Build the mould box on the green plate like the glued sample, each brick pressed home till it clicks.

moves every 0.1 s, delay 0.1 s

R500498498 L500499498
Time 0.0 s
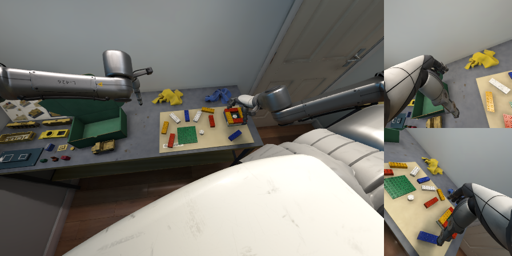C558 R557632360500600500454500589104t509490633i525612635m507613635r489613631e634529308 L433606370500600500546500411104t509510633i525388635m507387635r489387631e380530289

hold
Rr500489501
Rr499455493
Ri501500500r499437468
Rr500446443
Rr501474449
hold
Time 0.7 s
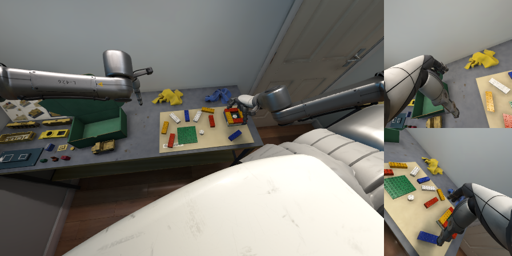C558 R557632360500600500454500589104t509490633i526612635m507613635r488549601e634529308 L433606370500600500546500411104t509510633i525388635m507387635r489387631e380530289

hold
R500499498t500502501i500499500r500500497
R496503499t501506501i500496501m500496500
R490508499t501509501i500493501m500493500
R479515500t502510500i500491500m500490500
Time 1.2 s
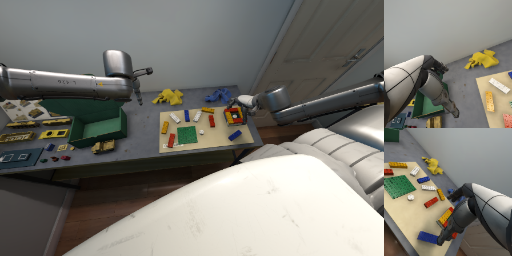C558 R557633360500600500454500589103t509491633i526610635m507612635r489543571e635531308 L433606370500600500546500411104t509510633i525388635m507387635r489387631e380530289

R470523501t501507500i500489500m500489500 L499499499
R463529502i500491499m500489500
R460531502t500502499i500491500m500489500
R458532501t501506500i500490500m500489500
R458532501t501509500i500495500m500495500
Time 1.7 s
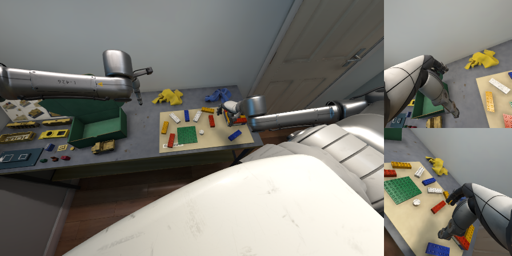C558 R541645361500600499454501589077t511502634i526595635m506595635r489543571e632566310 L433606370500600500546500411104t509510633i525388635m507387635r489387631e380530289

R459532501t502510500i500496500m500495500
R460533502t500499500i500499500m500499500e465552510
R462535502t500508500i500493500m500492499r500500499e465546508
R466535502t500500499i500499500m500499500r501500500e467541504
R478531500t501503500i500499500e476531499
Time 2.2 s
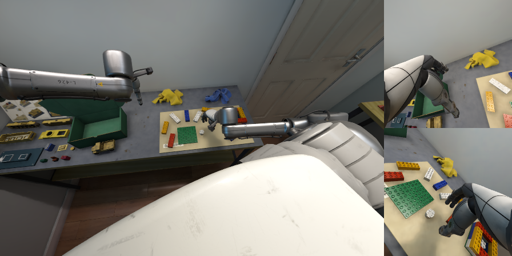C558 R521664362500600499454501589061t512510634i526588636m506587635r489543571e616596315 L433606370500600500546500411104t509510633i525388635m507387635r489387631e380530289

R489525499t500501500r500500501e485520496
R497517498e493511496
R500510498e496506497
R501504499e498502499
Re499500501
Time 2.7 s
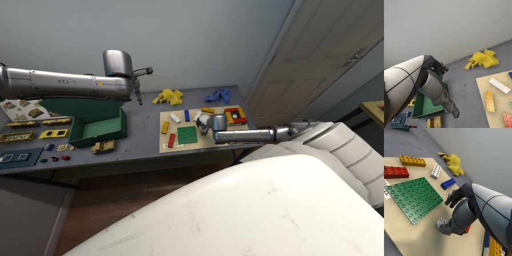C558 R514676362500600499454501589056t513514634i526587636m506587635r489543571e609606314 L433606370500600500546500411104t509510633i525388635m507387635r489387631e381530289

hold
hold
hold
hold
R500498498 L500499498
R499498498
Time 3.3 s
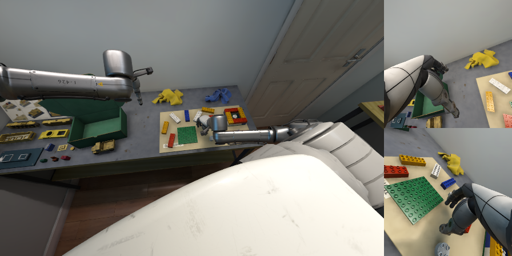C558 R514676363500600500454500589056t513514634i526587636m506587635r489543571e609606314 L433606370500600500546500411104t509510633i525388635m507387635r489387631e381530289

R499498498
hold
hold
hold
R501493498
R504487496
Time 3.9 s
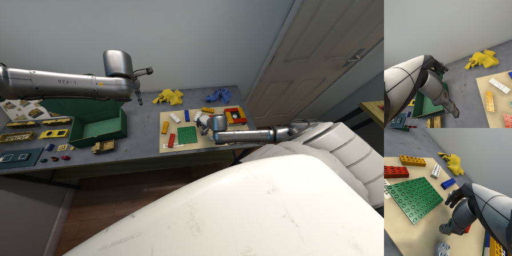C558 R514676362500600500454500589056t513514634i526587636m506587635r489543571e609606314 L433606370500600500546500411104t509510633i525388635m507387635r489387631e381530289

R513483490501500500500
R522484483
R531492477
R533502475
R525511480e517490483
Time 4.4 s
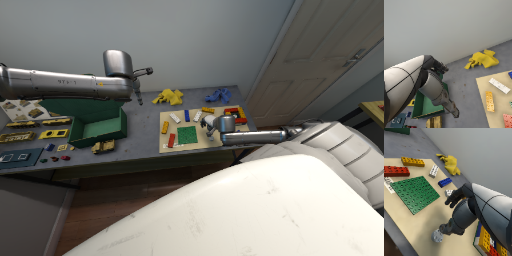C558 R523670357500600500454499589056t513514634i526587636m506587635r489543571e618599309 L434606370500600500546500411104t509510633i525388635m507387635r489387631e381530289

R513516489
R505514496
R501508498
R500503499
hold
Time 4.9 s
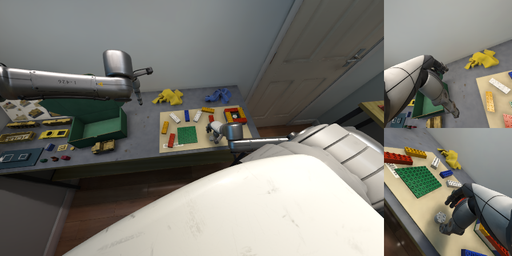C558 R530676352500600500454500589056t513514634i526587636m506587635r489543571e622598303 L433606370500600500546500411104t509510633i525388635m507387635r489387631e381530289

R499499498
hold
R499500499t500502500i500498500m500498500
R500505499t501505500i500495500m500495500
R500511499t501508500i500491500m500491500
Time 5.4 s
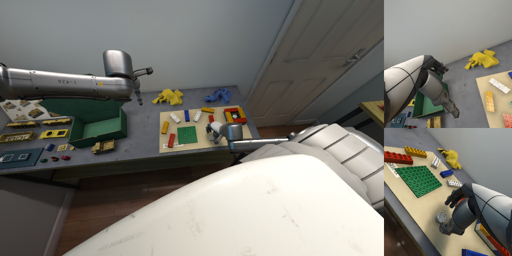C558 R530676352500600500454500589056t513515634i526586636m506587635r489543571e622599303 L433606370500600500546500411104t509510633i525388635m507387635r489387631e380530289

R500513499t502510500i500489500m500490500
R499512499500500500500t502511500i500489500m500489500
R500509499t502510500i500489500m500489500
R499505499t502510500i500494500m500490500
R500502499t500499500i500499500m500495500
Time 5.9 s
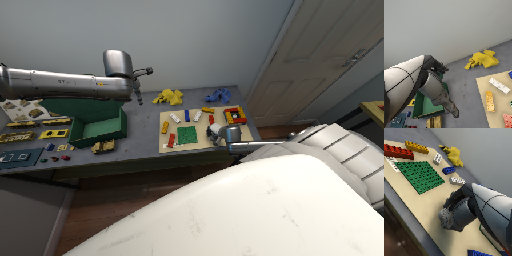C558 R530682352500600500454500589028t515528634i526572636m506572635r489543571e620602301 L433606370500600500546500411104t509510633i525388635m507387635r489387631e380530289

Rt500504499i499496499m500499499
Rt501512497i499493498m500496498r500501497
Rt502519495i499490497m500493497r500500497
Rt502520494i499490497m500492497r500500497
Rt502520494i498489497m500491497r500500497
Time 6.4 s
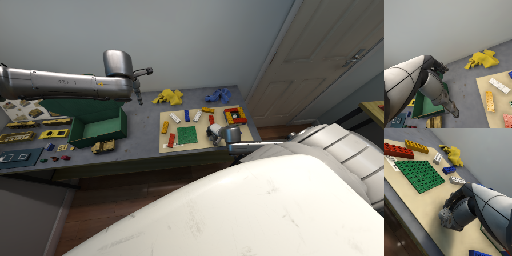C558 R530683352500600500454500589024t515529634i526570636m506569635r489544569e620602301 L433606370500600500546500411104t509510633i525388635m507387635r489387631e381530289

R500498498t502520495r500500497
R500493499t502519495r500500497
R499485499t502519495r500501497
R496473499500501500500t502519495r500501497
R491464500500502500500t502520495r500501497e501489515
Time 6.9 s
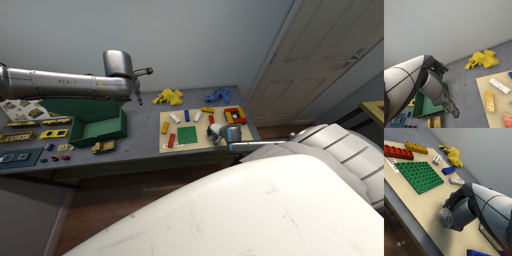C558 R530680352500600500454500589024t515529634i526570636m507569635r489544565e621601301 L433606370500600500546500411104t509510633i525388635m507387635r489387631e381530289

R477466503500506500500t502520495r500501497e487503520
R462474506500509500500t502520495
R451485507500512499500t502520494r500501498
R448493507501513499500t502520494r500501499
R448498507501513499500t502520494e440540515
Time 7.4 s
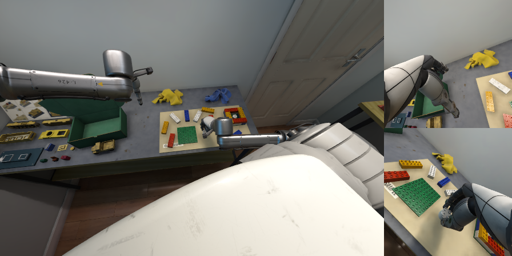C558 R516666354500600500465500594024t515529634i526570636m507569635r489545561e611607309 L433606370500600500546500411104t509510633i525388635m507387635r489387631e380530289

R449501507501512500500t502519494r500501500e439533514
R454509506501511500500t502519494e442528509
R462517505500510500500t502519494e451523504
R477520503500506500500t502519495
R491518500t502519495
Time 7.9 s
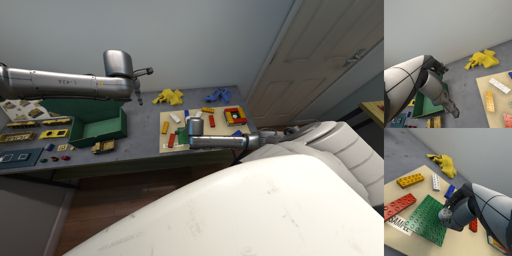C558 R492670358501600500486500599024t515529634i526570636m507569635r489547560e583624314 L434606370500600500546500411104t509510633i525388635m507387635r489387631e381530289

R499512499t502519495
R501506499t502519495
Rt502519495
Rt502520495
Rt502520495
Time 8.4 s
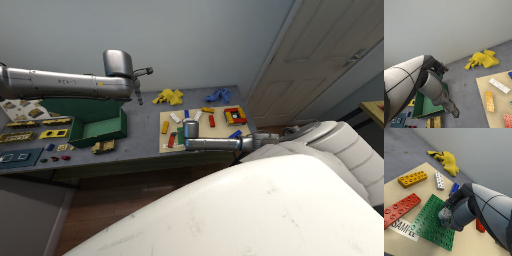C558 R490676358500600501488499599024t515529634i526570636m507569635r489547560e579626312 L434606370500600500546500411104t509510633i525388635m507387635r489387631e381530289

Rt502520495
R500500498t502520494
R501504498501500500500t502520494
R501508498t502520494
R501509498t502519494
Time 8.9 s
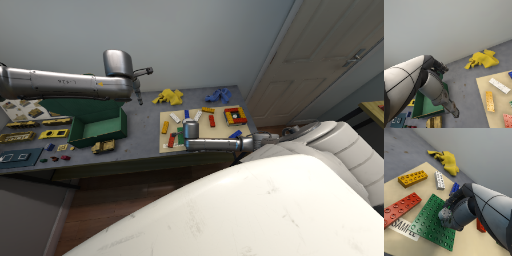C558 R490677358500600501488499599024t515529634i526570636m507569635r489547560e579626312 L434606370500600500546500411104t509510633i525388635m507387635r489387631e381530289

R501508498t502519494
R501505499t502519494
R501502500t502519495
R499501500t502519495
Rt502519495
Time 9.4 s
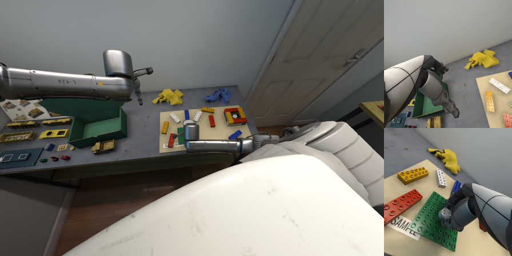C558 R490680358500600501488499599024t515529634i526570636m507569635r489547560e580627311 L434606370500600500546500411104t509510633i525388635m507387635r489387631e381530289

R499501499t502520495
Rt502520495
Rt502520495
Rt502520494
Rt501515496i499492498m500494498
R499500499t500505499i500497499m500498499
R499499499t500499500i500501500m500501500
R499498499
R499496499i500501500m500501500
R500493499t500499500i500501500m500501500
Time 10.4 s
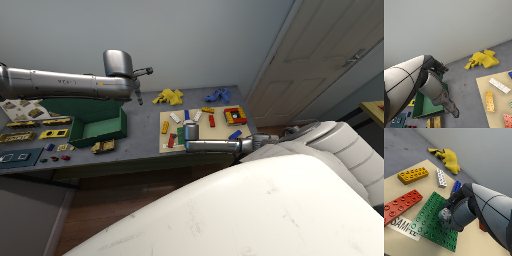C558 R490680358500600501488499599027t515527634i526570636m507570635r489547560e579627311 L434606370500600500546500411104t509510633i525388635m507387635r489387631e381530289

R500489498t500497500i500503500m500503500
R501485497t499494500i499508500m500508500r500499503e500496507
R500484494t499492500i499510500m500510500r500499505
R501489486t499491500i500511500m500511500r500499506
R502495479499500500500t499492500i500509500m500510500r500499506
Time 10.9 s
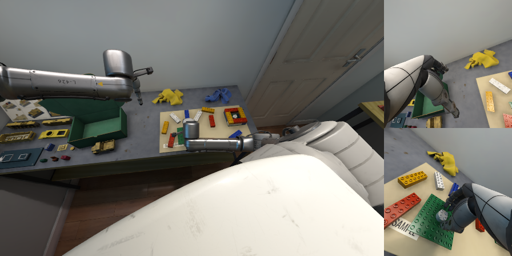C558 R490675357500600501488499599040t514522634i526578636m507577636r489546563e580626312 L434606370500600500546500411104t509510633i525388635m507387635r489387631e381530289

R503499478t499496500r500499505
R502501483r500498504
R500504491r500499503
R500507496
R500508499499500500500r500500501
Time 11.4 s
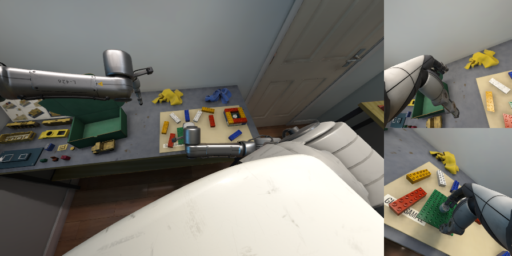C558 R491674349500600501488499599056t513515634i526587636m507587636r489544570e581628308 L434606370500600500546500411104t509510633i525388635m507387635r489387631e381530289

R501508500498500500500
R501508500498500500500
R501509499498500500500i500501500
R501509498e499498503
R501509498497500499500i500502500e499498503
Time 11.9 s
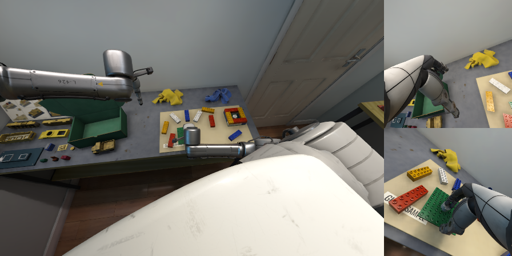C558 R491678350500600499488501599055t513515634i525585636m506586635r489544571e581628307 L434606370500600500546500411104t509510633i525388635m507387635r489387631e381530289

Re499500502
hold
Ri501503500m501501501
Ri501504500
Rm501502502
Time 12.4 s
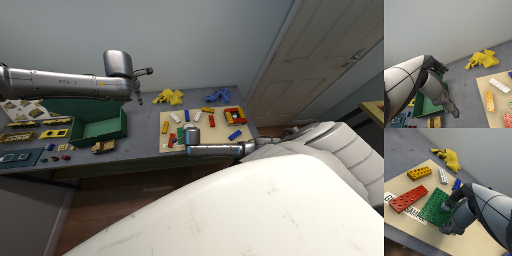C558 R491678350500600499488501599054t513515634i526585635m507586634r489544571e581628308 L433606370500600500546500411104t509510633i525388635m507387635r489387631e381530290

R501505498498500499500
R500502498499500500500i500505501
R500499498499500500500
R500494499499499500500
R502485499500499500500
R507477499500499500500
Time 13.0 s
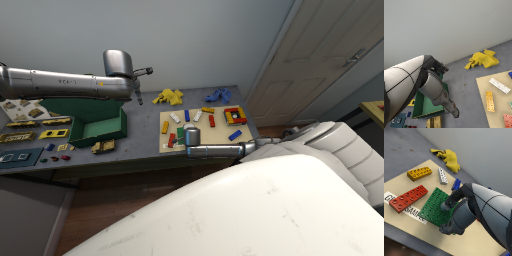C558 R491677349500600500488500599057t513515634i526588636m507588636r489544571e582628307 L434606370500600500546500411104t509510633i525388635m507387635r489387631e381530289

R524477500500495500500i500498500m499499499e527484507
R542483502500492500500i500497500e548472505
R555490502500490500500e560463500
R558496502500489500500e562457495
R558499503500488500500e559452492
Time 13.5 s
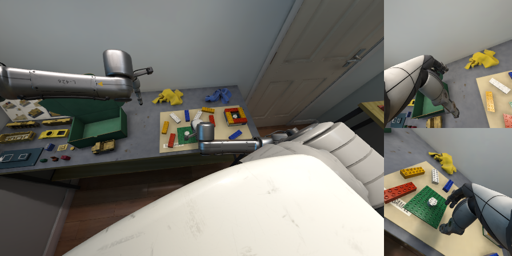C558 R506668350500600500478500598056t513515634i526587636m506587635r489544571e600618308 L434606370500600500546500411104t509510633i525388635m507387635r489387631e381530289

R557499503500489500500e554447491
R557499502500489500500e549443491
R556499502500489500500
R557500502500489500500
R557500502500489500500
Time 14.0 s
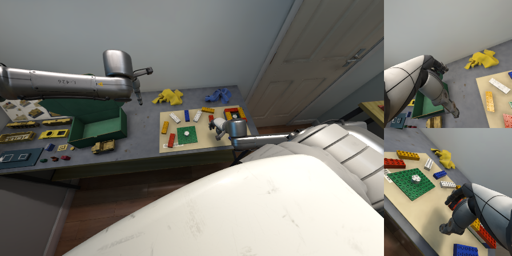C558 R536668352500600500458500591056t513515634i526587636m506587635r489544571e627590303 L433606370500600500546500411104t509510633i525388635m507387635r489387631e380530289

R557502502500489500500
R553505502500490500500
R539512501500493500500
R523518500500495500500
R510517500
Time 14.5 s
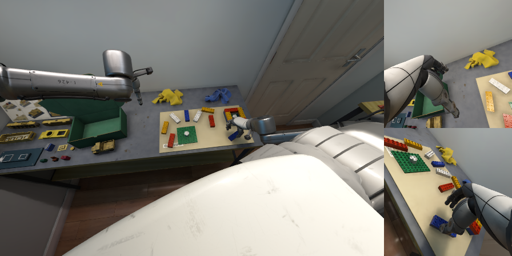C558 R563670354500600500442500582056t513515634i526587636m506587635r489544571e638569296 L433606370500600500546500411104t509510633i525388635m507387635r489387631e380530289

R503511499
hold
hold
hold
R500505499t501503500i500496500m500496500
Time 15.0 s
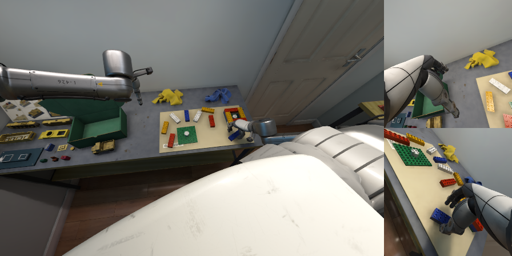C558 R566676355500600500441500580056t513515634i526587636m506587635r489544571e638572294 L433606370500600500546500411104t509510633i525388635m507387635r489387631e380530289

R499512499t501506500i500493500m500493500
R499514499t502509500i500490500m500490500
R499512499t502511500i500489500m500489500
R499509499t502511500i500489500m500489500
R499505499t502511500i500494500
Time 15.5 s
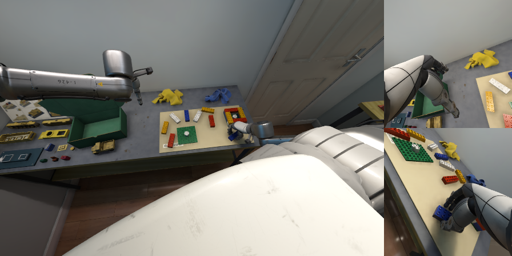C558 R566682355500600500441500581034t514525634i526575636m506575635r489544571e637577293 L433606370500600500546500411104t509510633i525388635m507387635r489387631e380530289

Rt500501500i500494500m500495500
Rt501508498i499495499m500497499r500500499
Rt502523492i498487496m500490495r500500497
Rt504538485i497481493m500483492
R500499498t505540482i497480492m499482491r500500497
R500492498t505541483i497479492m499481492r500500497e501492506
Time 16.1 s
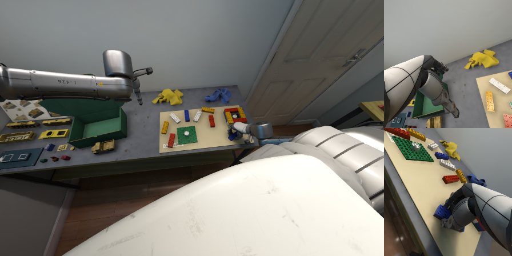C558 R566683355500600500441500581026t515528634i526571636m507570635r489544569e636579293 L433606370500600500546500411104t509510633i525388635m507387635r489387631e380530289

R499484498t505540483i497478492r500500497
R496471499500498499500t505539483r500500497
R491462498500496500500t505540483r500501497
R479466498500490500500t504539483i497479492r500501497
R469477497500485500500t504539484r500501497
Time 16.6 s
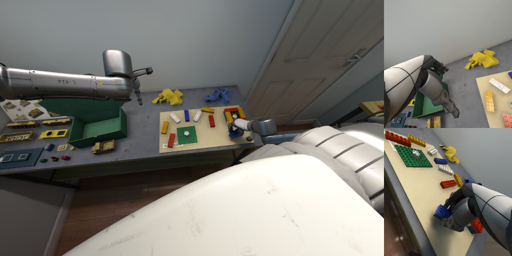C558 R564672355500600500439500579025t515529634i526571636m507571635r489544565e638569297 L433606370500600500546500411104t509510633i525388635m507387635r489387631e380530289

R463487498500482500500t504538484i497479493r500501497
R463494498500481500500t504538484
R463498498500481500500t504537485i496480493m498482492r500501499
R463499497500481501500t504536485i496480493r500501499
R463498497500482501500t504536485i497481493
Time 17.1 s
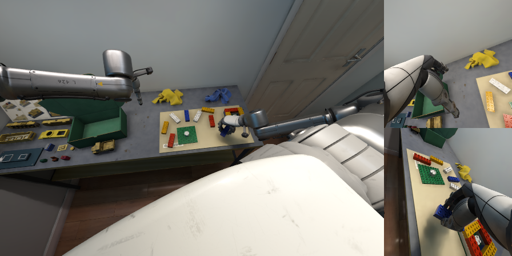C558 R547666354501600500418500557025t515529634i526571636m507571635r489546561e632564312 L433606370500600500546500411104t509510633i525388635m507387635r489387631e380530289

R463498497500482500500t504536486i498480493m500483493
R463498497500482500500t504536485m500482492
R462499497499481500500t504536485
R463499497499481500500t504536485
R463498498500482500500t504536486m499483493e462492541
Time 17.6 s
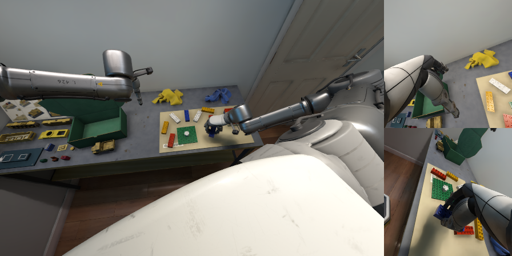C558 R527666353500600500404500526025t515529634i526571636m507571635r489546560e620565329 L433606370500600500546500411104t509510633i525388635m507387635r489387631e380530289

R463498497500482501500t504535486
R463499497500482500500t504535486
R464504497500482500500t504535486i497481493
R467509498500484500500t504535486
R479514498500490500500t504535486
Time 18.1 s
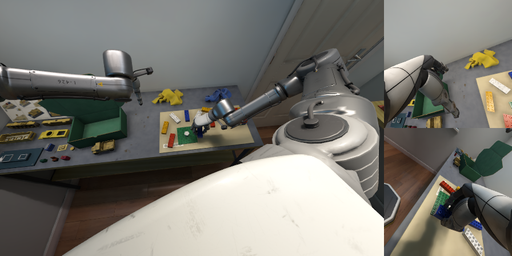C558 R508667352500600500400500494025t515529634i526571636m506571635r489546560e600561348 L433606369500600500546500411104t509510633i525388635m507387635r489387631e381530289

R491516498500496500500t504535486
R498512498t504536486
R500506498500500500500t504536485i497480493
Rt504536485
Rt503536486
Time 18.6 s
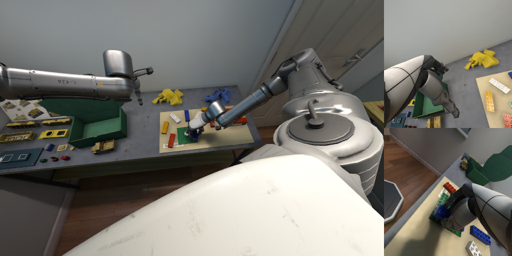C558 R503674351500600500401500484025t515529634i526571636m506571635r489546560e591564352 L434606369500600500546500411104t509510633i525388635m507387635r489387631e381530289

Rt503536486
Rt503536486
R500500499t503535486
R499507498500500501500t503535486
R498513497501500501500t503535486
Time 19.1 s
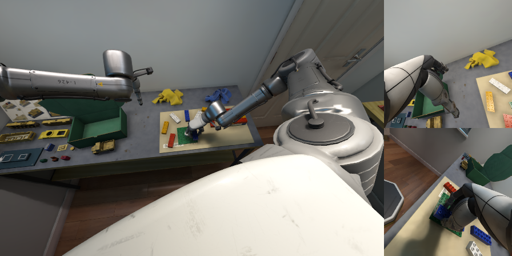C558 R503674351500600500401500484025t515529634i526571636m506571635r489546560e591564352 L434606369500600500546500411104t509510633i525388635m507387635r489387631e381530288

R499514497501500501500t503535486
R500511499t503536486
R499506499t503536486
Rt503535486
R499501498t503535486
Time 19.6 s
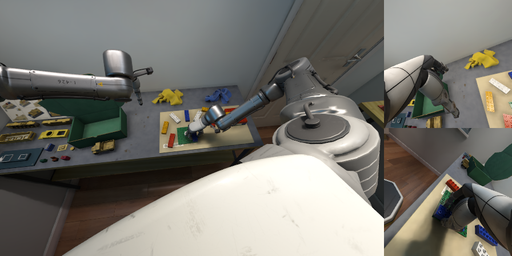C558 R502680351498600500401498484025t515529634i526570636m506570635r489546560e591571351 L434606369500600500546500411104t509510633i525388635m507387635r489387631e381530289

R499502498t503535486
Rt503536486
Rt503537485
Rt503537485
Rt503537485
Rt502528490i497485495m500487494
R500501498t500510498i499495499m500495499
R500500498t500499500i500501500m499500500
R500499498m500501500
R500497498i500501500m500501500
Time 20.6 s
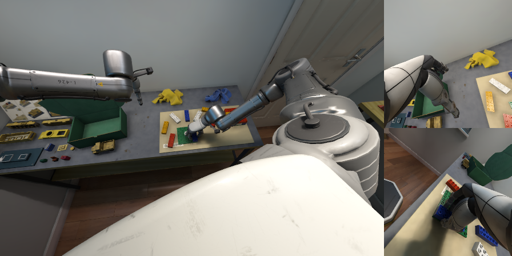C558 R502680351498600501401499484027t515527634i526571636m506571635r489546560e591571351 L434606370500600500546500411104t509510633i525388635m507387635r489387631e381530289

R500493498t500500499i500501500m500501500
R500489498t500498500i500503500m500503500
R501485499t499495500i500507500m500507500r500499503
R504484502t499493500i500509500m500510500r500499506
R512489508500500499500t499492500i500510500m501511500r500499507
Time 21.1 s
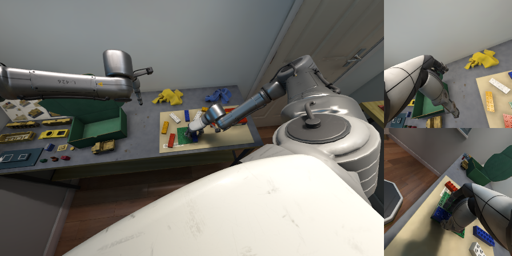C558 R502676351498600501401498484034t514524634i526575636m506575635r489546560e592568351 L434606369500600500546500411104t509510633i525388635m507387635r489387631e381530288

R518495513499501499500t499493500i500508500m501508500r500499506
R519500514r500499505
R514502510r500499504
R508503505500500499500
R503505500r500499501
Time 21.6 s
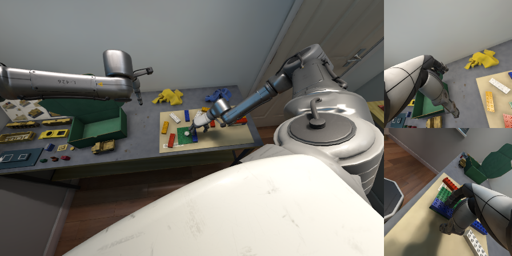C558 R510674357499600500401499485055t513515634i526586636m507586636r489544570e593560352 L434606369500600500546500411104t509510633i525388635m507387635r489387631e381530288

R499509498501500498500
R499513498501500497500
R500514498501500496500
R502518498500500495500i500503500m500502501
R504519498500501495500m500502501
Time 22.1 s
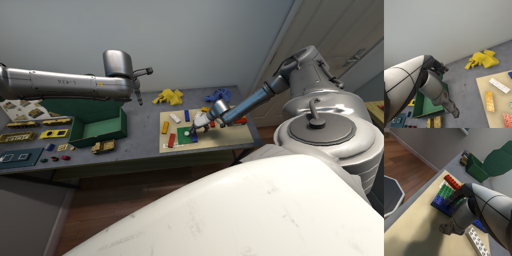C558 R510677358501600501401501485054t513515634i526585635m507585635r489543571e592562353 L433606370500600500546500411104t509510633i525388635m507387635r489387631e381530289

R504519499i500505501m500504502
R505518499501500495500i500507501m500506503
R505518499i500508501m500507503
Ri500509502m500507504
Ri500510502m500508504
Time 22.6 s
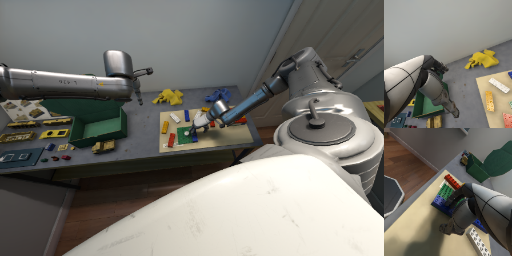C558 R510678359500600501401500485052t513515634i525582634m507583633r489543571e591563354 L433606370500600500546500411104t509510633i525388635m507387635r489387631e381530290

R504517499i500510502m500508504
R503513499500501495500i500511502m500509504
R502508498500501496500i500511502m501509504
R501502498500500497500i500511501m501509504
R500496498500500498500i500511501
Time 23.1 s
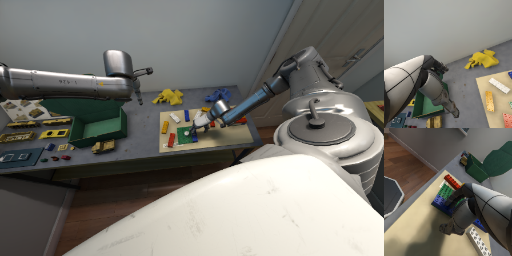C558 R510678358500600500401500485054t513515634i525585636m507586635r489543571e592563354 L433606370500600500546500411104t509510633i525388635m507387635r489387631e381530290

R497488499m500507502
R493480500501499498500i500506500
R482478509501494499500i500496499m500497498
R471482520500489500500i500492499m500494498
R462489529500486500500m500494498
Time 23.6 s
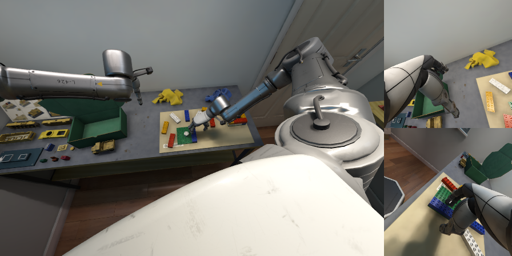C558 R508671359500600500402500482063t513515634i525594636m507593638r489543571e589555355 L433606369500600500546500411104t509510633i525388635m507387635r489387631e380530289

R458494533500485499500i500496500
R457497533500484499500i500498500
R458498532500484500500e427500508
R459498531500484500500e441517502
R459500531501485500500e451528497
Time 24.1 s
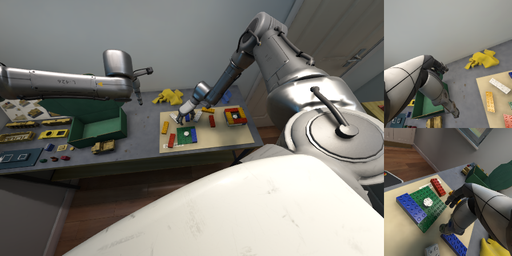C558 R487668376500600500410500456056t513515634i525587636m507587636r489543571e551545365 L434606369500600500546500411104t509510633i525388635m507387635r489387631e381530288

R459503530501485500500e454541493
R462506528500486500500e457554488
R474512520500490500500e467556485
R486517511501495500500e479550484
R495515503e488537488
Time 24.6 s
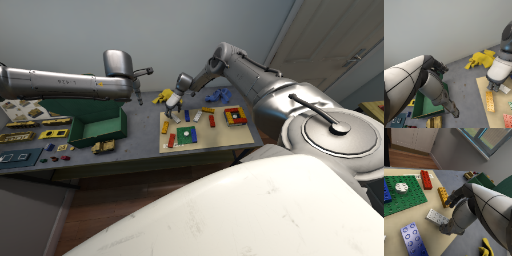C558 R468671390500600499424500435056t513515634i525587636m507587636r489543571e529565361 L434606369500600500546500411104t509510633i525388635m507387635r489387631e381530288

R500509499e495524491
hold
hold
hold
R501505499t500501500i500498500m500498500
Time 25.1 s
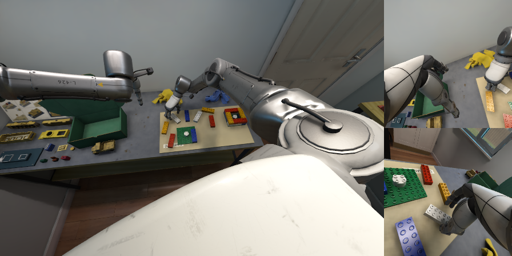C558 R466676392500600500425500434056t513515634i525587636m507587636r489543571e527574359 L434606369500600500546500411104t509510633i525388635m507387635r489387631e381530288

R502511498t501505500i500495500m500494500e496527489
R502514497t501508500i500492500m500491500e495533486
R502512498t502510500i500490500m500489500e492531485
R501508497t502511500i500489500m500489500e491525486
R501504497t502510500i500489500m500489500e493519489
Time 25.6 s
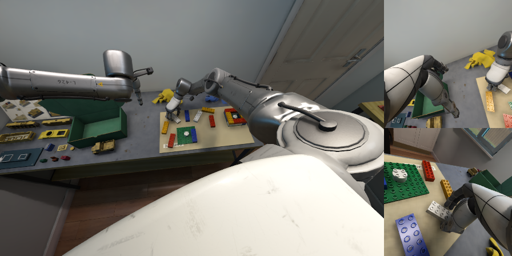C558 R467682392500600500425500434040t514522634i525579636m507578636r489543571e526583355 L434606369500600500546500411104t509510633i525388635m507387635r489387631e381530288

Rt501509500i500494500m500494500
Rt500500499i500498499m500499499
Rt501515495i499492497m499493496r500500499
Rt503530489i498485495m499485493r500500497
Rt505540483i497480493m499481491
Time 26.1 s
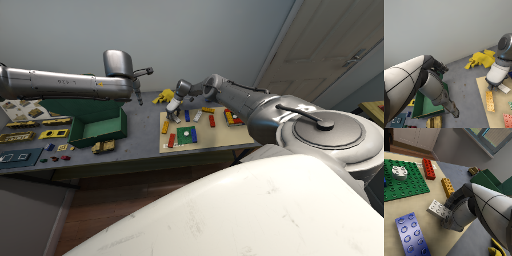C558 R467683392500600500425500434028t515527634i526571635m507571635r489543571e526586353 L434606369500600500546500411104t509510633i525388635m507387635r489387631e381530289

Rt504538484r500500497
R501494497t504538484i497480493m499481492r500500497
R501487497t504537485r500500497
R502475495500499500500t504537485r500501497e513477514
R503463491500496500500t504537485r500501497
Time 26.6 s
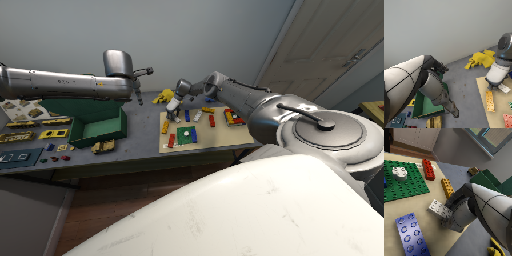C558 R467681392500600500425500434025t515529633i525571635m507571635r489543566e527583355 L434606369500600500546500411104t509510633i525388635m507387635r489387631e381530288

R506461485500492500500t504538484r500501497
R510470475500487500500t504538484r500501497
R512483468499483500500t504537484
R512493467499481500500t504537484r500501498
R512498468499481500500t504537485r500502499
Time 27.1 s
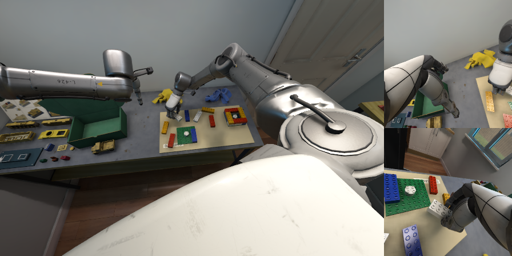C558 R470666383499600501438501422025t515529633i525571635m507571635r489545561e537564363 L434606369500600500546500411104t509510633i525388635m507387635r489387631e381530288

R513500467499481499500t503537485
R513499467499481499500t503537485
R512499467499480499500t503537485
R512499467499480499500t503537485
R512499467499481500500t503537484e492492500
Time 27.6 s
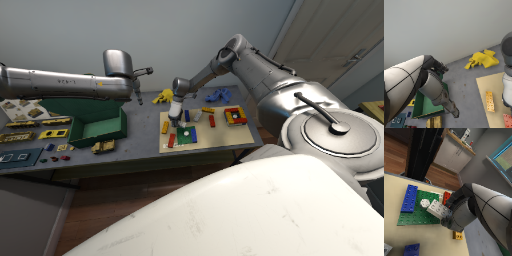C558 R476666367499600501468500405025t515529633i525571635m507571635r489547560e538558364 L434606369500600500546500411104t509510633i525388635m507387635r489387631e381530288

R512500467499481500500t503537484
R512500467499481499500t503537485
R512502468500482499500t503537485e496503499
R511507470500483499500t503537485e497509498
R509514476499486499500t503537485e491515497
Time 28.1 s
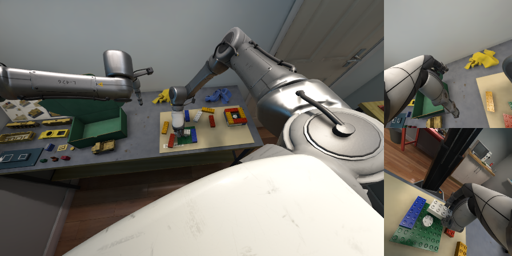C558 R483667351499600500502500400025t515529633i525571635m507571635r489547560e536555364 L434606369500600500546500411104t509510633i525388635m507387635r489387631e381530288

R505518487499492500500t503537484
R501516495t503537484
R500510498t503537485
R500503498t503537485
Rt502537485
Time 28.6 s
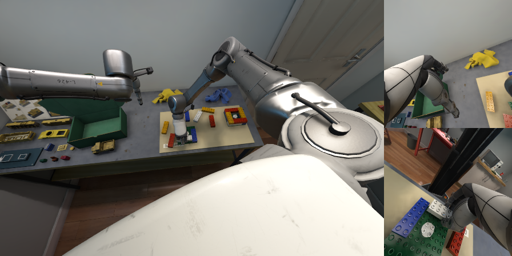C558 R485674345500600499515499401025t515529633i525571635m507571635r489547560e534561363 L434606369500600500546500411104t509510633i525388635m507387635r489387631e381530288

Rt502537484
R500499499t502537484
Rt502537485
R500503499t502537485
R500510499500499499500t502537485
R500514499t502537484
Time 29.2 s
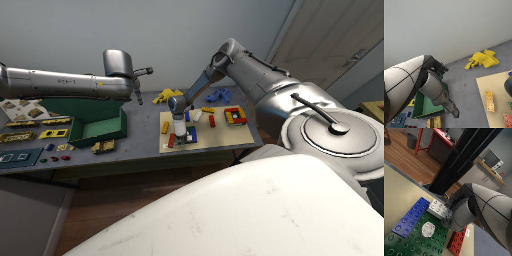C558 R485675345500600499515499401025t515529633i525571635m507571635r489547560e533561363 L434606369500600500546500411104t509510633i525388635m507387635r489387631e381530288

R501513499t502537484
R502508499t502537485
R502504499t502537485
R502502499t502537485
R501501500t502537484i499480493
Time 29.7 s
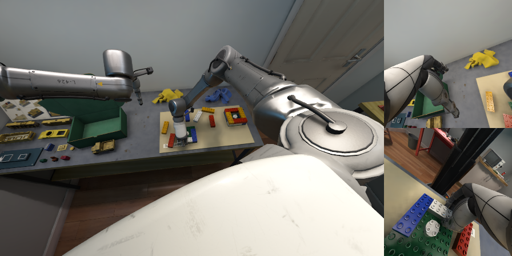C558 R486681345500600499515499401025t515529633i525571635m507571635r489547560e532566362 L434606369500600500546500411104t509510633i525388635m507387635r489387631e381530288

R501502500t502537484
Rt502537485i498480493
Rt501537485
Rt501537485
Rt501537485
R501501500t500520494i499490497m499490496
R501500500t500500499i501500500m500499500
R501499500t500499500i500501500m500501500
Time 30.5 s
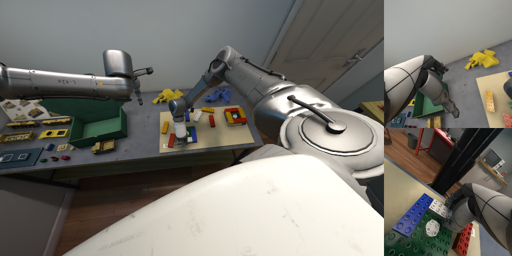C558 R486681345500600499515499401025t515529633i526571635m507571635r489547560e532566362 L434606369500600500546500411104t509510633i525388635m507387635r489387631e381530289

R501498500
R501495500t500500501i499500500
R501491499t500500499i500501500m500501500
R500486499t499496500i500505500m500505500
R500483500t499493500i500508500m500509500r500498505
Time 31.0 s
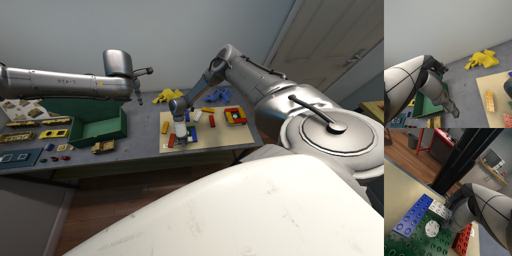C558 R486679345500600499515499401030t515526634i526573636m507573635r489547560e533565362 L434606369500600500546500411104t509510633i525388635m507387635r489387631e381530288

R500485507t498490501i500510500m500510500
R500492516501501500500t499491500i500509500m500510500r500499506
R499498520501502500500m500506500r500499506
R499501517r500499505
R499502510t500499500r500499504
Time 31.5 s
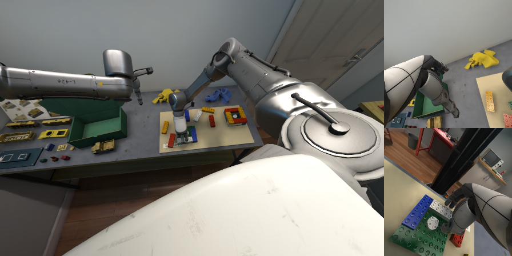C558 R486674351500600500514500401054t513516634i526586636m507586635r489545567e534561363 L434606369500600500546500411104t509510633i525388635m507387635r489387631e381530289

R499504504r500499502
R500507499501500500500
R501511498503500500500
R502513498504500500500
R503517498505500501500i500502500
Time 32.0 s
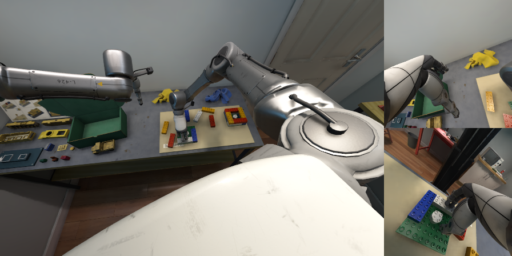C558 R485677354500600501513501401055t513515634i526585635m507586635r489543571e533564363 L434606369500600500546500411104t509510633i525388635m507387635r489387631e381530289

R503520500
R503521502505500501500i500503501m500502502
R503522502i500505502m500503503
Rm500505504
Ri500508502m500506504
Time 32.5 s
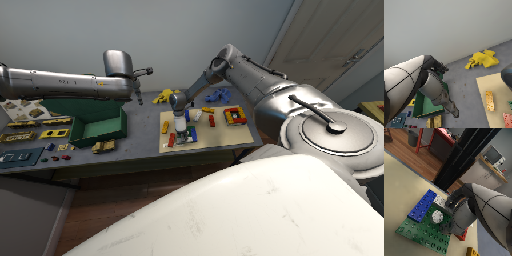C558 R485678355500600502513502401052t513515634i526583634m507584633r489543571e533565364 L433606370500600500546500411104t509510633i525388635m507387635r489387631e381530290

Rm500506504
Ri500509502m500507505
R503517500505500500500i500510502m500507505
R502512500504500500500m500508505
R502507499503500500500i500511502m500508505
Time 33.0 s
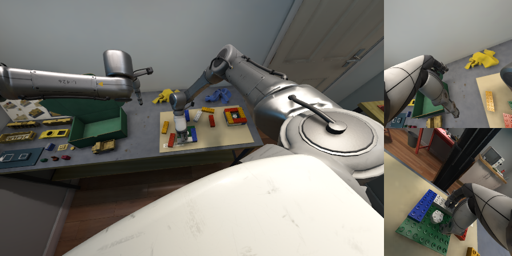C558 R485678356500600501513501401053t513515634i525584635m507584634r489543571e533566364 L433606370500600500546500411104t509510633i525388635m507387635r489387631e381530290

R501502498502500500500m500508504
R501493498502500500500
R501483497502501500500i500508500e502483503
R501477502502506500500m500502500e506480504
R501478511501512500500i500495499m500496498
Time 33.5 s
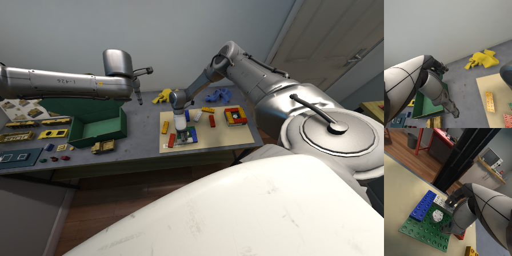C558 R486674354500600500513500401062t513515634i525594637m507593638r489543571e534562362 L434606369500600500546500411104t509510633i525388635m507387635r489387631e381530288

R502486517501516500500i500493499m500494497
R501494519500518500500i500493499
R501498520500519501500
R501499519500520501500
R502499518500520500500
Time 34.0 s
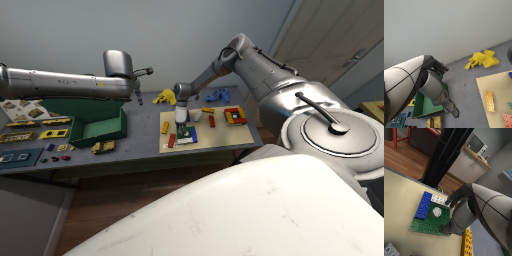C558 R486668363501600501485501401056t513515634i525587636m507587635r489543571e541559364 L434606369500600500546500411104t509510633i525388635m507387635r489387631e381530288

R502499518501519500500
R502499519501518500500
R501500518500519501500
R501500519500519501500
R501500519501519500500
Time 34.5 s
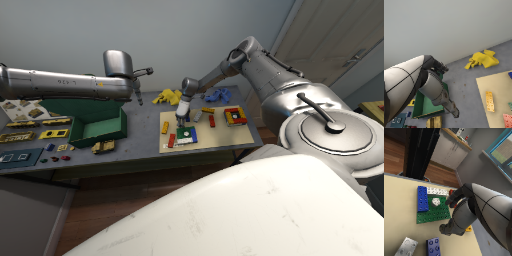C558 R486668373501600500452501412056t513515634i525587636m507587635r489543571e549561364 L434606369500600500546500411104t509510633i525388635m507387635r489387631e381530288

R501499518501519500500
R501498519501519500500
R501499519500519501500
R501499518500519501500
R501499518501519500500
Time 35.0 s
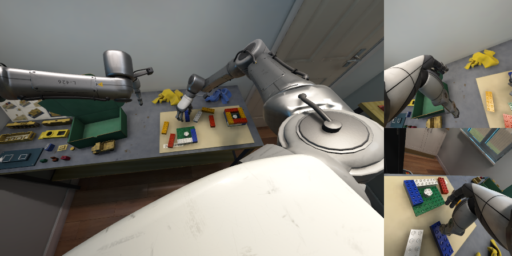C558 R487668384501600500425501434056t513515634i525587636m507587635r489543571e555563363 L434606369500600500546500411104t509510633i525388635m507387635r489387631e381530288

R501499518501519500500
R501499517501518500500
R501499518500519501500
R501499518501519501500
R501502518501519500500
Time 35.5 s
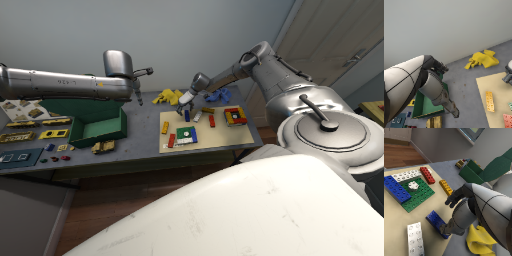C558 R487668394501600500407500463056t513515634i525587636m507587635r489543571e560564362 L434606369500600500546500411104t509510633i525388635m507387635r489387631e381530288

R500507515501515500500
R500515510500511500500
R500517504501506500500
R500514500
R499507498
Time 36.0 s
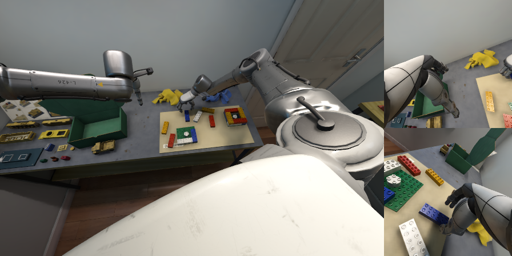C558 R488674402501600500401501487056t513515634i525587636m507587635r489543571e560569361 L434607369500600500546500411104t509510633i525388635m507387635r489387631e381530288

hold
hold
R500498499500500500500
R500499499
hold
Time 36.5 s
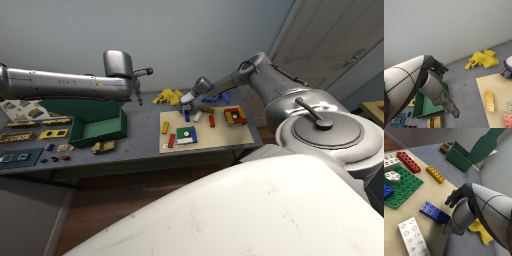C558 R488676402500600500401500487056t513515634i525587636m507587635r489543571e560571361 L434606369500600500546500411104t509510633i525388635m507387635r489387631e381530288

R500502499t500503500i500497500m500496500
R500507501500500501500t501506500i500493500m500493500
R500512501t501509501i500490500m500490500
R500513500t502510501i500489500m500489500
R499511499t502510500i500489500m500489500
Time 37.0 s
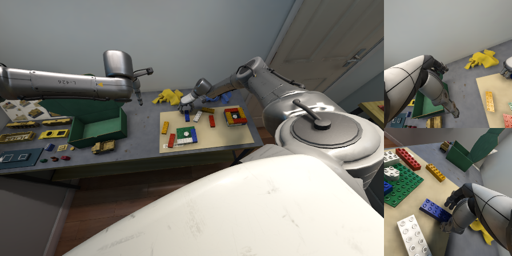C558 R488680403499600500401499487041t514521634i525579636m507579636r489543571e558575360 L434606369500600500546500411104t509510633i525388635m507387635r489387631e381530288

R499507499t502510500
R499503498t501505500i500494500m500495500
Rt501507498i500496499m500497499
Rt502523493i499489497m500490496r500500497
Rt504537485i498483493m499483492
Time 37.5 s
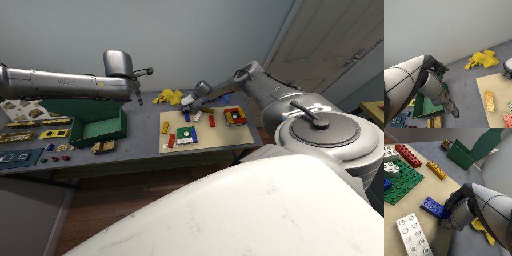C558 R487683403499600500401499487028t515527635i526571636m507571636r489543571e556578359 L434606369500600500546500411104t509510633i525388635m507387635r489387631e381530289

Rt505540483i497481493m499482491r500500497
R500495498t505541482i497479492m499480491r500500497
R500487498t505540483r500500497
R499475495t505540483r500500497e504477508
R496463488t505540483r500501497
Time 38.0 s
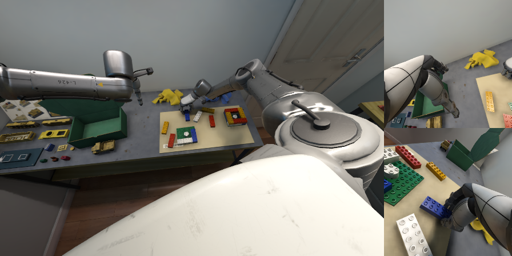C558 R488680403500600500401500487025t515529634i526570635m508570635r489543566e558576359 L434607369500600500546500411104t509510633i525388635m507387635r489387631e381530288

R492462476t505539483r500501497
R487472460500499500500t504538484i496480493m498481491r500501497
R483485448499498500500t504537485m498481492r500501497
R481494444499497500500t504537485i497481493
R481500445t504537485i498480493r500501499
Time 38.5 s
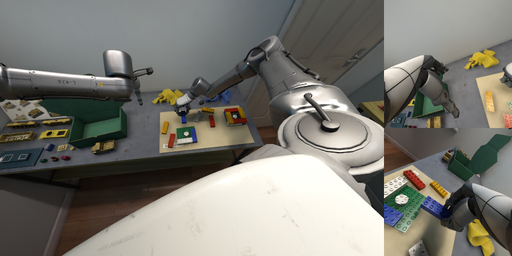C558 R482667385500600500401500485025t515529634i525570635m507570635r489545561e564560363 L434606369500600500546500411104t509510633i525388635m507387635r489387631e381530288

R481505448500498500500t504537485r500502499
R485511458t504537485
R492517476499499501500t504536485
R497516490t504536486m499482492
R500510497t504536486
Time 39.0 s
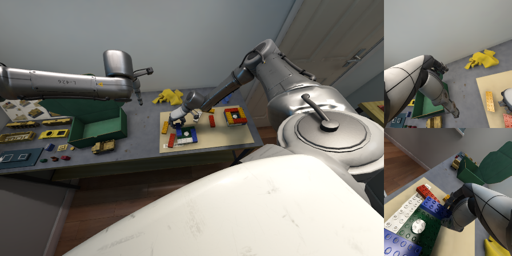C558 R475672366499600500401499483025t515529634i526570635m507570635r489547560e563562363 L434606369500600500546500411104t509510633i525388635m507387635r489387631e381530289

R500503499t504536486
Rt504536486i497481494
Rt504536486
Rt504536486
Rt504535486
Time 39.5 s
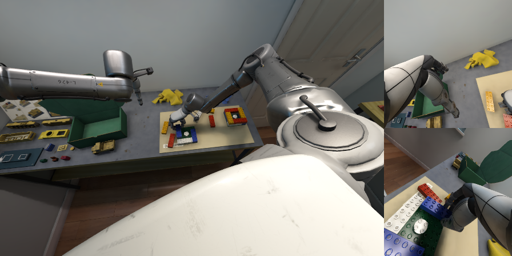C558 R475674365499600500402499483025t515529634i526570636m506570635r489547560e562565362 L434606369500600500546500411104t509510633i525388635m507387635r489387631e381530289

R500503499501500500500t504534487
R500510499t504534487m500483493
R500514498501501500500t504534487i497482494
R500513497t504533488
R500508497t503533488
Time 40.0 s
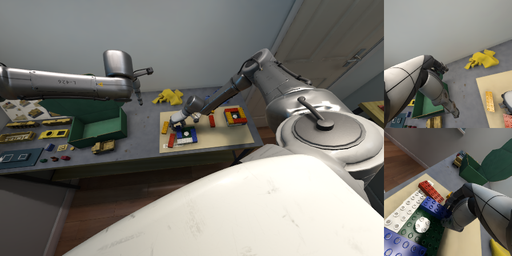C558 R475679365499600501401499484025t515529634i526570636m508570635r489547560e562569361 L434606369500600500546500411104t509510633i525388635m507387635r489387631e381530288

R499504497t503533488
Rt503532488
R500501498t504533488i497483494m498484493
R501502498t504532488
Rt504533488
Rt504535487i498482494m499483493
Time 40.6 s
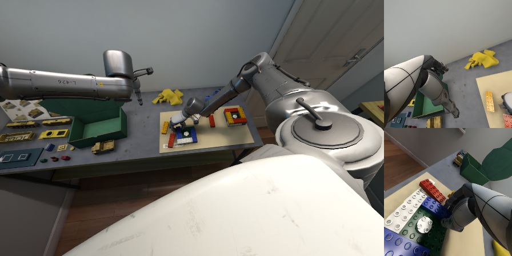C558 R475680365499600501401499484025t515528634i525570636m507570635r489547560e562571361 L434606369500600500546500411104t509510633i525388635m507387635r489387631e381530289

Rt504537485i498481493m499482492
Rt504537485
R501501498t502520494i498490497m500490496
R501500498t500499500i499500500m501500500
R501499498m500501500
R501498498i500501500
R501495499t500500499m499500500
R500491499t500499500i500501500m500501500
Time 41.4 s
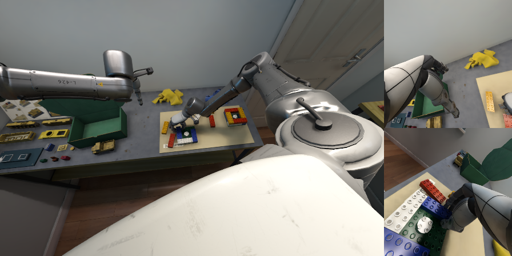C558 R475680365499600501401499484030t515526634i525572636m507572636r489547560e563571360 L434606369500600500546500411104t509510633i525388635m507387635r489387631e381530288

R500487498t499496500i500505500m500505500
R502485497t499494500i500508500m500508500r500498505
R508487495t499492500i500510500m500510500
R519493491500499499500t499492500i500510500m500510500r500499506
R524498489r500499506
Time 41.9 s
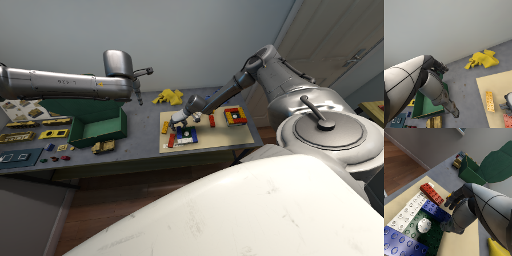C558 R478674364499600501401499484046t513519634i525581636m506581636r489545564e565566361 L434606369500600500546500411104t509510633i525388635m507387635r489387631e381530288

R521501491499500499500r500499505
R512503494r500498504
R505504497r500499502
R500507498500500499500
R499511498501500497500
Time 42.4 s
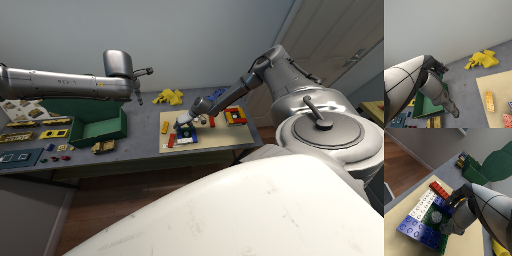C558 R485676361500600500401500483055t513515634i525586636m507586636r489543571e571565360 L434606369500600500546500411104t509510633i525388635m507387635r489387631e381530289

R500513498501500496500
R502517499501500495500i501503500m500502501
R503519499m501502501
R505520499500500495500i501504501m501503502
R506521499i501505501m501505502
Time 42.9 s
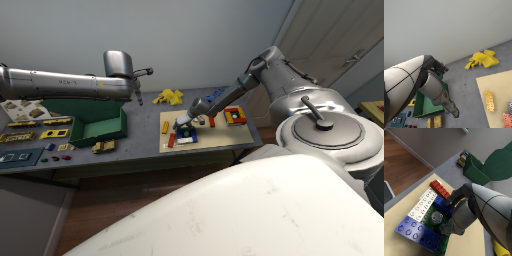C558 R484678363502600501401502483053t513515634i525583634m507584634r489543571e568566362 L433606370500600500546500411104t509510633i525388635m507387635r489387631e381530290

Ri501507502
Ri501508502m500507504
Ri500508502m500507504
Ri500509502m500508504
R504516498i500510502m500509504
R503512498501500496500i500511501m500510504
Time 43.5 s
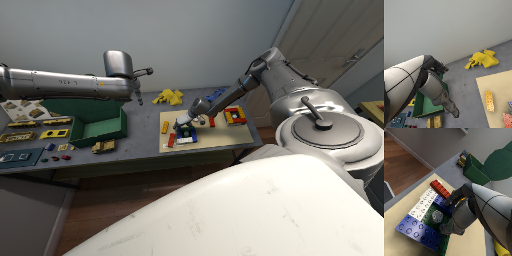C558 R484678363501600501402501483052t513515634i526583635m507583634r489543571e569567362 L433606370500600500546500411104t509510633i525388635m507387635r489387631e380531290

R501507498501500497500i501511501
R500501498500501499500m500509504
R500493498i501510500m500509503
R500483499500501498500
R504477508500505498500m500503500
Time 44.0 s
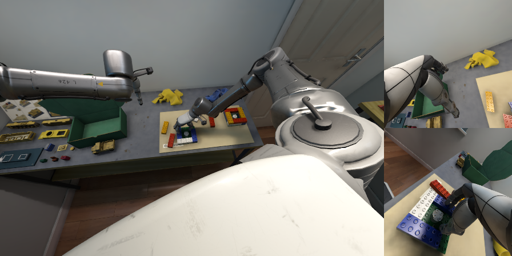C558 R485677361500600500401500483059t513515634i526591636m507590638r489543571e571566360 L433606370500600500546500411104t509510633i525388635m507387635r489387631e380530289

R515478522500511499500i499495500m500495498
R524485533500516500500i499492500m500493498
R527492538501518500500
R527497539501519500500
R526499539500519500500
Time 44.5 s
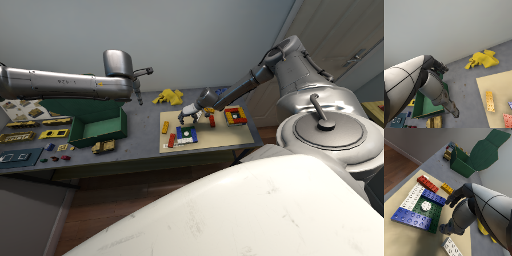C558 R494668374501600500400501504057t513515634i526588636m507588636r489543571e579558359 L434606369500600500546500411104t509510633i525388635m507387635r489387631e381530289

R525500539500519501500
R525502538501519501500
R521508531501516500500
R515515521501511500500
R507518510501505500500
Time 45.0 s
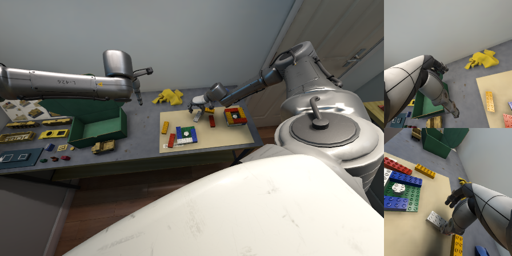C558 R506670394500600499407500536056t513515634i525587636m507587636r489543571e587561355 L434606369500600500546500411104t509510633i525388635m507387635r489387631e381530288

R503514503
R500507499
hold
hold
hold
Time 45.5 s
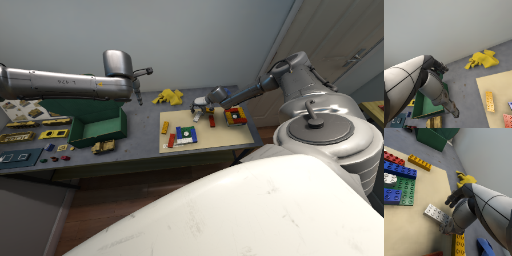C558 R508676397500600500408500540056t513515634i525587636m507587636r489543571e587567354 L434606369500600500546500411104t509510633i525388635m507387635r489387631e381530288

hold
R499506499t500502500i500497500m500496500
R499512498t501506500i500493500m500492500
R499514498t501509500i500490500m500489500
R499512498t502511500i500489500m500489500
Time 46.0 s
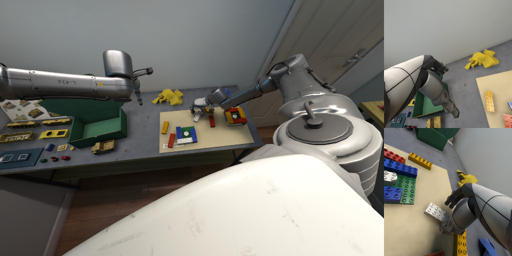C558 R508678397500600500408500540051t513516634i525584636m507584636r489543571e587570353 L434606369500600500546500411104t509510633i525388635m507387635r489387631e381530288

R500509498t502510500i500489500m500489499
R500505498t502510500i500492500m500494499
Rt501505500i500494500m500494500
Rt500506499i500496499m500496499
Rt502521493i498489496m499489495r500501498
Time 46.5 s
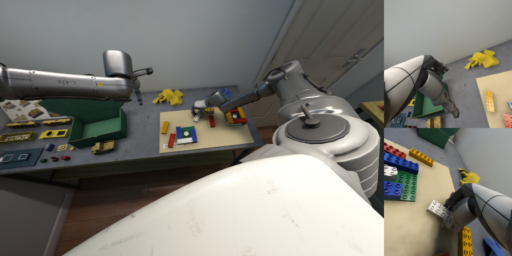C558 R508683397500600500408500540028t515527635i526572636m507572636r489543571e586574352 L434606369500600500546500411104t509510633i525388635m507387635r489387631e381530288

Rt504535486i497482493m499483491r500500497
R500499498t504539483i497480493m499481491r500500497
R500492498t504539484i498479493m499480492r500500497
R499483498501501500500t504538484r500500497
R498470497501503500500t504538484r500500497
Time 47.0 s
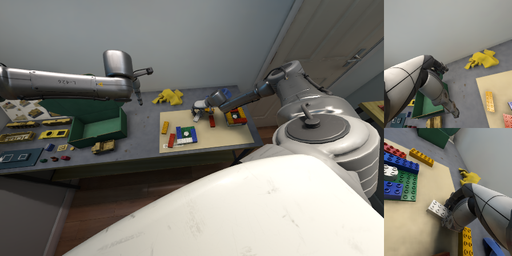C558 R508682397500600500408500540025t515529634i525571635m507571635r489544568e586573352 L434606369500600500546500411104t509510633i525388635m507387635r489387631e381530288

R496461494500505500500t504539484m499480491r500501497
R493466489500510500500t504538484r500501497
R490479484499515500500t504538484i496480493r500501497e498482505
R489490482499518500500t504537484m500481491r500501497
R489496483500519500500t504537485i497481493m500481492
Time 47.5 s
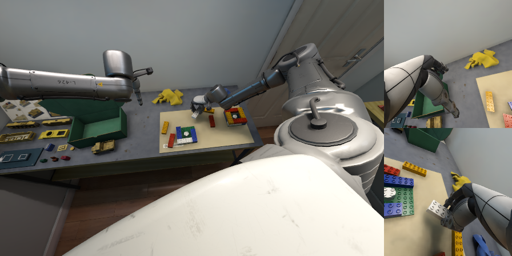C558 R506667393500600501415499553025t515529634i526570635m506570635r489545563e589560354 L434606369500600500546500411104t509510633i525388635m507387635r489387631e381530288

R489499482500519500500t504536485r500501499
R488499481500518499500t504537485i498480493r500501499
R488499481500518499500t503537485
R489499482500518500500t503536485e486510504
R489500482500518500500t503536485
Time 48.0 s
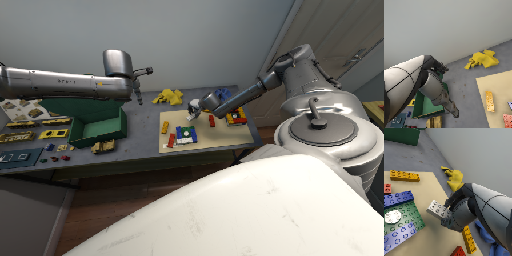C558 R500666384500600500438500578025t515529634i526570635m506570636r489546560e587563355 L434606369500600500546500411104t509510633i525388635m507387635r489387631e381530288

R488499482501519500500t503536485i497481493
R488500481501519499500t503536486
R489500482500518499500t503536486m500482492
R489504482500517499500t503536485
R490508484500516500500t503536485e478520501
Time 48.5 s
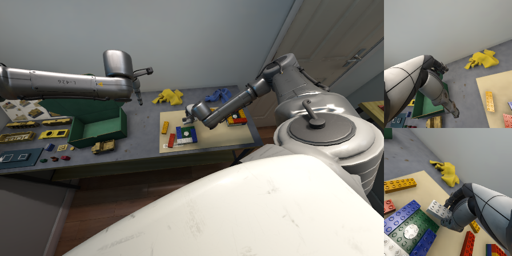C558 R495667376500600500467500595025t515529634i526570635m507570635r489546560e580571356 L434606369500600500546500411104t509510633i525388635m507387635r489387631e381530289

R493514489500511500500t503536486
R497517494t503536486
R499513497t503536486
R500506499501500500500t503536486
Rt503536486
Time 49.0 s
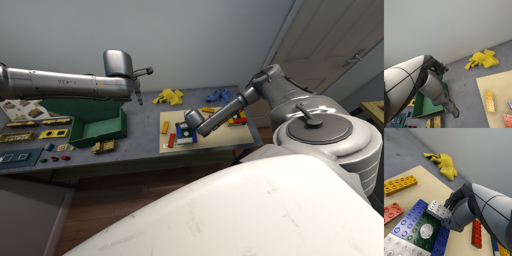C558 R492673371500600500483500599025t515529634i526570635m508570635r489546560e573579355 L434606369500600500546500411104t509510633i525388635m507387635r489387631e381530289

Rt503535486
Rt503535486
Rt503535486i497482494
R499500499t503536486
R499507498500502499500t503536486
R499513497t503536486
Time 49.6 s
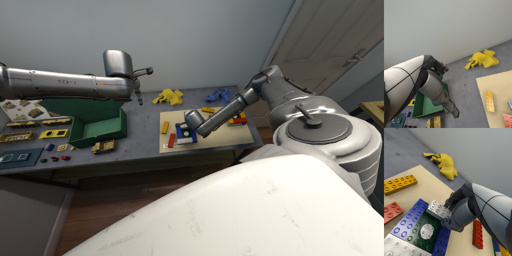C558 R492674371500600501483499599025t515529634i526570635m508570635r489546560e573580355 L434606369500600500546500411104t509510633i525388635m507387635r489387631e381530289

R499514497501502499500t503536486
R499510497t503535486e492507499
R498506497t503535486
Rt503535486
R499501498t503536486
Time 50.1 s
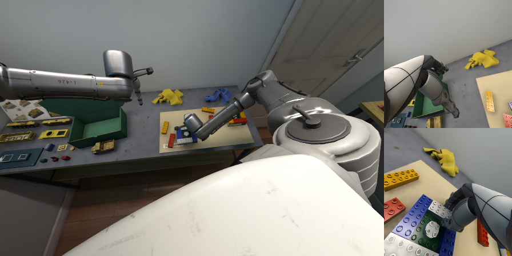C558 R492680370502600501486499599025t515529634i526570635m508570635r489546560e570584354 L434606369500600500546500411104t509510633i525388635m507387635r489387631e381530289

R500502498t503536486
Rt503536486
Rt503536486
Rt503535486
Rt503535486
Rt502527491i498486496m498486494
R500501498t501510498i499495499m499495498
R500500498t500499500i500501500m501500500
R500499498m501500500
R500498498i500501500m501500500
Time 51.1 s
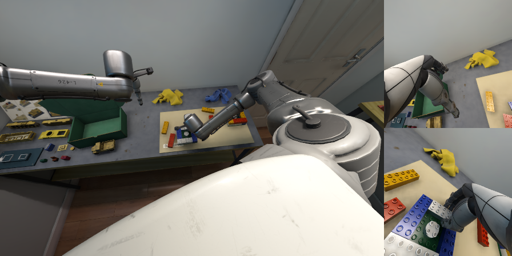C558 R492680370501600501486499599028t515527634i526572636m508572636r489546560e570584354 L434606370500600500546500411104t509510633i525388635m507387635r489387631e381530289

R500494498t500499500m500501500
R500489497t500498500i500502500m500502500
R499485497t499495499i500506499m499507499r500499503
R499486495t499493500i500509500m499509500r500499506
R500490486499499500500t499491500i500511500m499510500r500499506
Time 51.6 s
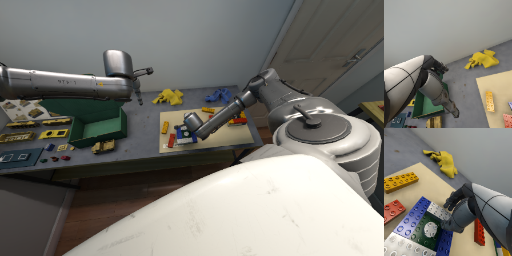C558 R492676370501600501486499599037t514523634i526576635m508577635r489546562e571583354 L434606369500600500546500411104t509510633i525388635m507387635r489387631e381530289

R501495478499499501500t499492500i500509500m499508500r500499506e501500500
R501500478499499501500t499495500r500499505
R500502484r500499504
R499503491m500501500r500499503
R500505496
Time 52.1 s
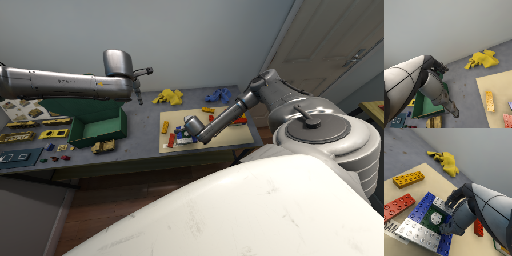C558 R492675361500600500484500599056t513514634i526587635m507586635r489544570e572583354 L434606369500600500546500411104t509510633i525388635m507387635r489387631e381530289

R501509499498500500500
R501512499497500500500
R501515499496500499500
R502519498495500499500
R502520497i500503501m500502502
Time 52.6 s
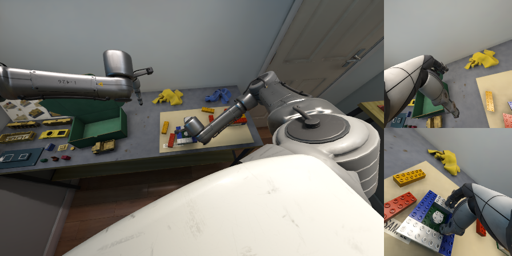C558 R492678363500600499485501599054t513514634i525584634m506585634r489543571e572585354 L434606370500600500546500411104t509510633i525388635m507387635r489387631e381530290

R503520497495499499500
R503520497494499498500i501506502m501505504
Ri501507502m501506504
Ri501509502m502507504
Ri502510502m502508505
R503519496i502511502m502509505
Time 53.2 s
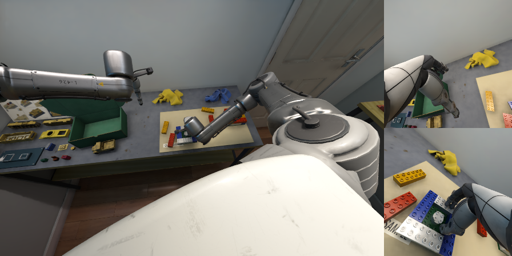C558 R491678364500600500484500599052t513514634i525582635m506583633r489543571e572585355 L433606371500600500546500411104t509510633i525388635m507387635r489387631e381530291

R503515496495500498500i502512502m502510505e496501501
R502510497496500499500i502513501m502511505
R501505498497500499500
R500498499498499499500i501512500m502510504
R499488499
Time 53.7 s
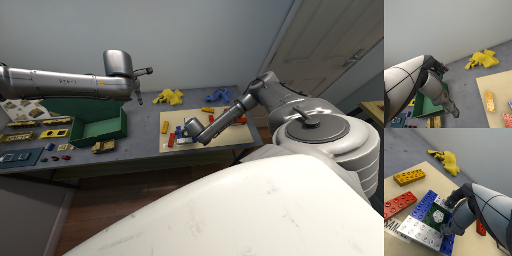C558 R492677362500600500485500599055t513514634i526585636m507585636r489543571e572585354 L433606370500600500546500411104t509510633i525388635m507387635r489387631e381530290

R498479499498497500500m501508501e502484506
R494477494499491500500i500498499m499499498e501481507
R489481490500485500500i499492499m498494497e500484506
R486489488499482500500m499493497e497488505
R486496488499481500500i499495500e497490505
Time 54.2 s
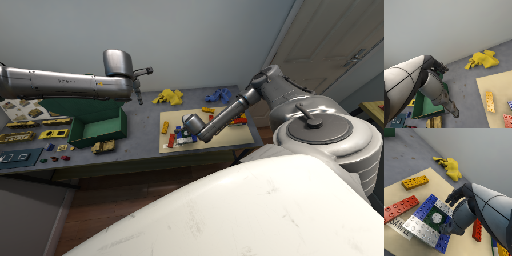C558 R490669359501600500473500596061t513514634i526592635m508592637r489543571e573579355 L434606369500600500546500411104t509510633i525388635m507387635r489387631e381530288

R485499489500481500500
R485500490500481500500
R485499490500481501500
R486499489500481501500
R486499488500481500500e492492505
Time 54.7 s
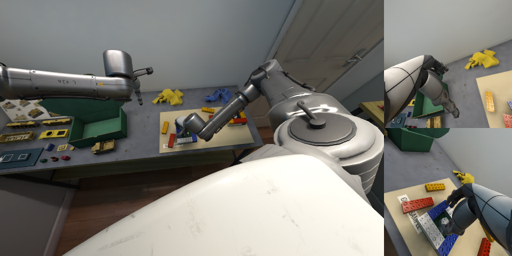C558 R482668354501600500442501581057t513514634i525587635m507587635r489543571e571575357 L434606369500600500546500411104t509510633i525388635m507387635r489387631e381530288

R485499489500481500500e490491506
R485499489500481501500e490492505
R485499489499481501500
R486499489499481500500
R486499489500481500500
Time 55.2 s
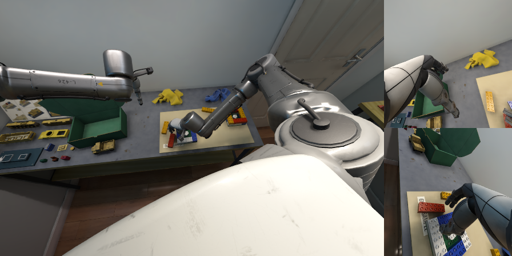C558 R475668349500600500417500556057t513514634i525587635m507587635r489543571e567572360 L434606369500600500546500411104t509510633i525388635m507387635r489387631e381530289

R486499489500481500500
R486500490500481500500
R485501489500481501500
R486504490500482501500
R490511492499487500500e483503501
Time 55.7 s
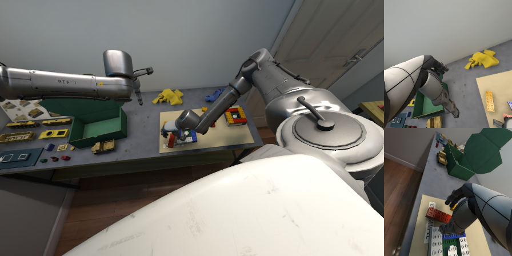C558 R467669344500600500403500525057t513514634i525587635m507587635r489543571e560568362 L434606369500600500546500411104t509510633i525388635m507387635r489387631e381530289

R494518494499492500500e487509499
R497516497500496500500e493513497
R499511498e498511497
R500504499e499504499
hold
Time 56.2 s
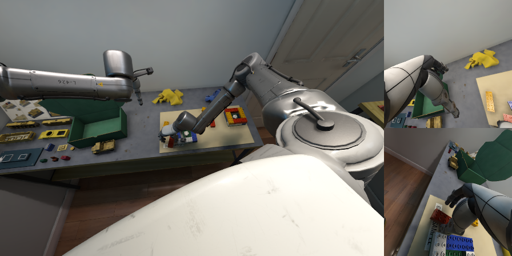C558 R464676341501600500401501510057t513514634i525587635m507587635r489543571e556572361 L434606369500600500546500411104t509510633i525388635m507387635r489387631e381530289

hold
hold
R500501499t500503500i500497500m499497500
R500504499t501504500i500495500m499495500
R500505499i500495500
R500506499t501504500i500495500m500495500
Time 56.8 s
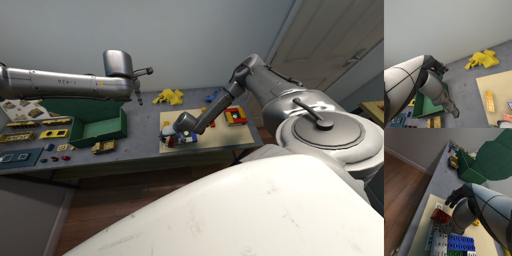C558 R464677342500600500401500511052t513516634i525585635m507585635r489543571e555573361 L434606369500600500546500411104t509510633i525388635m507387635r489387631e381530289

R500508499t501504500m500496500
R500510499
R500510498t500504500i500498500
R500509498t501514498i499492499m500494499r500500497
Rt500501500i500499500m501500500r500500501
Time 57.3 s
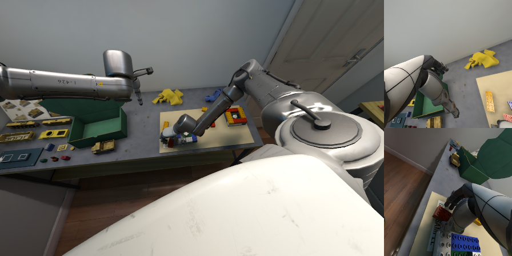C558 R464682342501600500401501511041t514522634i525579635m506579635r489543571e555577359 L434606369500600500546500411104t509510633i525388635m507387635r489387631e381530289

R500500499i500502500m500501500r500500501
Rt499493501m500503501
hold
Rt500501500i500499500m500499500
Rt501506500i500495500m500495500
Rt501509500i500491500m500492500
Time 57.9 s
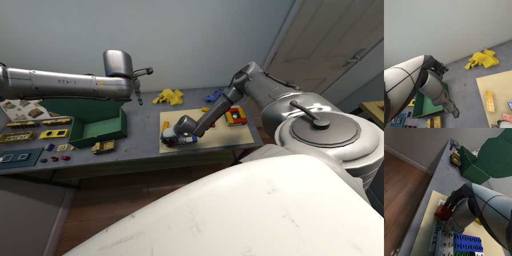C558 R464683342500600500401500511041t514522634i525579635m507579635r489543572e556579359 L434606369500600500546500411104t509510633i525388635m507387635r489387631e381530289

Rt502510500i500489500m500490500
Rt500504499i500498499m500498499r500500499
Rt501518494i499493497m500493496r500500497
Rt504533487i498487495m499487493
Rt504538484i498482495m499483493r500500497
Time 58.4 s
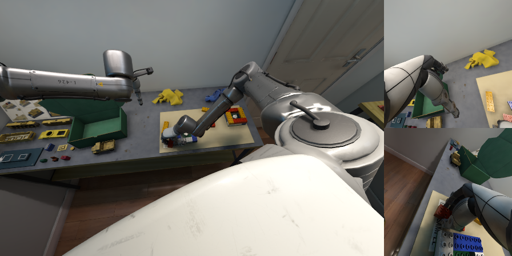C558 R464683342500600500401500511028t515529634i525573635m507573635r489543571e556579359 L434606369500600500546500411104t509510633i525388635m507387635r489387631e381530289

R500498499t504536485i498482494m499482493r500500497
R500492499t504536485i498480494m499481493r500500497
R500482499500501500500t504536485r500500497
R501468499500502500500t504536485r500501497
R503459499500504500500t504537484m500482492r500501497e503466510
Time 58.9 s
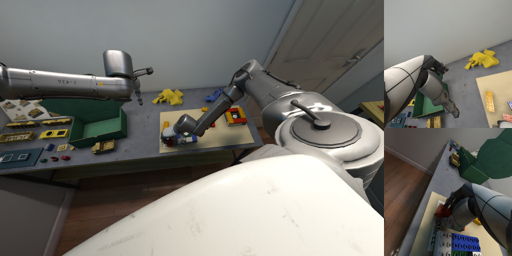C558 R464680342500600500401500511025t515531634i526573635m506572635r489544566e556576360 L434606369500600500546500411104t509510633i525388635m507387635r489387631e381530289

R507461500500510500500t504537484r500501497e507471507
R511471501500516500500t504537484r500501497e511485502
R513485501500519500500t504537484e513497499
R513495501500519500500t504537484r500501498
R513499501500519500500t504537484r500501499
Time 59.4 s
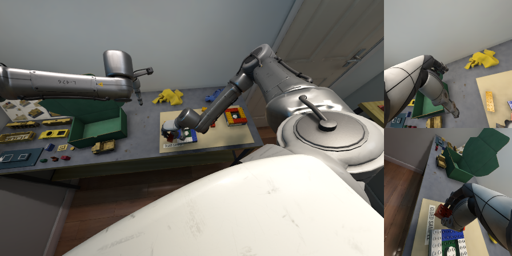C558 R468664343500600500405500532025t515531634i526572635m507572635r489545561e562566362 L434606369500600500546500411104t509510633i525388635m507387635r489387631e381530289

R513500501500519500500t504537484
R512500501501519500500t504537484
R512500501501519499500t504537484e504511496
R513499500500519499500t504537484e502509497
R513499501500519500500t504537484e503508497
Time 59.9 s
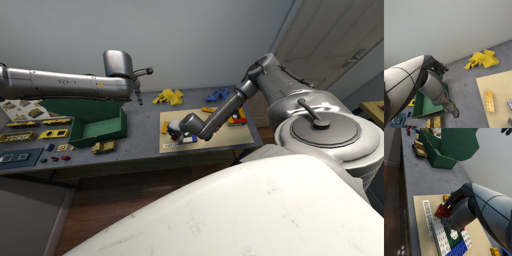C558 R475664344500600500422500562025t515531634i526572635m507572635r489546560e567572359 L434606369500600500546500411104t509510633i525388635m507387635r489387631e381530289

R513500501501519500500t504537484
R512499501501519500500t504537484
R512500500500519499500t503537484
R512499501500519499500t503537484
R513500501501519499500t503537484e499511496
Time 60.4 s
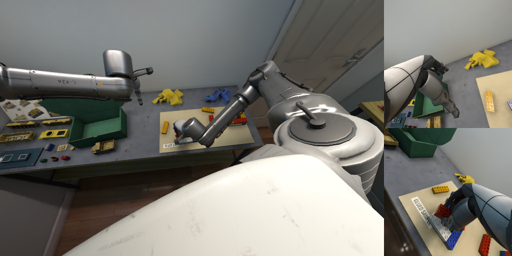C558 R482664345499600499448500585025t515531634i526572635m507572635r489546560e569577357 L434606369500600500546500411104t509510633i525388635m507387635r489387631e381530289

R512500501501519500500t503537484e499510496
R512502500500519500500t503537484e498511496
R511504500500517500500t503537484
R507511500501511499500t503537484
R504515500501506499500t503537484
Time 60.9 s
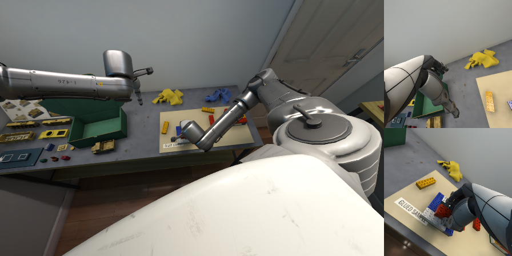C558 R488665346499600499479500598025t515531634i526572635m507572635r489546560e570583354 L434606369500600500546500411104t509510633i525388635m507387635r489387631e381530289

R501512499t503537484
R500506499t503537484
Rt503537484
Rt503537484
Rt503537484
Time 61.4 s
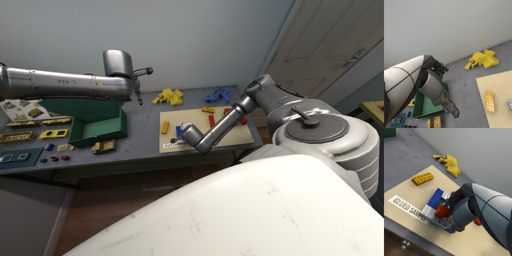C558 R489670346500600500484500599025t515531634i526572635m507572635r489546560e570587353 L434606369500600500546500411104t509510633i525388635m507387635r489387631e381530289

Rt503537484
R500500499t503537484
R500506498501500500500t503537484
R501512497t503537484
R501513497501500501500t503537484e497506497
R500510497t503537484
R500506499t503537484
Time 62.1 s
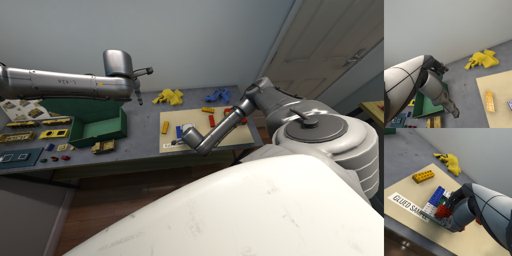C558 R490674346499600501484499599025t515531634i526572635m507572635r489546560e569590351 L434606369500600500546500411104t509510633i525388635m507387635r489387631e381530289

R500503500t503537484
R499501500t503537484
R499501499t503537484
R499502499t503537484
Rt503537484
Rt503537484
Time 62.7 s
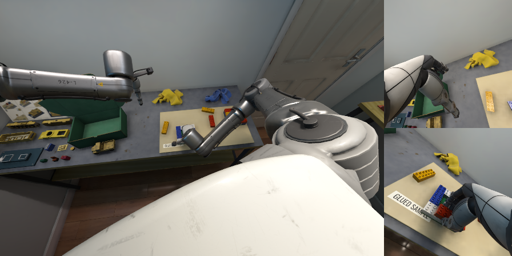C558 R489676346499600501484498599026t515530634i526572635m507572635r489546560e569591351 L434606370500600500546500411104t509510633i525388635m507387635r489387631e381530289

Rt503537484
R499501499t502529490i498486496m499487495
R499500499t500510498i499495499m500495499
R499499499t500499500i500501500m501500500
R499499499m500501500
R499497499i500501500
R499493499t500500499i500501500m500501500
R500489499t500498500i500503500m500503500
R501485497t499493500i500507500m500507500r500499503
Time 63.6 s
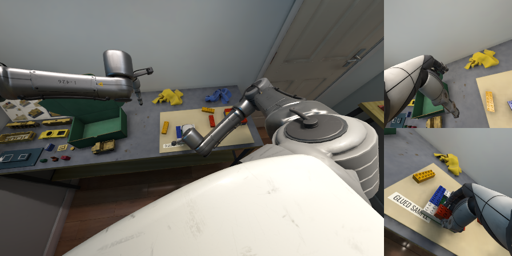C558 R489674346499600501484499599031t515528634i526574635m507574635r489546560e569590351 L434606369500600500546500411104t509510633i525388635m507387635r489387631e381530289

R503484494t498490500i500510500m500510500r500498506e500492504
R509490487500500499500t498489500i500511500m500511500r500498508
R514496481499500499500i500507500m500506500r500498507
R514500480i500502500r500499505
R510501485
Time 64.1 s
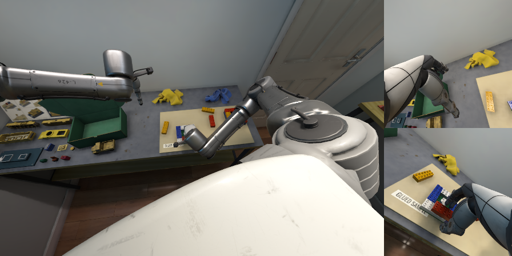C558 R494669341500600501484499599055t513516634i526587635m507587635r489543569e572589351 L434606369500600500546500411104t509510633i525388635m507387635r489387631e381530289

R506504492
R502506497499500499500r500500501e498500501
R500510499498500499500e497500501
R500512500497500500500e498500500
R501514499496500500500
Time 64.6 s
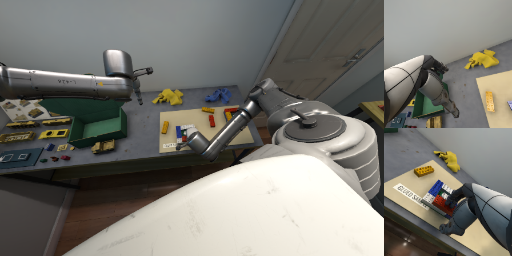C558 R496672339500600500484500599054t513515634i526585635m507585634r489543571e573590350 L434606370500600500546500411104t509510633i525388635m507387635r489387631e381530289

R502518499495500499500i500503501m500502502
R502520498
R502519497495499498500i500505501m501504503
R503520497494499498500i500506501
Ri501507502m501505504
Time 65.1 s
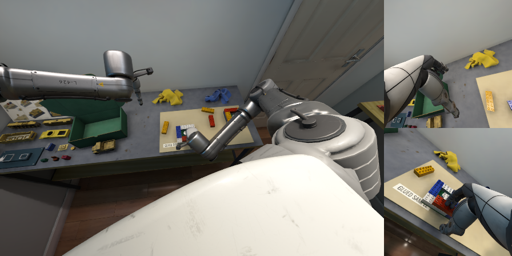C558 R495673341499600500484500599052t513515634i525583634m506584633r489543571e573591351 L433606370500600500546500411104t509510633i525388635m507387635r489387631e381530291

Ri501508502m501506504
Rm502507505
R503519497i501510502m502508505
R502514497494500498500
R501509497496500498500i501511501m502509505
R500504498497500498500i501511500m502509504
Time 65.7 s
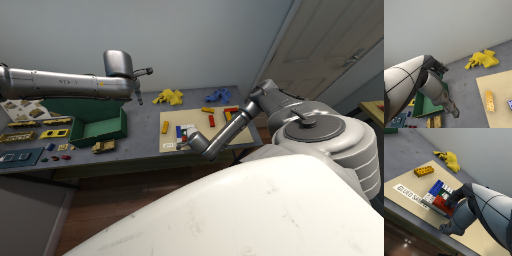C558 R495673340499600500484500599053t513515634i526584636m507585635r489543571e573591351 L433606371500600500546500411104t509510633i525388635m507387635r489387631e381530291

R500499499498500499500
R501491502i500510500e501490505
R503485507i500508500e505483507
R510486521499503500500i499500500m500502500e512477507
R517491535499506500500i500493500m499495498e519474505
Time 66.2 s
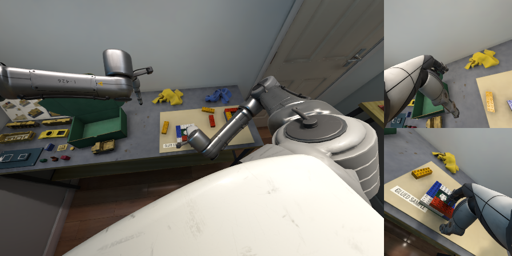C558 R497669341500600499485500599063t513515634i526595636m509593638r489543571e575588351 L434606370500600500546500411104t509510633i525388635m507387635r489387631e381530289

R521495544500507500500m498494497e521474504
R522498547500507500500i500494499e519477502
R522500547500507500500e516479501
R522500548501507500500i500499500e513481501
R522499547501507500500e510483501
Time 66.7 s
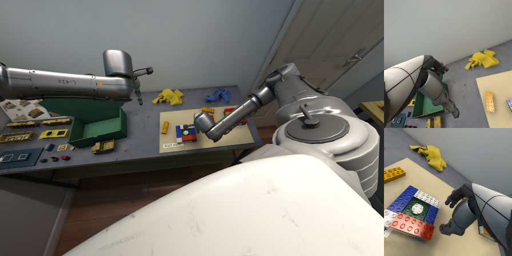C558 R507668365500600499497501600056t513515634i526586635m507587635r489543571e584576352 L434606369500600500546500411104t509510633i525388635m507387635r489387631e381530289

R522499547501508500500
R521499547501508500500
R521500546501507500500
R522499547501507500500e499491503
R522500547501507500500
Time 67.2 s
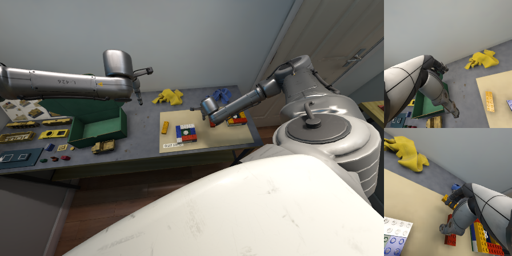C558 R519668390500600499511501599056t513515634i526587636m507587635r489543571e589569352 L434606369500600500546500411104t509510633i525388635m507387635r489387631e381530289

R521502546501507500500
R520506542501507499500
R513512529501505499500
R506517515
R502516504501501500500e491511501
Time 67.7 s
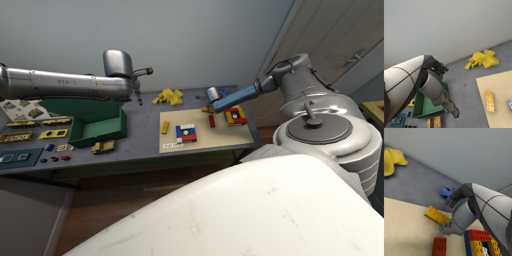C558 R528672411500600499521501598056t513515634i526587636m507587635r489543571e588568353 L434606369500600500546500411104t509510633i525388635m507387635r489387631e381530288

R501509499
R500503498
hold
hold
hold
R499505497500501500500t500503501i500496500m500496500
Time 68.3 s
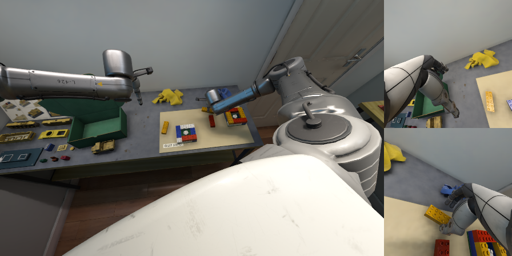C558 R528676412500600500522500598056t513515634i526587636m507587635r489543571e586571353 L434606369500600500546500411104t509510633i525388635m507387635r489387631e381530288

R499510496t501507501i500493500m500493500
R499513496t502510500i500490500m500490500
R499512498t502511500i500489500m500489500
R500509499t502511500i500489500m500489500
R500504499t502510500i500494500m500490500
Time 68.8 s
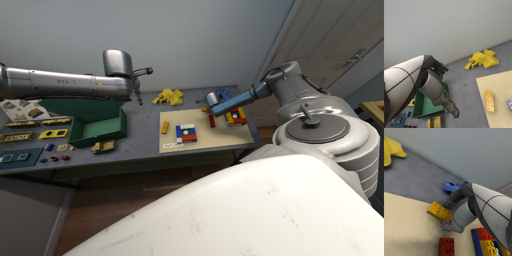C558 R528681411500600500523500597037t514524634i526577636m507577635r489543571e584575353 L434606369500600500546500411104t509510633i525388635m507387635r489387631e381530288

R500501498t500499500i500497500m500495500
Rt501514496i499492498m500494497r500500499
Rt503529490i498485495m500487494r500500497
Rt505541483i497479493m499482491
R500499498t504539483r500500497
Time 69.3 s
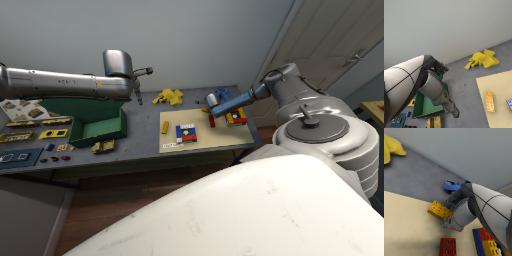C558 R528682411500600500523500597026t515529634i526571636m507571635r489543570e584576352 L434606369500600500546500411104t509510633i525388635m507387635r489387631e381530288

R500492498t505540483i497478493m499480492r500500497
R499483498t505539483i497478492m499480491r500500497
R498468498500499500500t504539483r500500497e505478505
R497458496500497500500t504539483r500501497
R491459490500491500500t504537485i496479493m499481492r500501497
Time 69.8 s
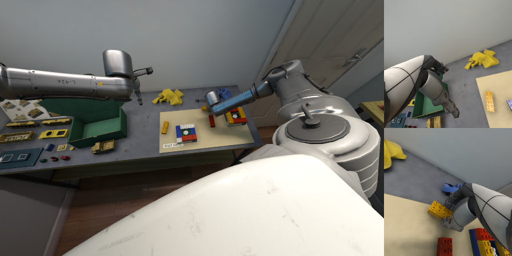C558 R528676411500600500522500597025t515530634i527571636m507571635r489543565e586571353 L434606369500600500546500411104t509510633i525388635m507387635r489387631e381530288

R485468483500485500500t504536485i496480493r500501497
R482481480500482500500t504536485m500482492
R482492479499481500500t504535486i497481493m500483493r500501498
R482498480499481500500t504534487e500495501
R482499479500481500500t504534487r500502499
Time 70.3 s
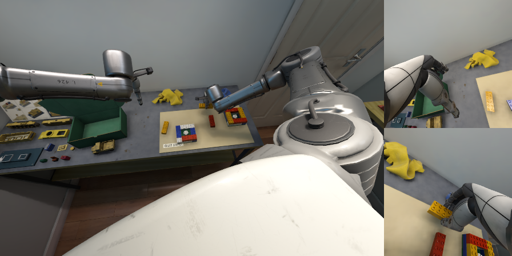C558 R521663403500600500497500600025t515529634i526571636m507571635r489545561e592562353 L434606369500600500546500411104t509510633i525388635m507387635r489387631e381530289

R482499479500481500500t504534487i497482494
R482499479500481500500t504534487
R482499479500481501500t504533487
R482499479499481501500t504533487
R482499479499481500500t504533487m498484493
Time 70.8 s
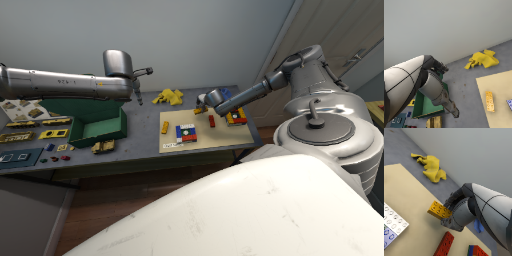C558 R512663393500600501463500593025t515529634i526571636m507571635r489546560e593561352 L434606369500600500546500411104t509510633i525388635m507387635r489387631e381530288

R482499480500481500500t504534487e493498504
R482499480500481500500t504535487i497481494m499483493
R482499480500481501500t504536486
R482499479499481501500t504536485i497480493
R482499479499481500500t504535486i497481493
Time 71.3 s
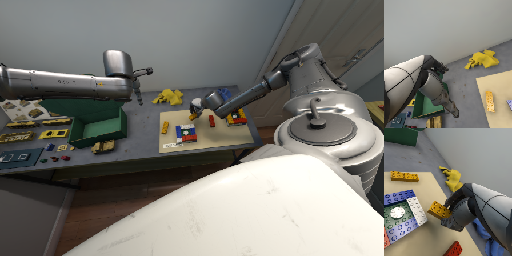C558 R503663383500600500434500575025t515529634i526571636m507571635r489546560e591561353 L434606369500600500546500411104t509510633i525388635m507387635r489387631e381530288

R482498480500481500500t504534487
R482498480500482500500t504534487
R482499479500482500500t504535486
R481499479500481500500t504535486
R482499479499481500500t504535486
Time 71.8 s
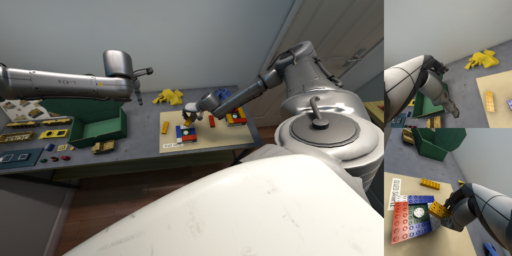C558 R493663373500600500413500549025t515529634i526571636m507571635r489546560e586560356 L434606369500600500546500411104t509510633i525388635m507387635r489387631e381530288

R482499480499481501500t504535486e479492510
R482499480500481500500t504536485e477493510
R482499480500481500500t504535485e477494509
R482499479499481500500t504535486
R482499480499481500500t504536486i497480493m499482492
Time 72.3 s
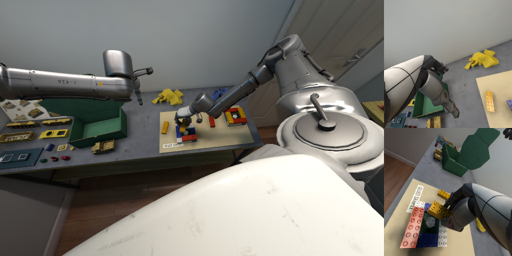C558 R484663362500600500401500516025t515529634i526571636m507571635r489546560e577557360 L434606369500600500546500411104t509510633i525388635m507387635r489387631e381530288

R483501480500482500500t504537485
R484504482500484500500t504537485
R488510487500489500500t504536485
R494515493500494500500t504536485
R498512496t504536485
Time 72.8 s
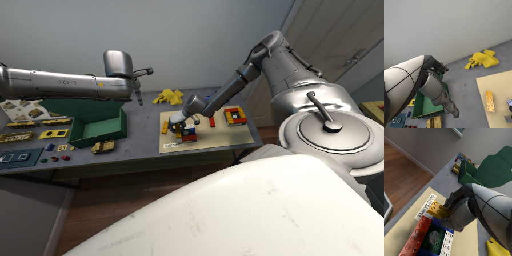C558 R476666354500600500401500486025t515529634i526571636m508571635r489546560e565557363 L434607369500600500546500411104t509510633i525388635m507387635r489387631e381530289

R500506498t504536485
Rt504536485
Rt504536485
Rt504536485
Rt504536485
R500500499t504536486
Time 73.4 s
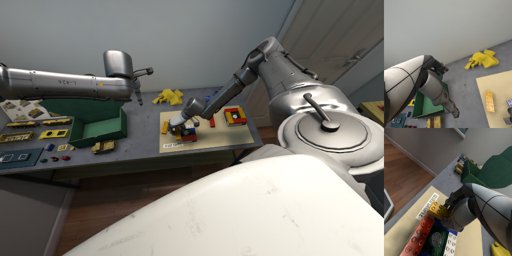C558 R476669353500600500401500484025t515529634i526571636m508571635r489546560e564560363 L434607369500600500546500411104t509510633i525388635m507387635r489387631e381530289

R501507500499501500500t504536486
R501513500t504536486
R502514499t504536486
R501511499t504535486i497481493
R501506498t504535486
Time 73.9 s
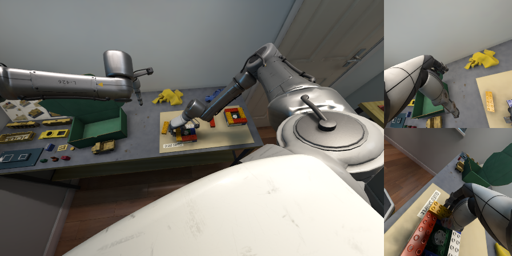C558 R476674353500600498401500485025t515529634i526571636m508571635r489546560e564564362 L434607369500600500546500411104t509510633i525388635m507387635r489387631e381530288

R501502498t504535486
R501501499t505536486
R500502500t505536485
Rt505536485
Rt505536485
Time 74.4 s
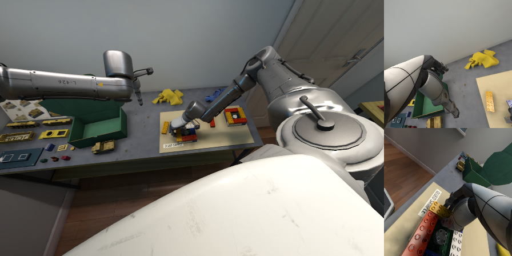C558 R477676354500600499401499485025t515529634i527570636m508571635r489546560e565567361 L434606369500600500546500411104t509510633i525388635m507387635r489387631e381530289

Rt505537485i496480493m498481492
Rt505538485
Rt504529490i497485495m499486494
R500500501500501500500t501510498i500495499m500495499
R500499501t500499500i501500500m501500500
R500499500i501501500m500501500
R500497500
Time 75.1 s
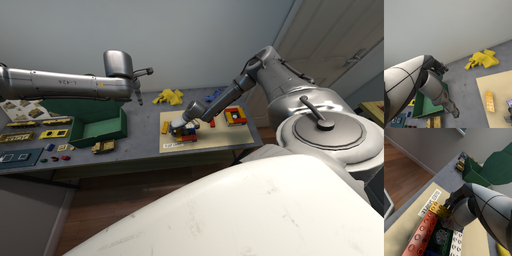C558 R477676354500600498401499486028t515527634i527572636m507572636r489546560e565566361 L434607370500600500546500411104t509510633i525388635m507387635r489387631e381530289

R500493499t500500499i500501500m500501500
R500489499t500498500i500503500m500502500
R501486498t499494499i499507499m500507499r500499503
R504486498t499492500i499509499m500509499r500499506
R513490500501499500500t499491500i499510500m500511500r500499506
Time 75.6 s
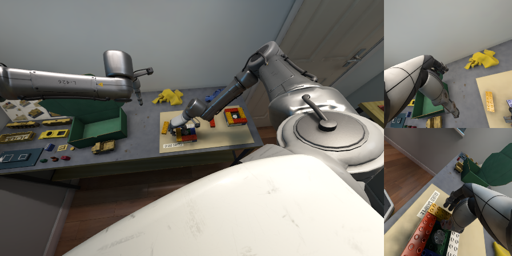C558 R477671354500600499401499486037t514523634i526577635m507577635r489546562e566563362 L434607369500600500546500411104t509510633i525388635m507387635r489387631e381530289

R521496500501498499500t499493500i500508500m500508500r500499506
R521500500r500498505
R515502500i500502500
R508503499r500499502
R502505499r500500501
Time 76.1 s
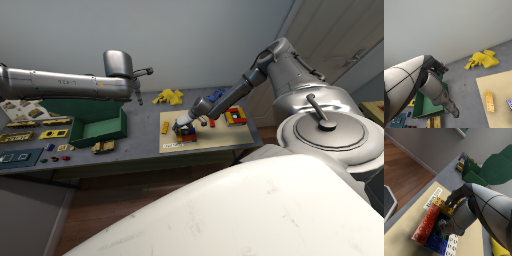C558 R486670355500600500401500485055t513515634i526587635m507587635r489543570e572560361 L434607369500600500546500411104t509510633i525388635m507387635r489387631e381530289

R499508499501499498500
R499511499501499497500
R500513499501500496500
R502517499500501495500m499502502
R504519499500501495500i500503501
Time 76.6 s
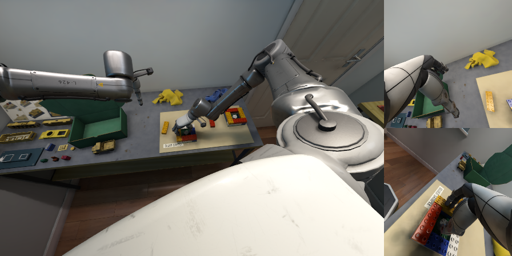C558 R485673355502600501401502483054t513515634i526584635m507585633r489544571e570561362 L434606370500600500546500411104t509510633i525388635m507387635r489387631e381530290

R505519500i500504501m499503503
Ri501506501m500505503
Rm500505504
Ri501507502m500506505
Ri501508502
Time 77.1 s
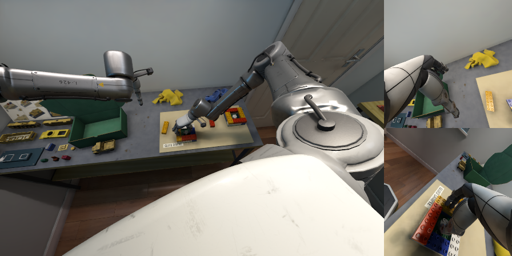C558 R485674356501600500401501483052t513515634i525583634m507584633r489544571e570563362 L433607370500600500546500411104t509510633i525388635m507387635r489387631e380531290

Rm499507505
R503514499i501509501
R503509499500501496500i501510501m499508504
R502504499500501498500m499508504
R500498500500501499500i501509500m499508504
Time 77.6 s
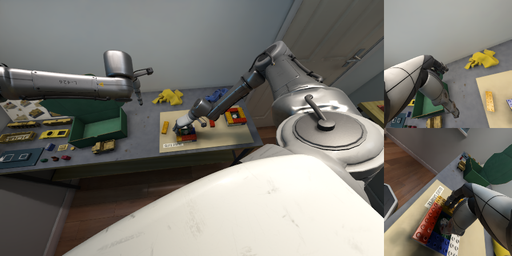C558 R485673356500600500401500484054t513515634i526585636m507586635r489544571e571562362 L433607370500600500546500411104t509510633i525388635m507387635r489387631e381530290

R496491501i500508500
R489485503500502498500
R474486509500505498500i500499500m500502500
R461491516500509499500i500494500m501496498
R453497521500511500500m501494497
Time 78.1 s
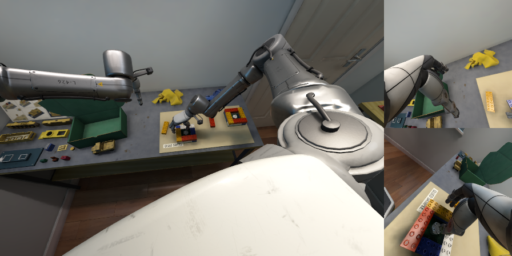C558 R479668358501600500401501489061t513515634i526592636m506593638r489544571e568558362 L434606369500600500546500411104t509510633i525388635m507387635r489387631e381530288

R451500523500511501500i500496499
R452503523501510501500
R454506522501510501500
R466513515501508500500
R481517508501505500500
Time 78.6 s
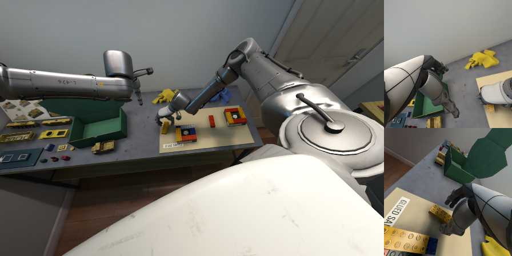C558 R455670370500600499400501507056t513515634i526587635m507587636r489544571e547562364 L434606369500600500546500411104t509510633i525388635m507387635r489387631e381530288

R493516502
R499510500
R501504499
hold
hold
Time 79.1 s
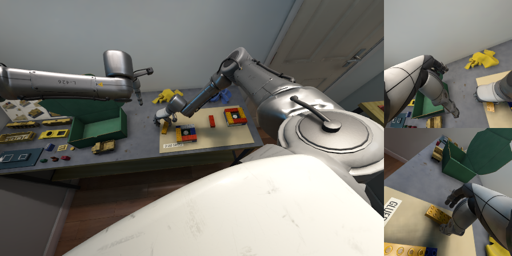C558 R451676371501600499401501510056t513515634i526587635m507587636r489544571e542568362 L434606369500600500546500411104t509510633i525388635m507387635r489387631e381530288

R500500499
R500501499t500501500i500498500m500498499
R500505499t501504501i500495501m500494500
R500510499501500501500t501508501i500491501m500491500
R501514499t502510500i500489500m500489500
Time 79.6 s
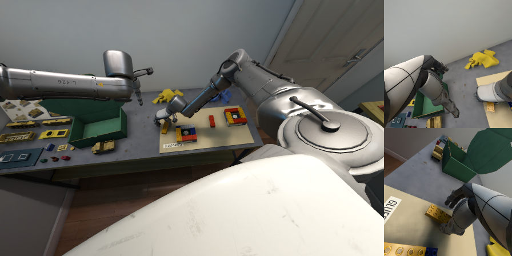C558 R452678371500600500401500510050t513517634i526584636m507583635r489544571e542569362 L434607369500600500546500411104t509510633i525388635m507387635r489387631e381530289

R501514499t502511500i500489500m500489500
R500509499t502510500i500492500m500489500
R500505498t502509500i500494500m500495500
Rt500499499i499498499m500499499
Rt501515496i498492498m499493497r500500499
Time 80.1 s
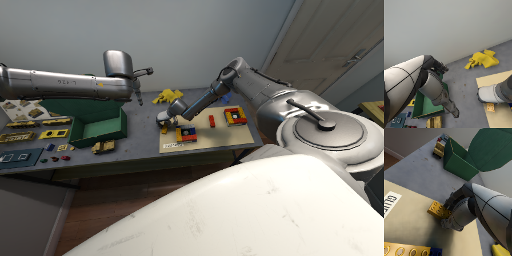C558 R452683372500600500401500510028t515527635i526572636m507572636r489544571e543575360 L434606369500600500546500411104t509510633i525388635m507387635r489387631e381530289

Rt503529490i498485495m499485494r500500497
Rt504539484i497479493m499480491
R500499499t504539484r500500497
R500492498t504539484i497479493m499480492r500500497
R501483498t504539484r500500497
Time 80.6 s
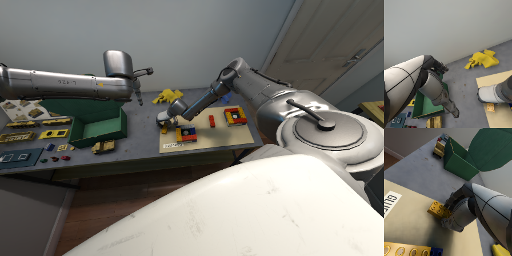C558 R452683371500600500401500510025t515529634i525571635m507571635r489544568e543576360 L434607369500600500546500411104t509510633i525388635m507387635r489387631e381530289

R504469499500499499500t504539484r500500497
R510459498500498499500t504539483r500501497
R524460496500496500500t504539484i497480493m499481491r500501497
R540470494500494500500t504538484r500501497
R552482493499493500500t504537484i498481493r500501498
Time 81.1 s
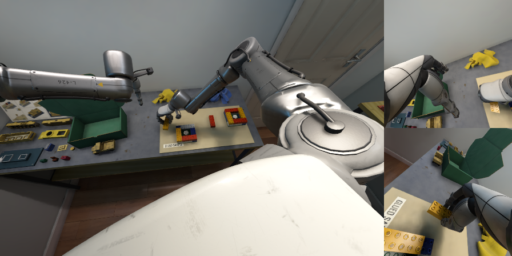C558 R459666371500600501400500506025t515529634i525570636m507570635r489545563e549561364 L434607369500600500546500411104t509510633i525388635m507387635r489387631e382530289

R556492492499492500500t503537485m499482492r500501498
R557498492499491500500t503537485r500501499
R556501492500491500500t503536485r500501499
R554503492500492500500t503536486i497482494
R550506492499493500500t503536486
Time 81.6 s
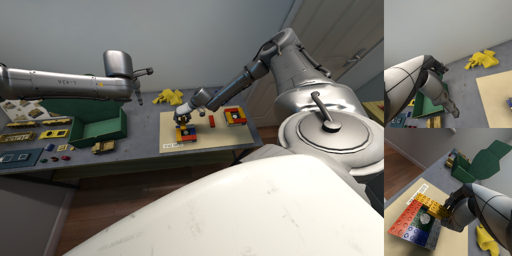C558 R487663367499600501400499492025t515529634i527570635m508570635r489546560e572554362 L434607369500600500546500411104t509510633i525388635m507387635r489387631e381530288

R534511495499495500500t503535486
R517515497t503535486
R504512498500499499500t503535486i497483494m498483492
R500507499t503535486
Rt503535486
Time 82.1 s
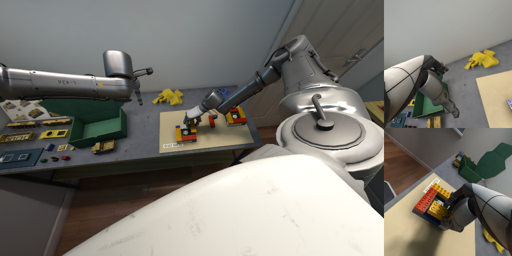C558 R499669366499600501401499485025t515529634i526570636m507570635r489546560e583557358 L433607369500600500546500411104t509510633i525388635m507387635r489387631e380530288

Rt503536486i497482494
Rt503536486m500482492
Rt503537485
R500500498t503536485
R499506498t503536486
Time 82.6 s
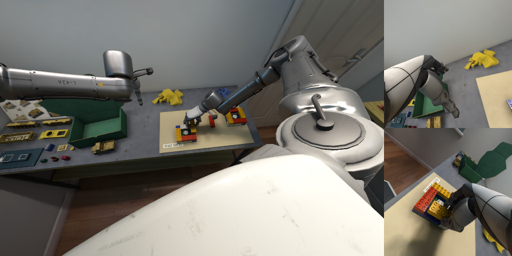C558 R499670366499600501401499486025t515529634i526570636m507570635r489546560e583557358 L434606369500600500546500411104t509510633i525388635m507387635r489387631e381530289

R499512497499500500500t503536486
R500513497t503535486
R500511497t503535486
R499506496t503535486
R499503497t503535486
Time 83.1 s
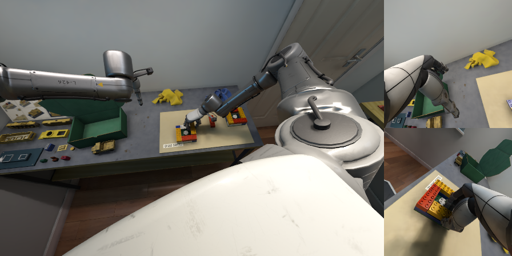C558 R499675365499600499401499486025t515529634i526570636m508570635r489546560e582562357 L434607369500600500546500411104t509510633i525388635m507387635r489387631e381530288

R500501498t503535486
R501502498t503535486
Rt503536486
Rt503536485
Rt503536485
Rt503536486
Rt502528491i498486496m499486495
R501500498t500510498i499495499m500495499
Rt500499500i500501500m500501500
R501499498
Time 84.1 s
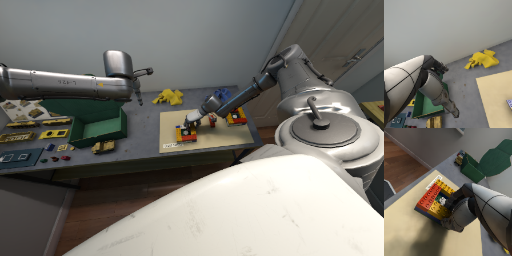C558 R499676365499600500401499486026t515528634i526571636m507571636r489546560e582563357 L434607369500600500546500411104t509510633i525388635m507387635r489387631e381530289

R501497498i500501500
R500494498t500499500m500500499
R500489499t500498500i500502500m500502500
R501485499t499495499i500507499m500507499r500499503
R504485499t499493500i500509500m500509500r500498506
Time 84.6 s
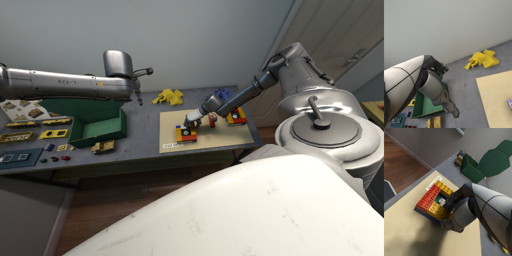C558 R499674365499600500401499486031t514526634i526573636m508573635r489546560e583561357 L434607369500600500546500411104t509510633i525388635m507387635r489387631e381530288

R512490500t499491500i500511500m499511500r500497507
R520496501t499493500i500508500m499509500r500498507
R521500501500500499500r500499505e513500494
R516502501
R508504500r500500502
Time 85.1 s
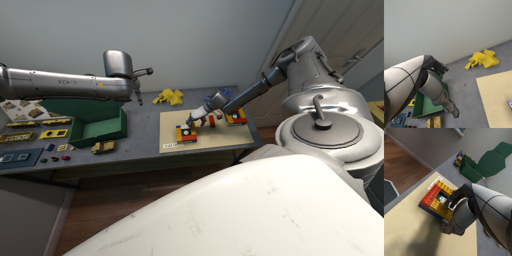C558 R506670366499600500401499486054t513516634i526586635m507586635r489543569e588557355 L434606369500600500546500411104t509510633i525388635m507387635r489387631e381530289

R501505498
R499508498501500498500
R500511499501500497500
R500513499501500496500i500502500
R501517498501500495500m500502502
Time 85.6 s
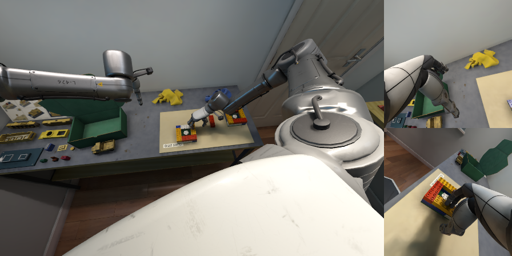C558 R508672367501600500401501486053t513515634i526584635m507585634r489543571e588559355 L433606369500600500546500411104t509510633i525388635m507387635r489387631e381530289

R503518499500500495500i499503501
R505519499500500495500i500505502m501503503
Rm501504503
Ri500506502m501505504
Ri500509502m501507504
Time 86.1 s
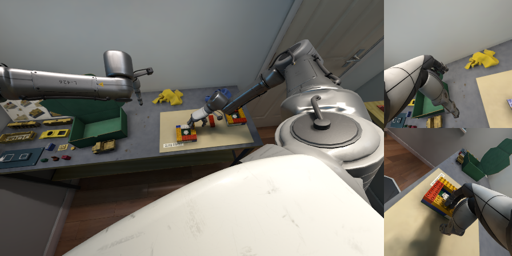C558 R507673368502600501401502485051t513515634i526582635m506583633r489543571e587559357 L433606370500600500546500411104t509510633i525388635m507387635r489387631e381531290

Rm501508504
R504517498i499510502m501508504
R503513498500501496500i499511501m501509504
R502509498500500497500i499511501m501509504
R501504498500500498500i499511500m501509503
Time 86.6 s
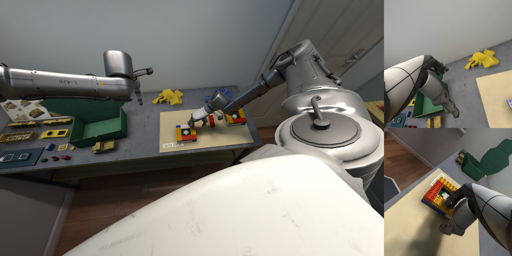C558 R508673368501600500401501485053t513515634i526584636m507585635r489543571e588560357 L433606370500600500546500411104t509510633i525388635m507387635r489387631e381530290

R500498498500500499500m501509503
R500491499i499509500
R503485501i500507500
R516485511500502499500i501499500m500499499
R530491520i501493500m499494498
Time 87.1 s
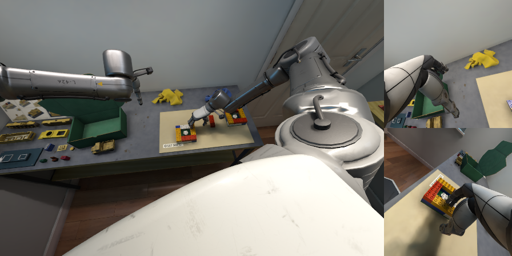C558 R509669367500600500401500485063t513515634i525595636m508594638r489543571e589556354 L433606369500600500546500411104t509510633i525388635m507387635r489387631e381530288

R538497527500502500500i501492499m499494497
R539502529500503500500
R538506528500503500500m500498499
R534509526500502500500
R522513516
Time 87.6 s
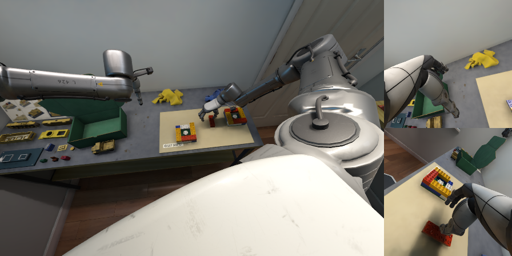C558 R527669381500600500401500490056t513515634i526587635m507587635r489543571e597554351 L433606369500600500546500411104t509510633i525388635m507387635r489387631e380530288

R510517506501501500500
R502514501
R501509499
hold
hold
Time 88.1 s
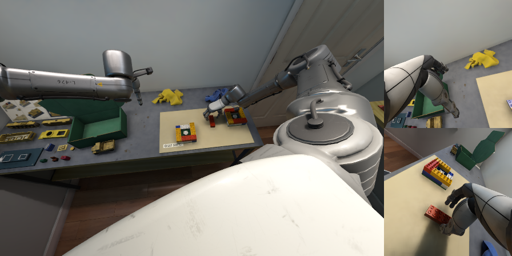C558 R533676386500600500400500491055t513515634i526587635m507587635r489543571e597561350 L433606369500600500546500411104t509510633i525388635m507387635r489387631e380530288

hold
R499505498t500501500i500498500m500498500
R499511498t501505500i500495500m500495500
R499514498500500499500t501508500i500491500m500492500
R499513498t502510500i500490500m500490500
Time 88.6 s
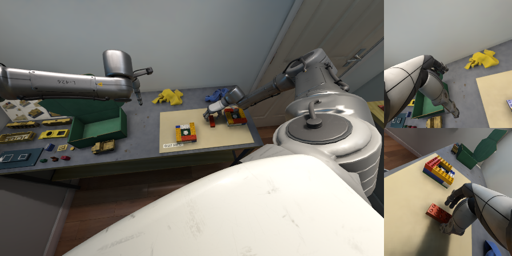C558 R533679386500600500400500491050t513518634i526584635m507583635r489543571e597563350 L433606369500600500546500411104t509510633i525388635m507387635r489387631e380530288

R500509499t502510500i500489500m500489500
R500505499t501509500i500489500m500489500
Rt501508501i500496500m500495500
Rt500503499m500498499
Rt501519494i498492497m499492496r500501498
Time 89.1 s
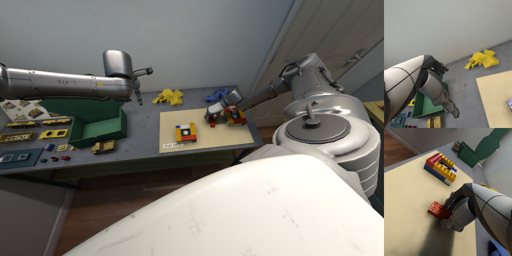C558 R533683386501600500400501491028t515527635i526572636m507572636r489543571e595566350 L433606369500600500546500411104t509510633i525388635m507387635r489387631e381530288

Rt503532487i497484495m499484493r500500497
Rt504536485i497481494m499482492r500500497
Rt504537485i498480493m499480492r500500497
R499495498t504536485r500500497
R499488498t504536485r500500497
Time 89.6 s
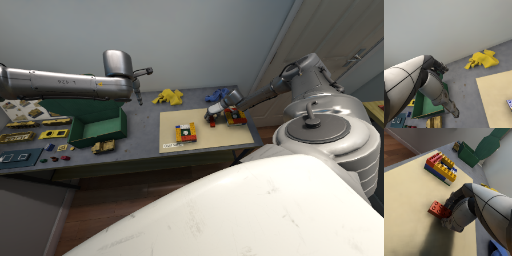C558 R533683386501600500400501491025t515530633i526571635m506571635r489544567e595566350 L433606369500600500546500411104t509510633i525388635m507387635r489387631e380530288

R499476499500501500500t504537485r500500497
R498463498500502500500t504537485r500501497
R493459497500506500500t503537484r500501497
R485463495500512500500t503537484r500501497
R480475493500516500500t503537484r500501498
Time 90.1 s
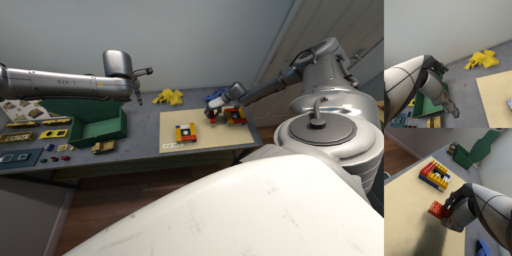C558 R531668385501600500400501497025t515529634i526571635m506571635r489544563e599555349 L433606369500600500546500411104t509510633i525388635m507387635r489387631e380530288

R478487493500518500500t503537484
R477495493500518501500t503537484r500502499
R477499492500519501500t503536484
R477499492500519500500t503536484
R477499492501519500500t503536485
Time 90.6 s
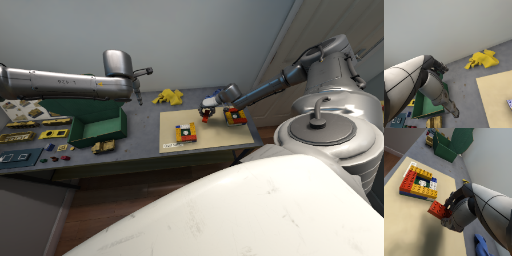C558 R520663382500600500405500530025t515530633i526571635m506571635r489547560e601553348 L433606369500600500546500411104t509510633i525388635m507387635r489387631e381530288

R477499492501518500500t503536485
R477499492500518500500t503536485
R477499493500518500500t503537485
R477499493501519500500t503537485
R477499493501519500500t503536485
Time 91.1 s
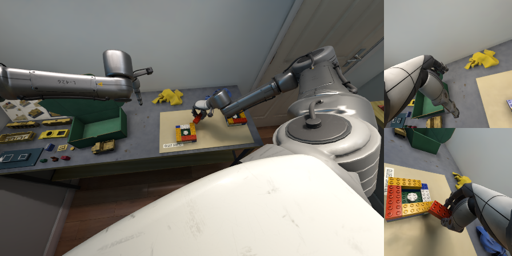C558 R508663379501600499420501560025t515529633i526571635m506571635r489547560e599560349 L433606369500600500546500411104t509510633i525388635m507387635r489387631e381530288

R477499492501519500500t503536485
R477499492501518500500t503536485
R477499492501518500500t503536485
R477499492500518500500t503536485
R477499493500518500500t502536485
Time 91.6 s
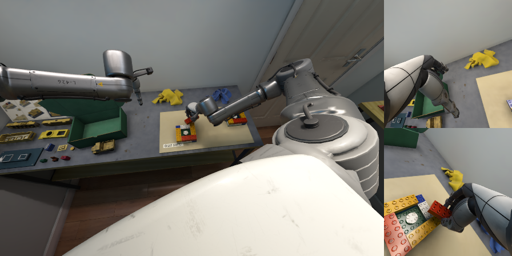C558 R496663375500600500445500583025t515529633i526571635m506571635r489547560e591571351 L434606369500600500546500411104t509510633i525388635m507387635r489387631e381530289

R477499493500518500500t502536485
R477499492501519500500t502536485e467520506
R477501492501518499500t502536485
R478503492501517499500t502536485
R483507494500514500500t502536485
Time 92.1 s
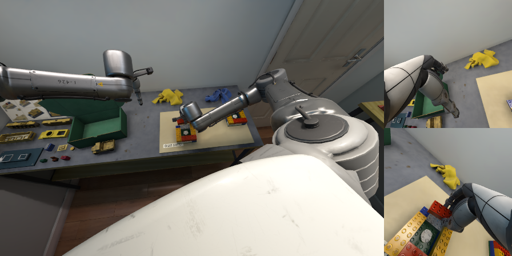C558 R485664372500600500475500597025t515529633i526571635m506571635r489547560e577581353 L434606369500600500546500411104t509510633i525388635m507387635r489387631e381530289

R490514496500509500500t502536485
R496514498t502536485
R499508499t502536485
R500503499t502536485
Rt502536485
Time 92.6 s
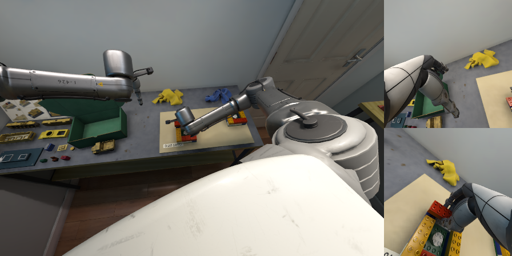C558 R481669371500600500486500599025t515529633i526571635m506571635r489547560e569589352 L434606369500600500546500411104t509510633i525388635m507387635r489387631e381530289

Rt502536485
Rt502536485
Rt502536485
R500503499t502536485
R501510498501500500500t502536485e495504499
R502514497t501536485
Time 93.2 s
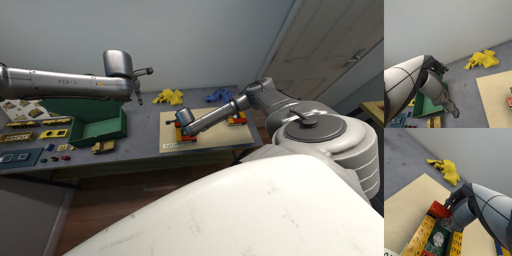C558 R481671371500600500486500599025t515529633i526571635m506571635r489547560e569590351 L434606369500600500546500411104t509510633i525388635m507387635r489387631e381530289

R502512497t501536485
R501508497501500500500t501536485
R501503497t501536485
R501501498t501536485
R501502499t501536485
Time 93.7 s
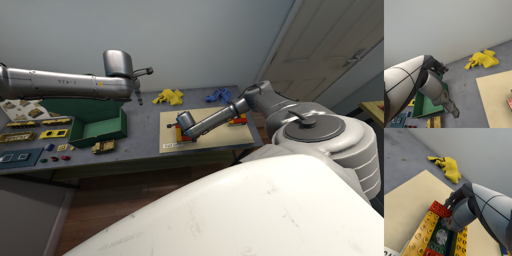C558 R482675370500600501486499599025t515530633i526571635m506571635r489547560e569592350 L434606369500600500546500411104t509510633i525388635m507387635r489387631e381530289

R501502499t501536485
Rt501536485
Rt501536485
Rt501536485
Rt501536485
Rt501536485
R502500500t501536485
Rt501536485i496480493
R502500500t501536485
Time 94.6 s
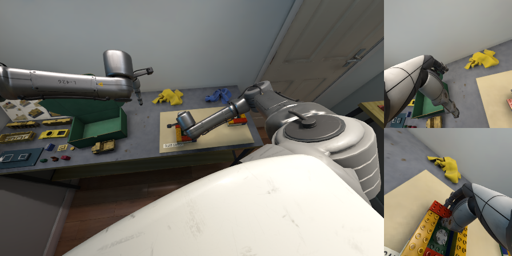C558 R482675371500600501486499599025t515529633i526571635m506571635r489547560e569592350 L434606370500600500546500411104t509510633i525388635m507387635r489387631e381530289

Rt501536485i497480493
R501501499t500536485
R501502499t500536485
Rt500536485
Rt500536485
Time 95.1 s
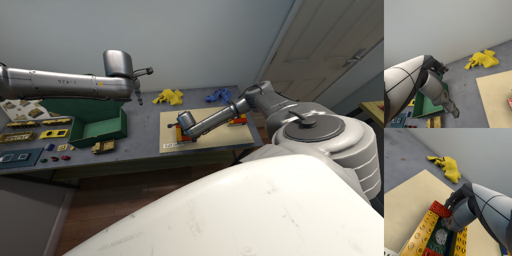C558 R483676371500600501485499599025t515529633i525571635m506571635r489547560e569592350 L434606369500600500546500411104t509510633i525388635m507387635r489387631e381530289

Rt500536485
Rt500536485
Rt499519494i499490497m500490496
R501500498t500501500i500499500m500499500
R501499498t500499500i500501500m500501500
R500498498
R500496498t500500499i500501500m500501500
R500491499t500499500
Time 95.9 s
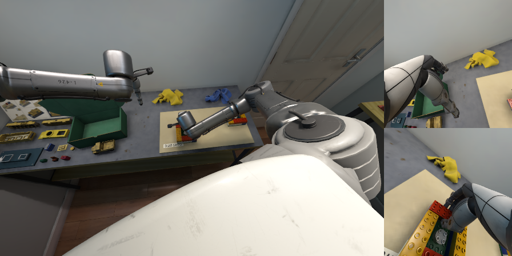C558 R483675371500600501486499599029t515527634i526573635m506573635r489547560e570592350 L434606369500600500546500411104t509510633i525388635m507387635r489387631e381530289

R500486498t499496500i500504500m500504500
R500484496t499492501i500509500m500508500r500498505
R500487491500501499500t498490501i500511500m500511500r500497507e499494504
R501493482499501500500t499491500i500510500m501510500r500498508e498499501
R501498478499501500500t499495500r500499506
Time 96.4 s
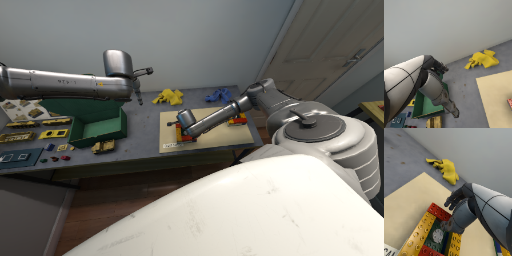C558 R483670369500600501486499599045t514520634i526581635m506580636r489545564e570590351 L434606369500600500546500411104t509510633i525388635m507387635r489387631e381530289

R501501480i500502500
R500502487r500500502
R500504494r500500501
R500507498499501500500
R501511499498501499500
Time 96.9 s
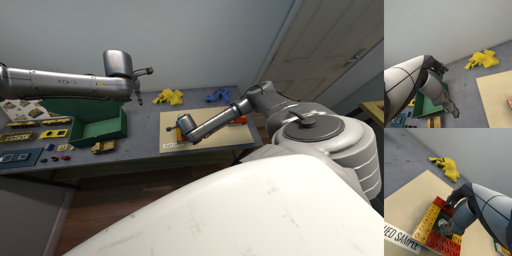C558 R484671362500600500487500599055t513515634i526586635m507587636r489544571e570592350 L434606369500600500546500411104t509510633i525388635m507387635r489387631e381530289

R501512500497500499500
R502516499495500499500i500502500
R503518498m500502502
R503519497495500499500i500503501m500502502e498502500
Ri501504501m500503503
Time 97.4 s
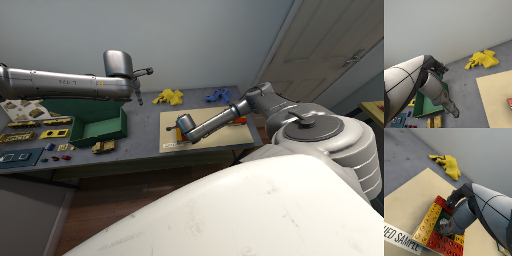C558 R483673364500600499488501599053t513515634i525584634m507585633r489544571e570594350 L434606370500600500546500411104t509510633i525388635m507387635r489387631e381530290

R504518497i501506501m500504503
Ri501507502m501505504
Rm501506504
Ri501508502
R503515497i501509501m501507504
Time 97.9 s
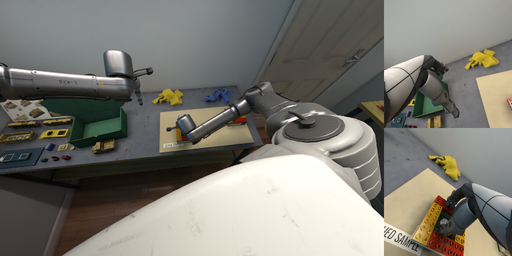C558 R483673364500600500488500599052t513515634i525583635m507584634r489544571e569593351 L433606370500600500546500411104t509510633i525388635m507387635r489387631e381530291

R503511497495500499500i501510501m501508504
R502506498497500499500
R501501498499500499500i501510501m500507504
R501493499
R501484499m500507503
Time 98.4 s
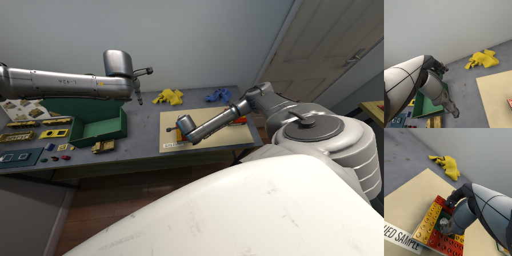C558 R483672362500600500488500599055t513515634i525586636m507586636r489544571e570593350 L433606370500600500546500411104t509510633i525388635m507387635r489387631e381530289

R501472499i501505499m500502500e503484508
R501461496i500495499m500496498e504479510
R504454491500500500500i499493499m500495497e506477510
R507452486m500496498e508478508
R512457480e510482505
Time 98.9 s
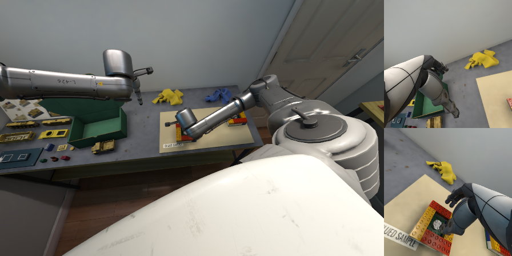C558 R485657360500600499488501599058t513515634i526590636m507589636r489544571e573586352 L434606369500600500546500411104t509510633i525388635m507387635r489387631e381530288

R518466472501500499500i500499500e512489501
R519478470e511496498
R517489473e509502496
R512497479e506503497
R507499487
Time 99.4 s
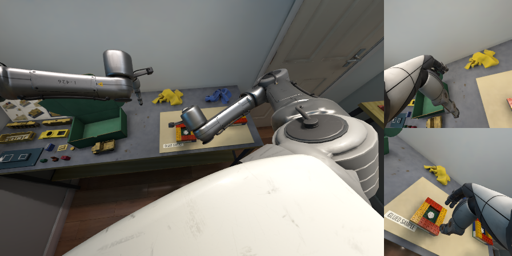C558 R493642349500600500488500599056t513515634i526587635m507587636r489544571e578581353 L434606369500600500546500411104t509510633i525388635m507387635r489387631e381530289

R503499493
hold
R500500498
hold
hold
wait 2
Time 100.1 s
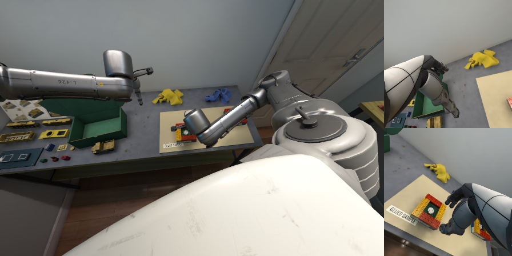C558 R495642345500600500488500599056t513515634i526587635m507587636r489544571e579582352 L434606369500600500546500411104t509510633i525388635m507387635r489387631e381530289

R499500498
hold
hold
hold
hold
hold
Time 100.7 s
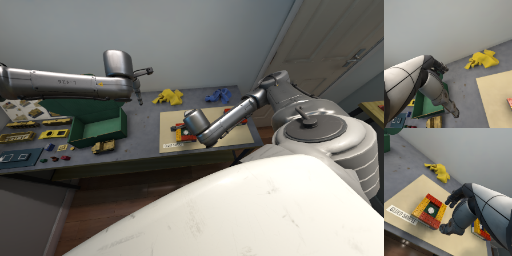C558 R495642345500600500488500599056t513515634i526587635m507587636r489544571e579582352 L434606369500600500546500411104t509510633i525388635m507387635r489387631e381530289

hold
hold
hold
hold
hold
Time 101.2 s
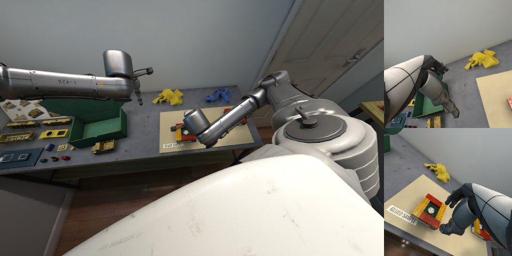C558 R495642345500600500488500599056t513515634i526587635m507587636r489544571e579582352 L434606369500600500546500411104t509510633i525388635m507387635r489387631e381530289

done
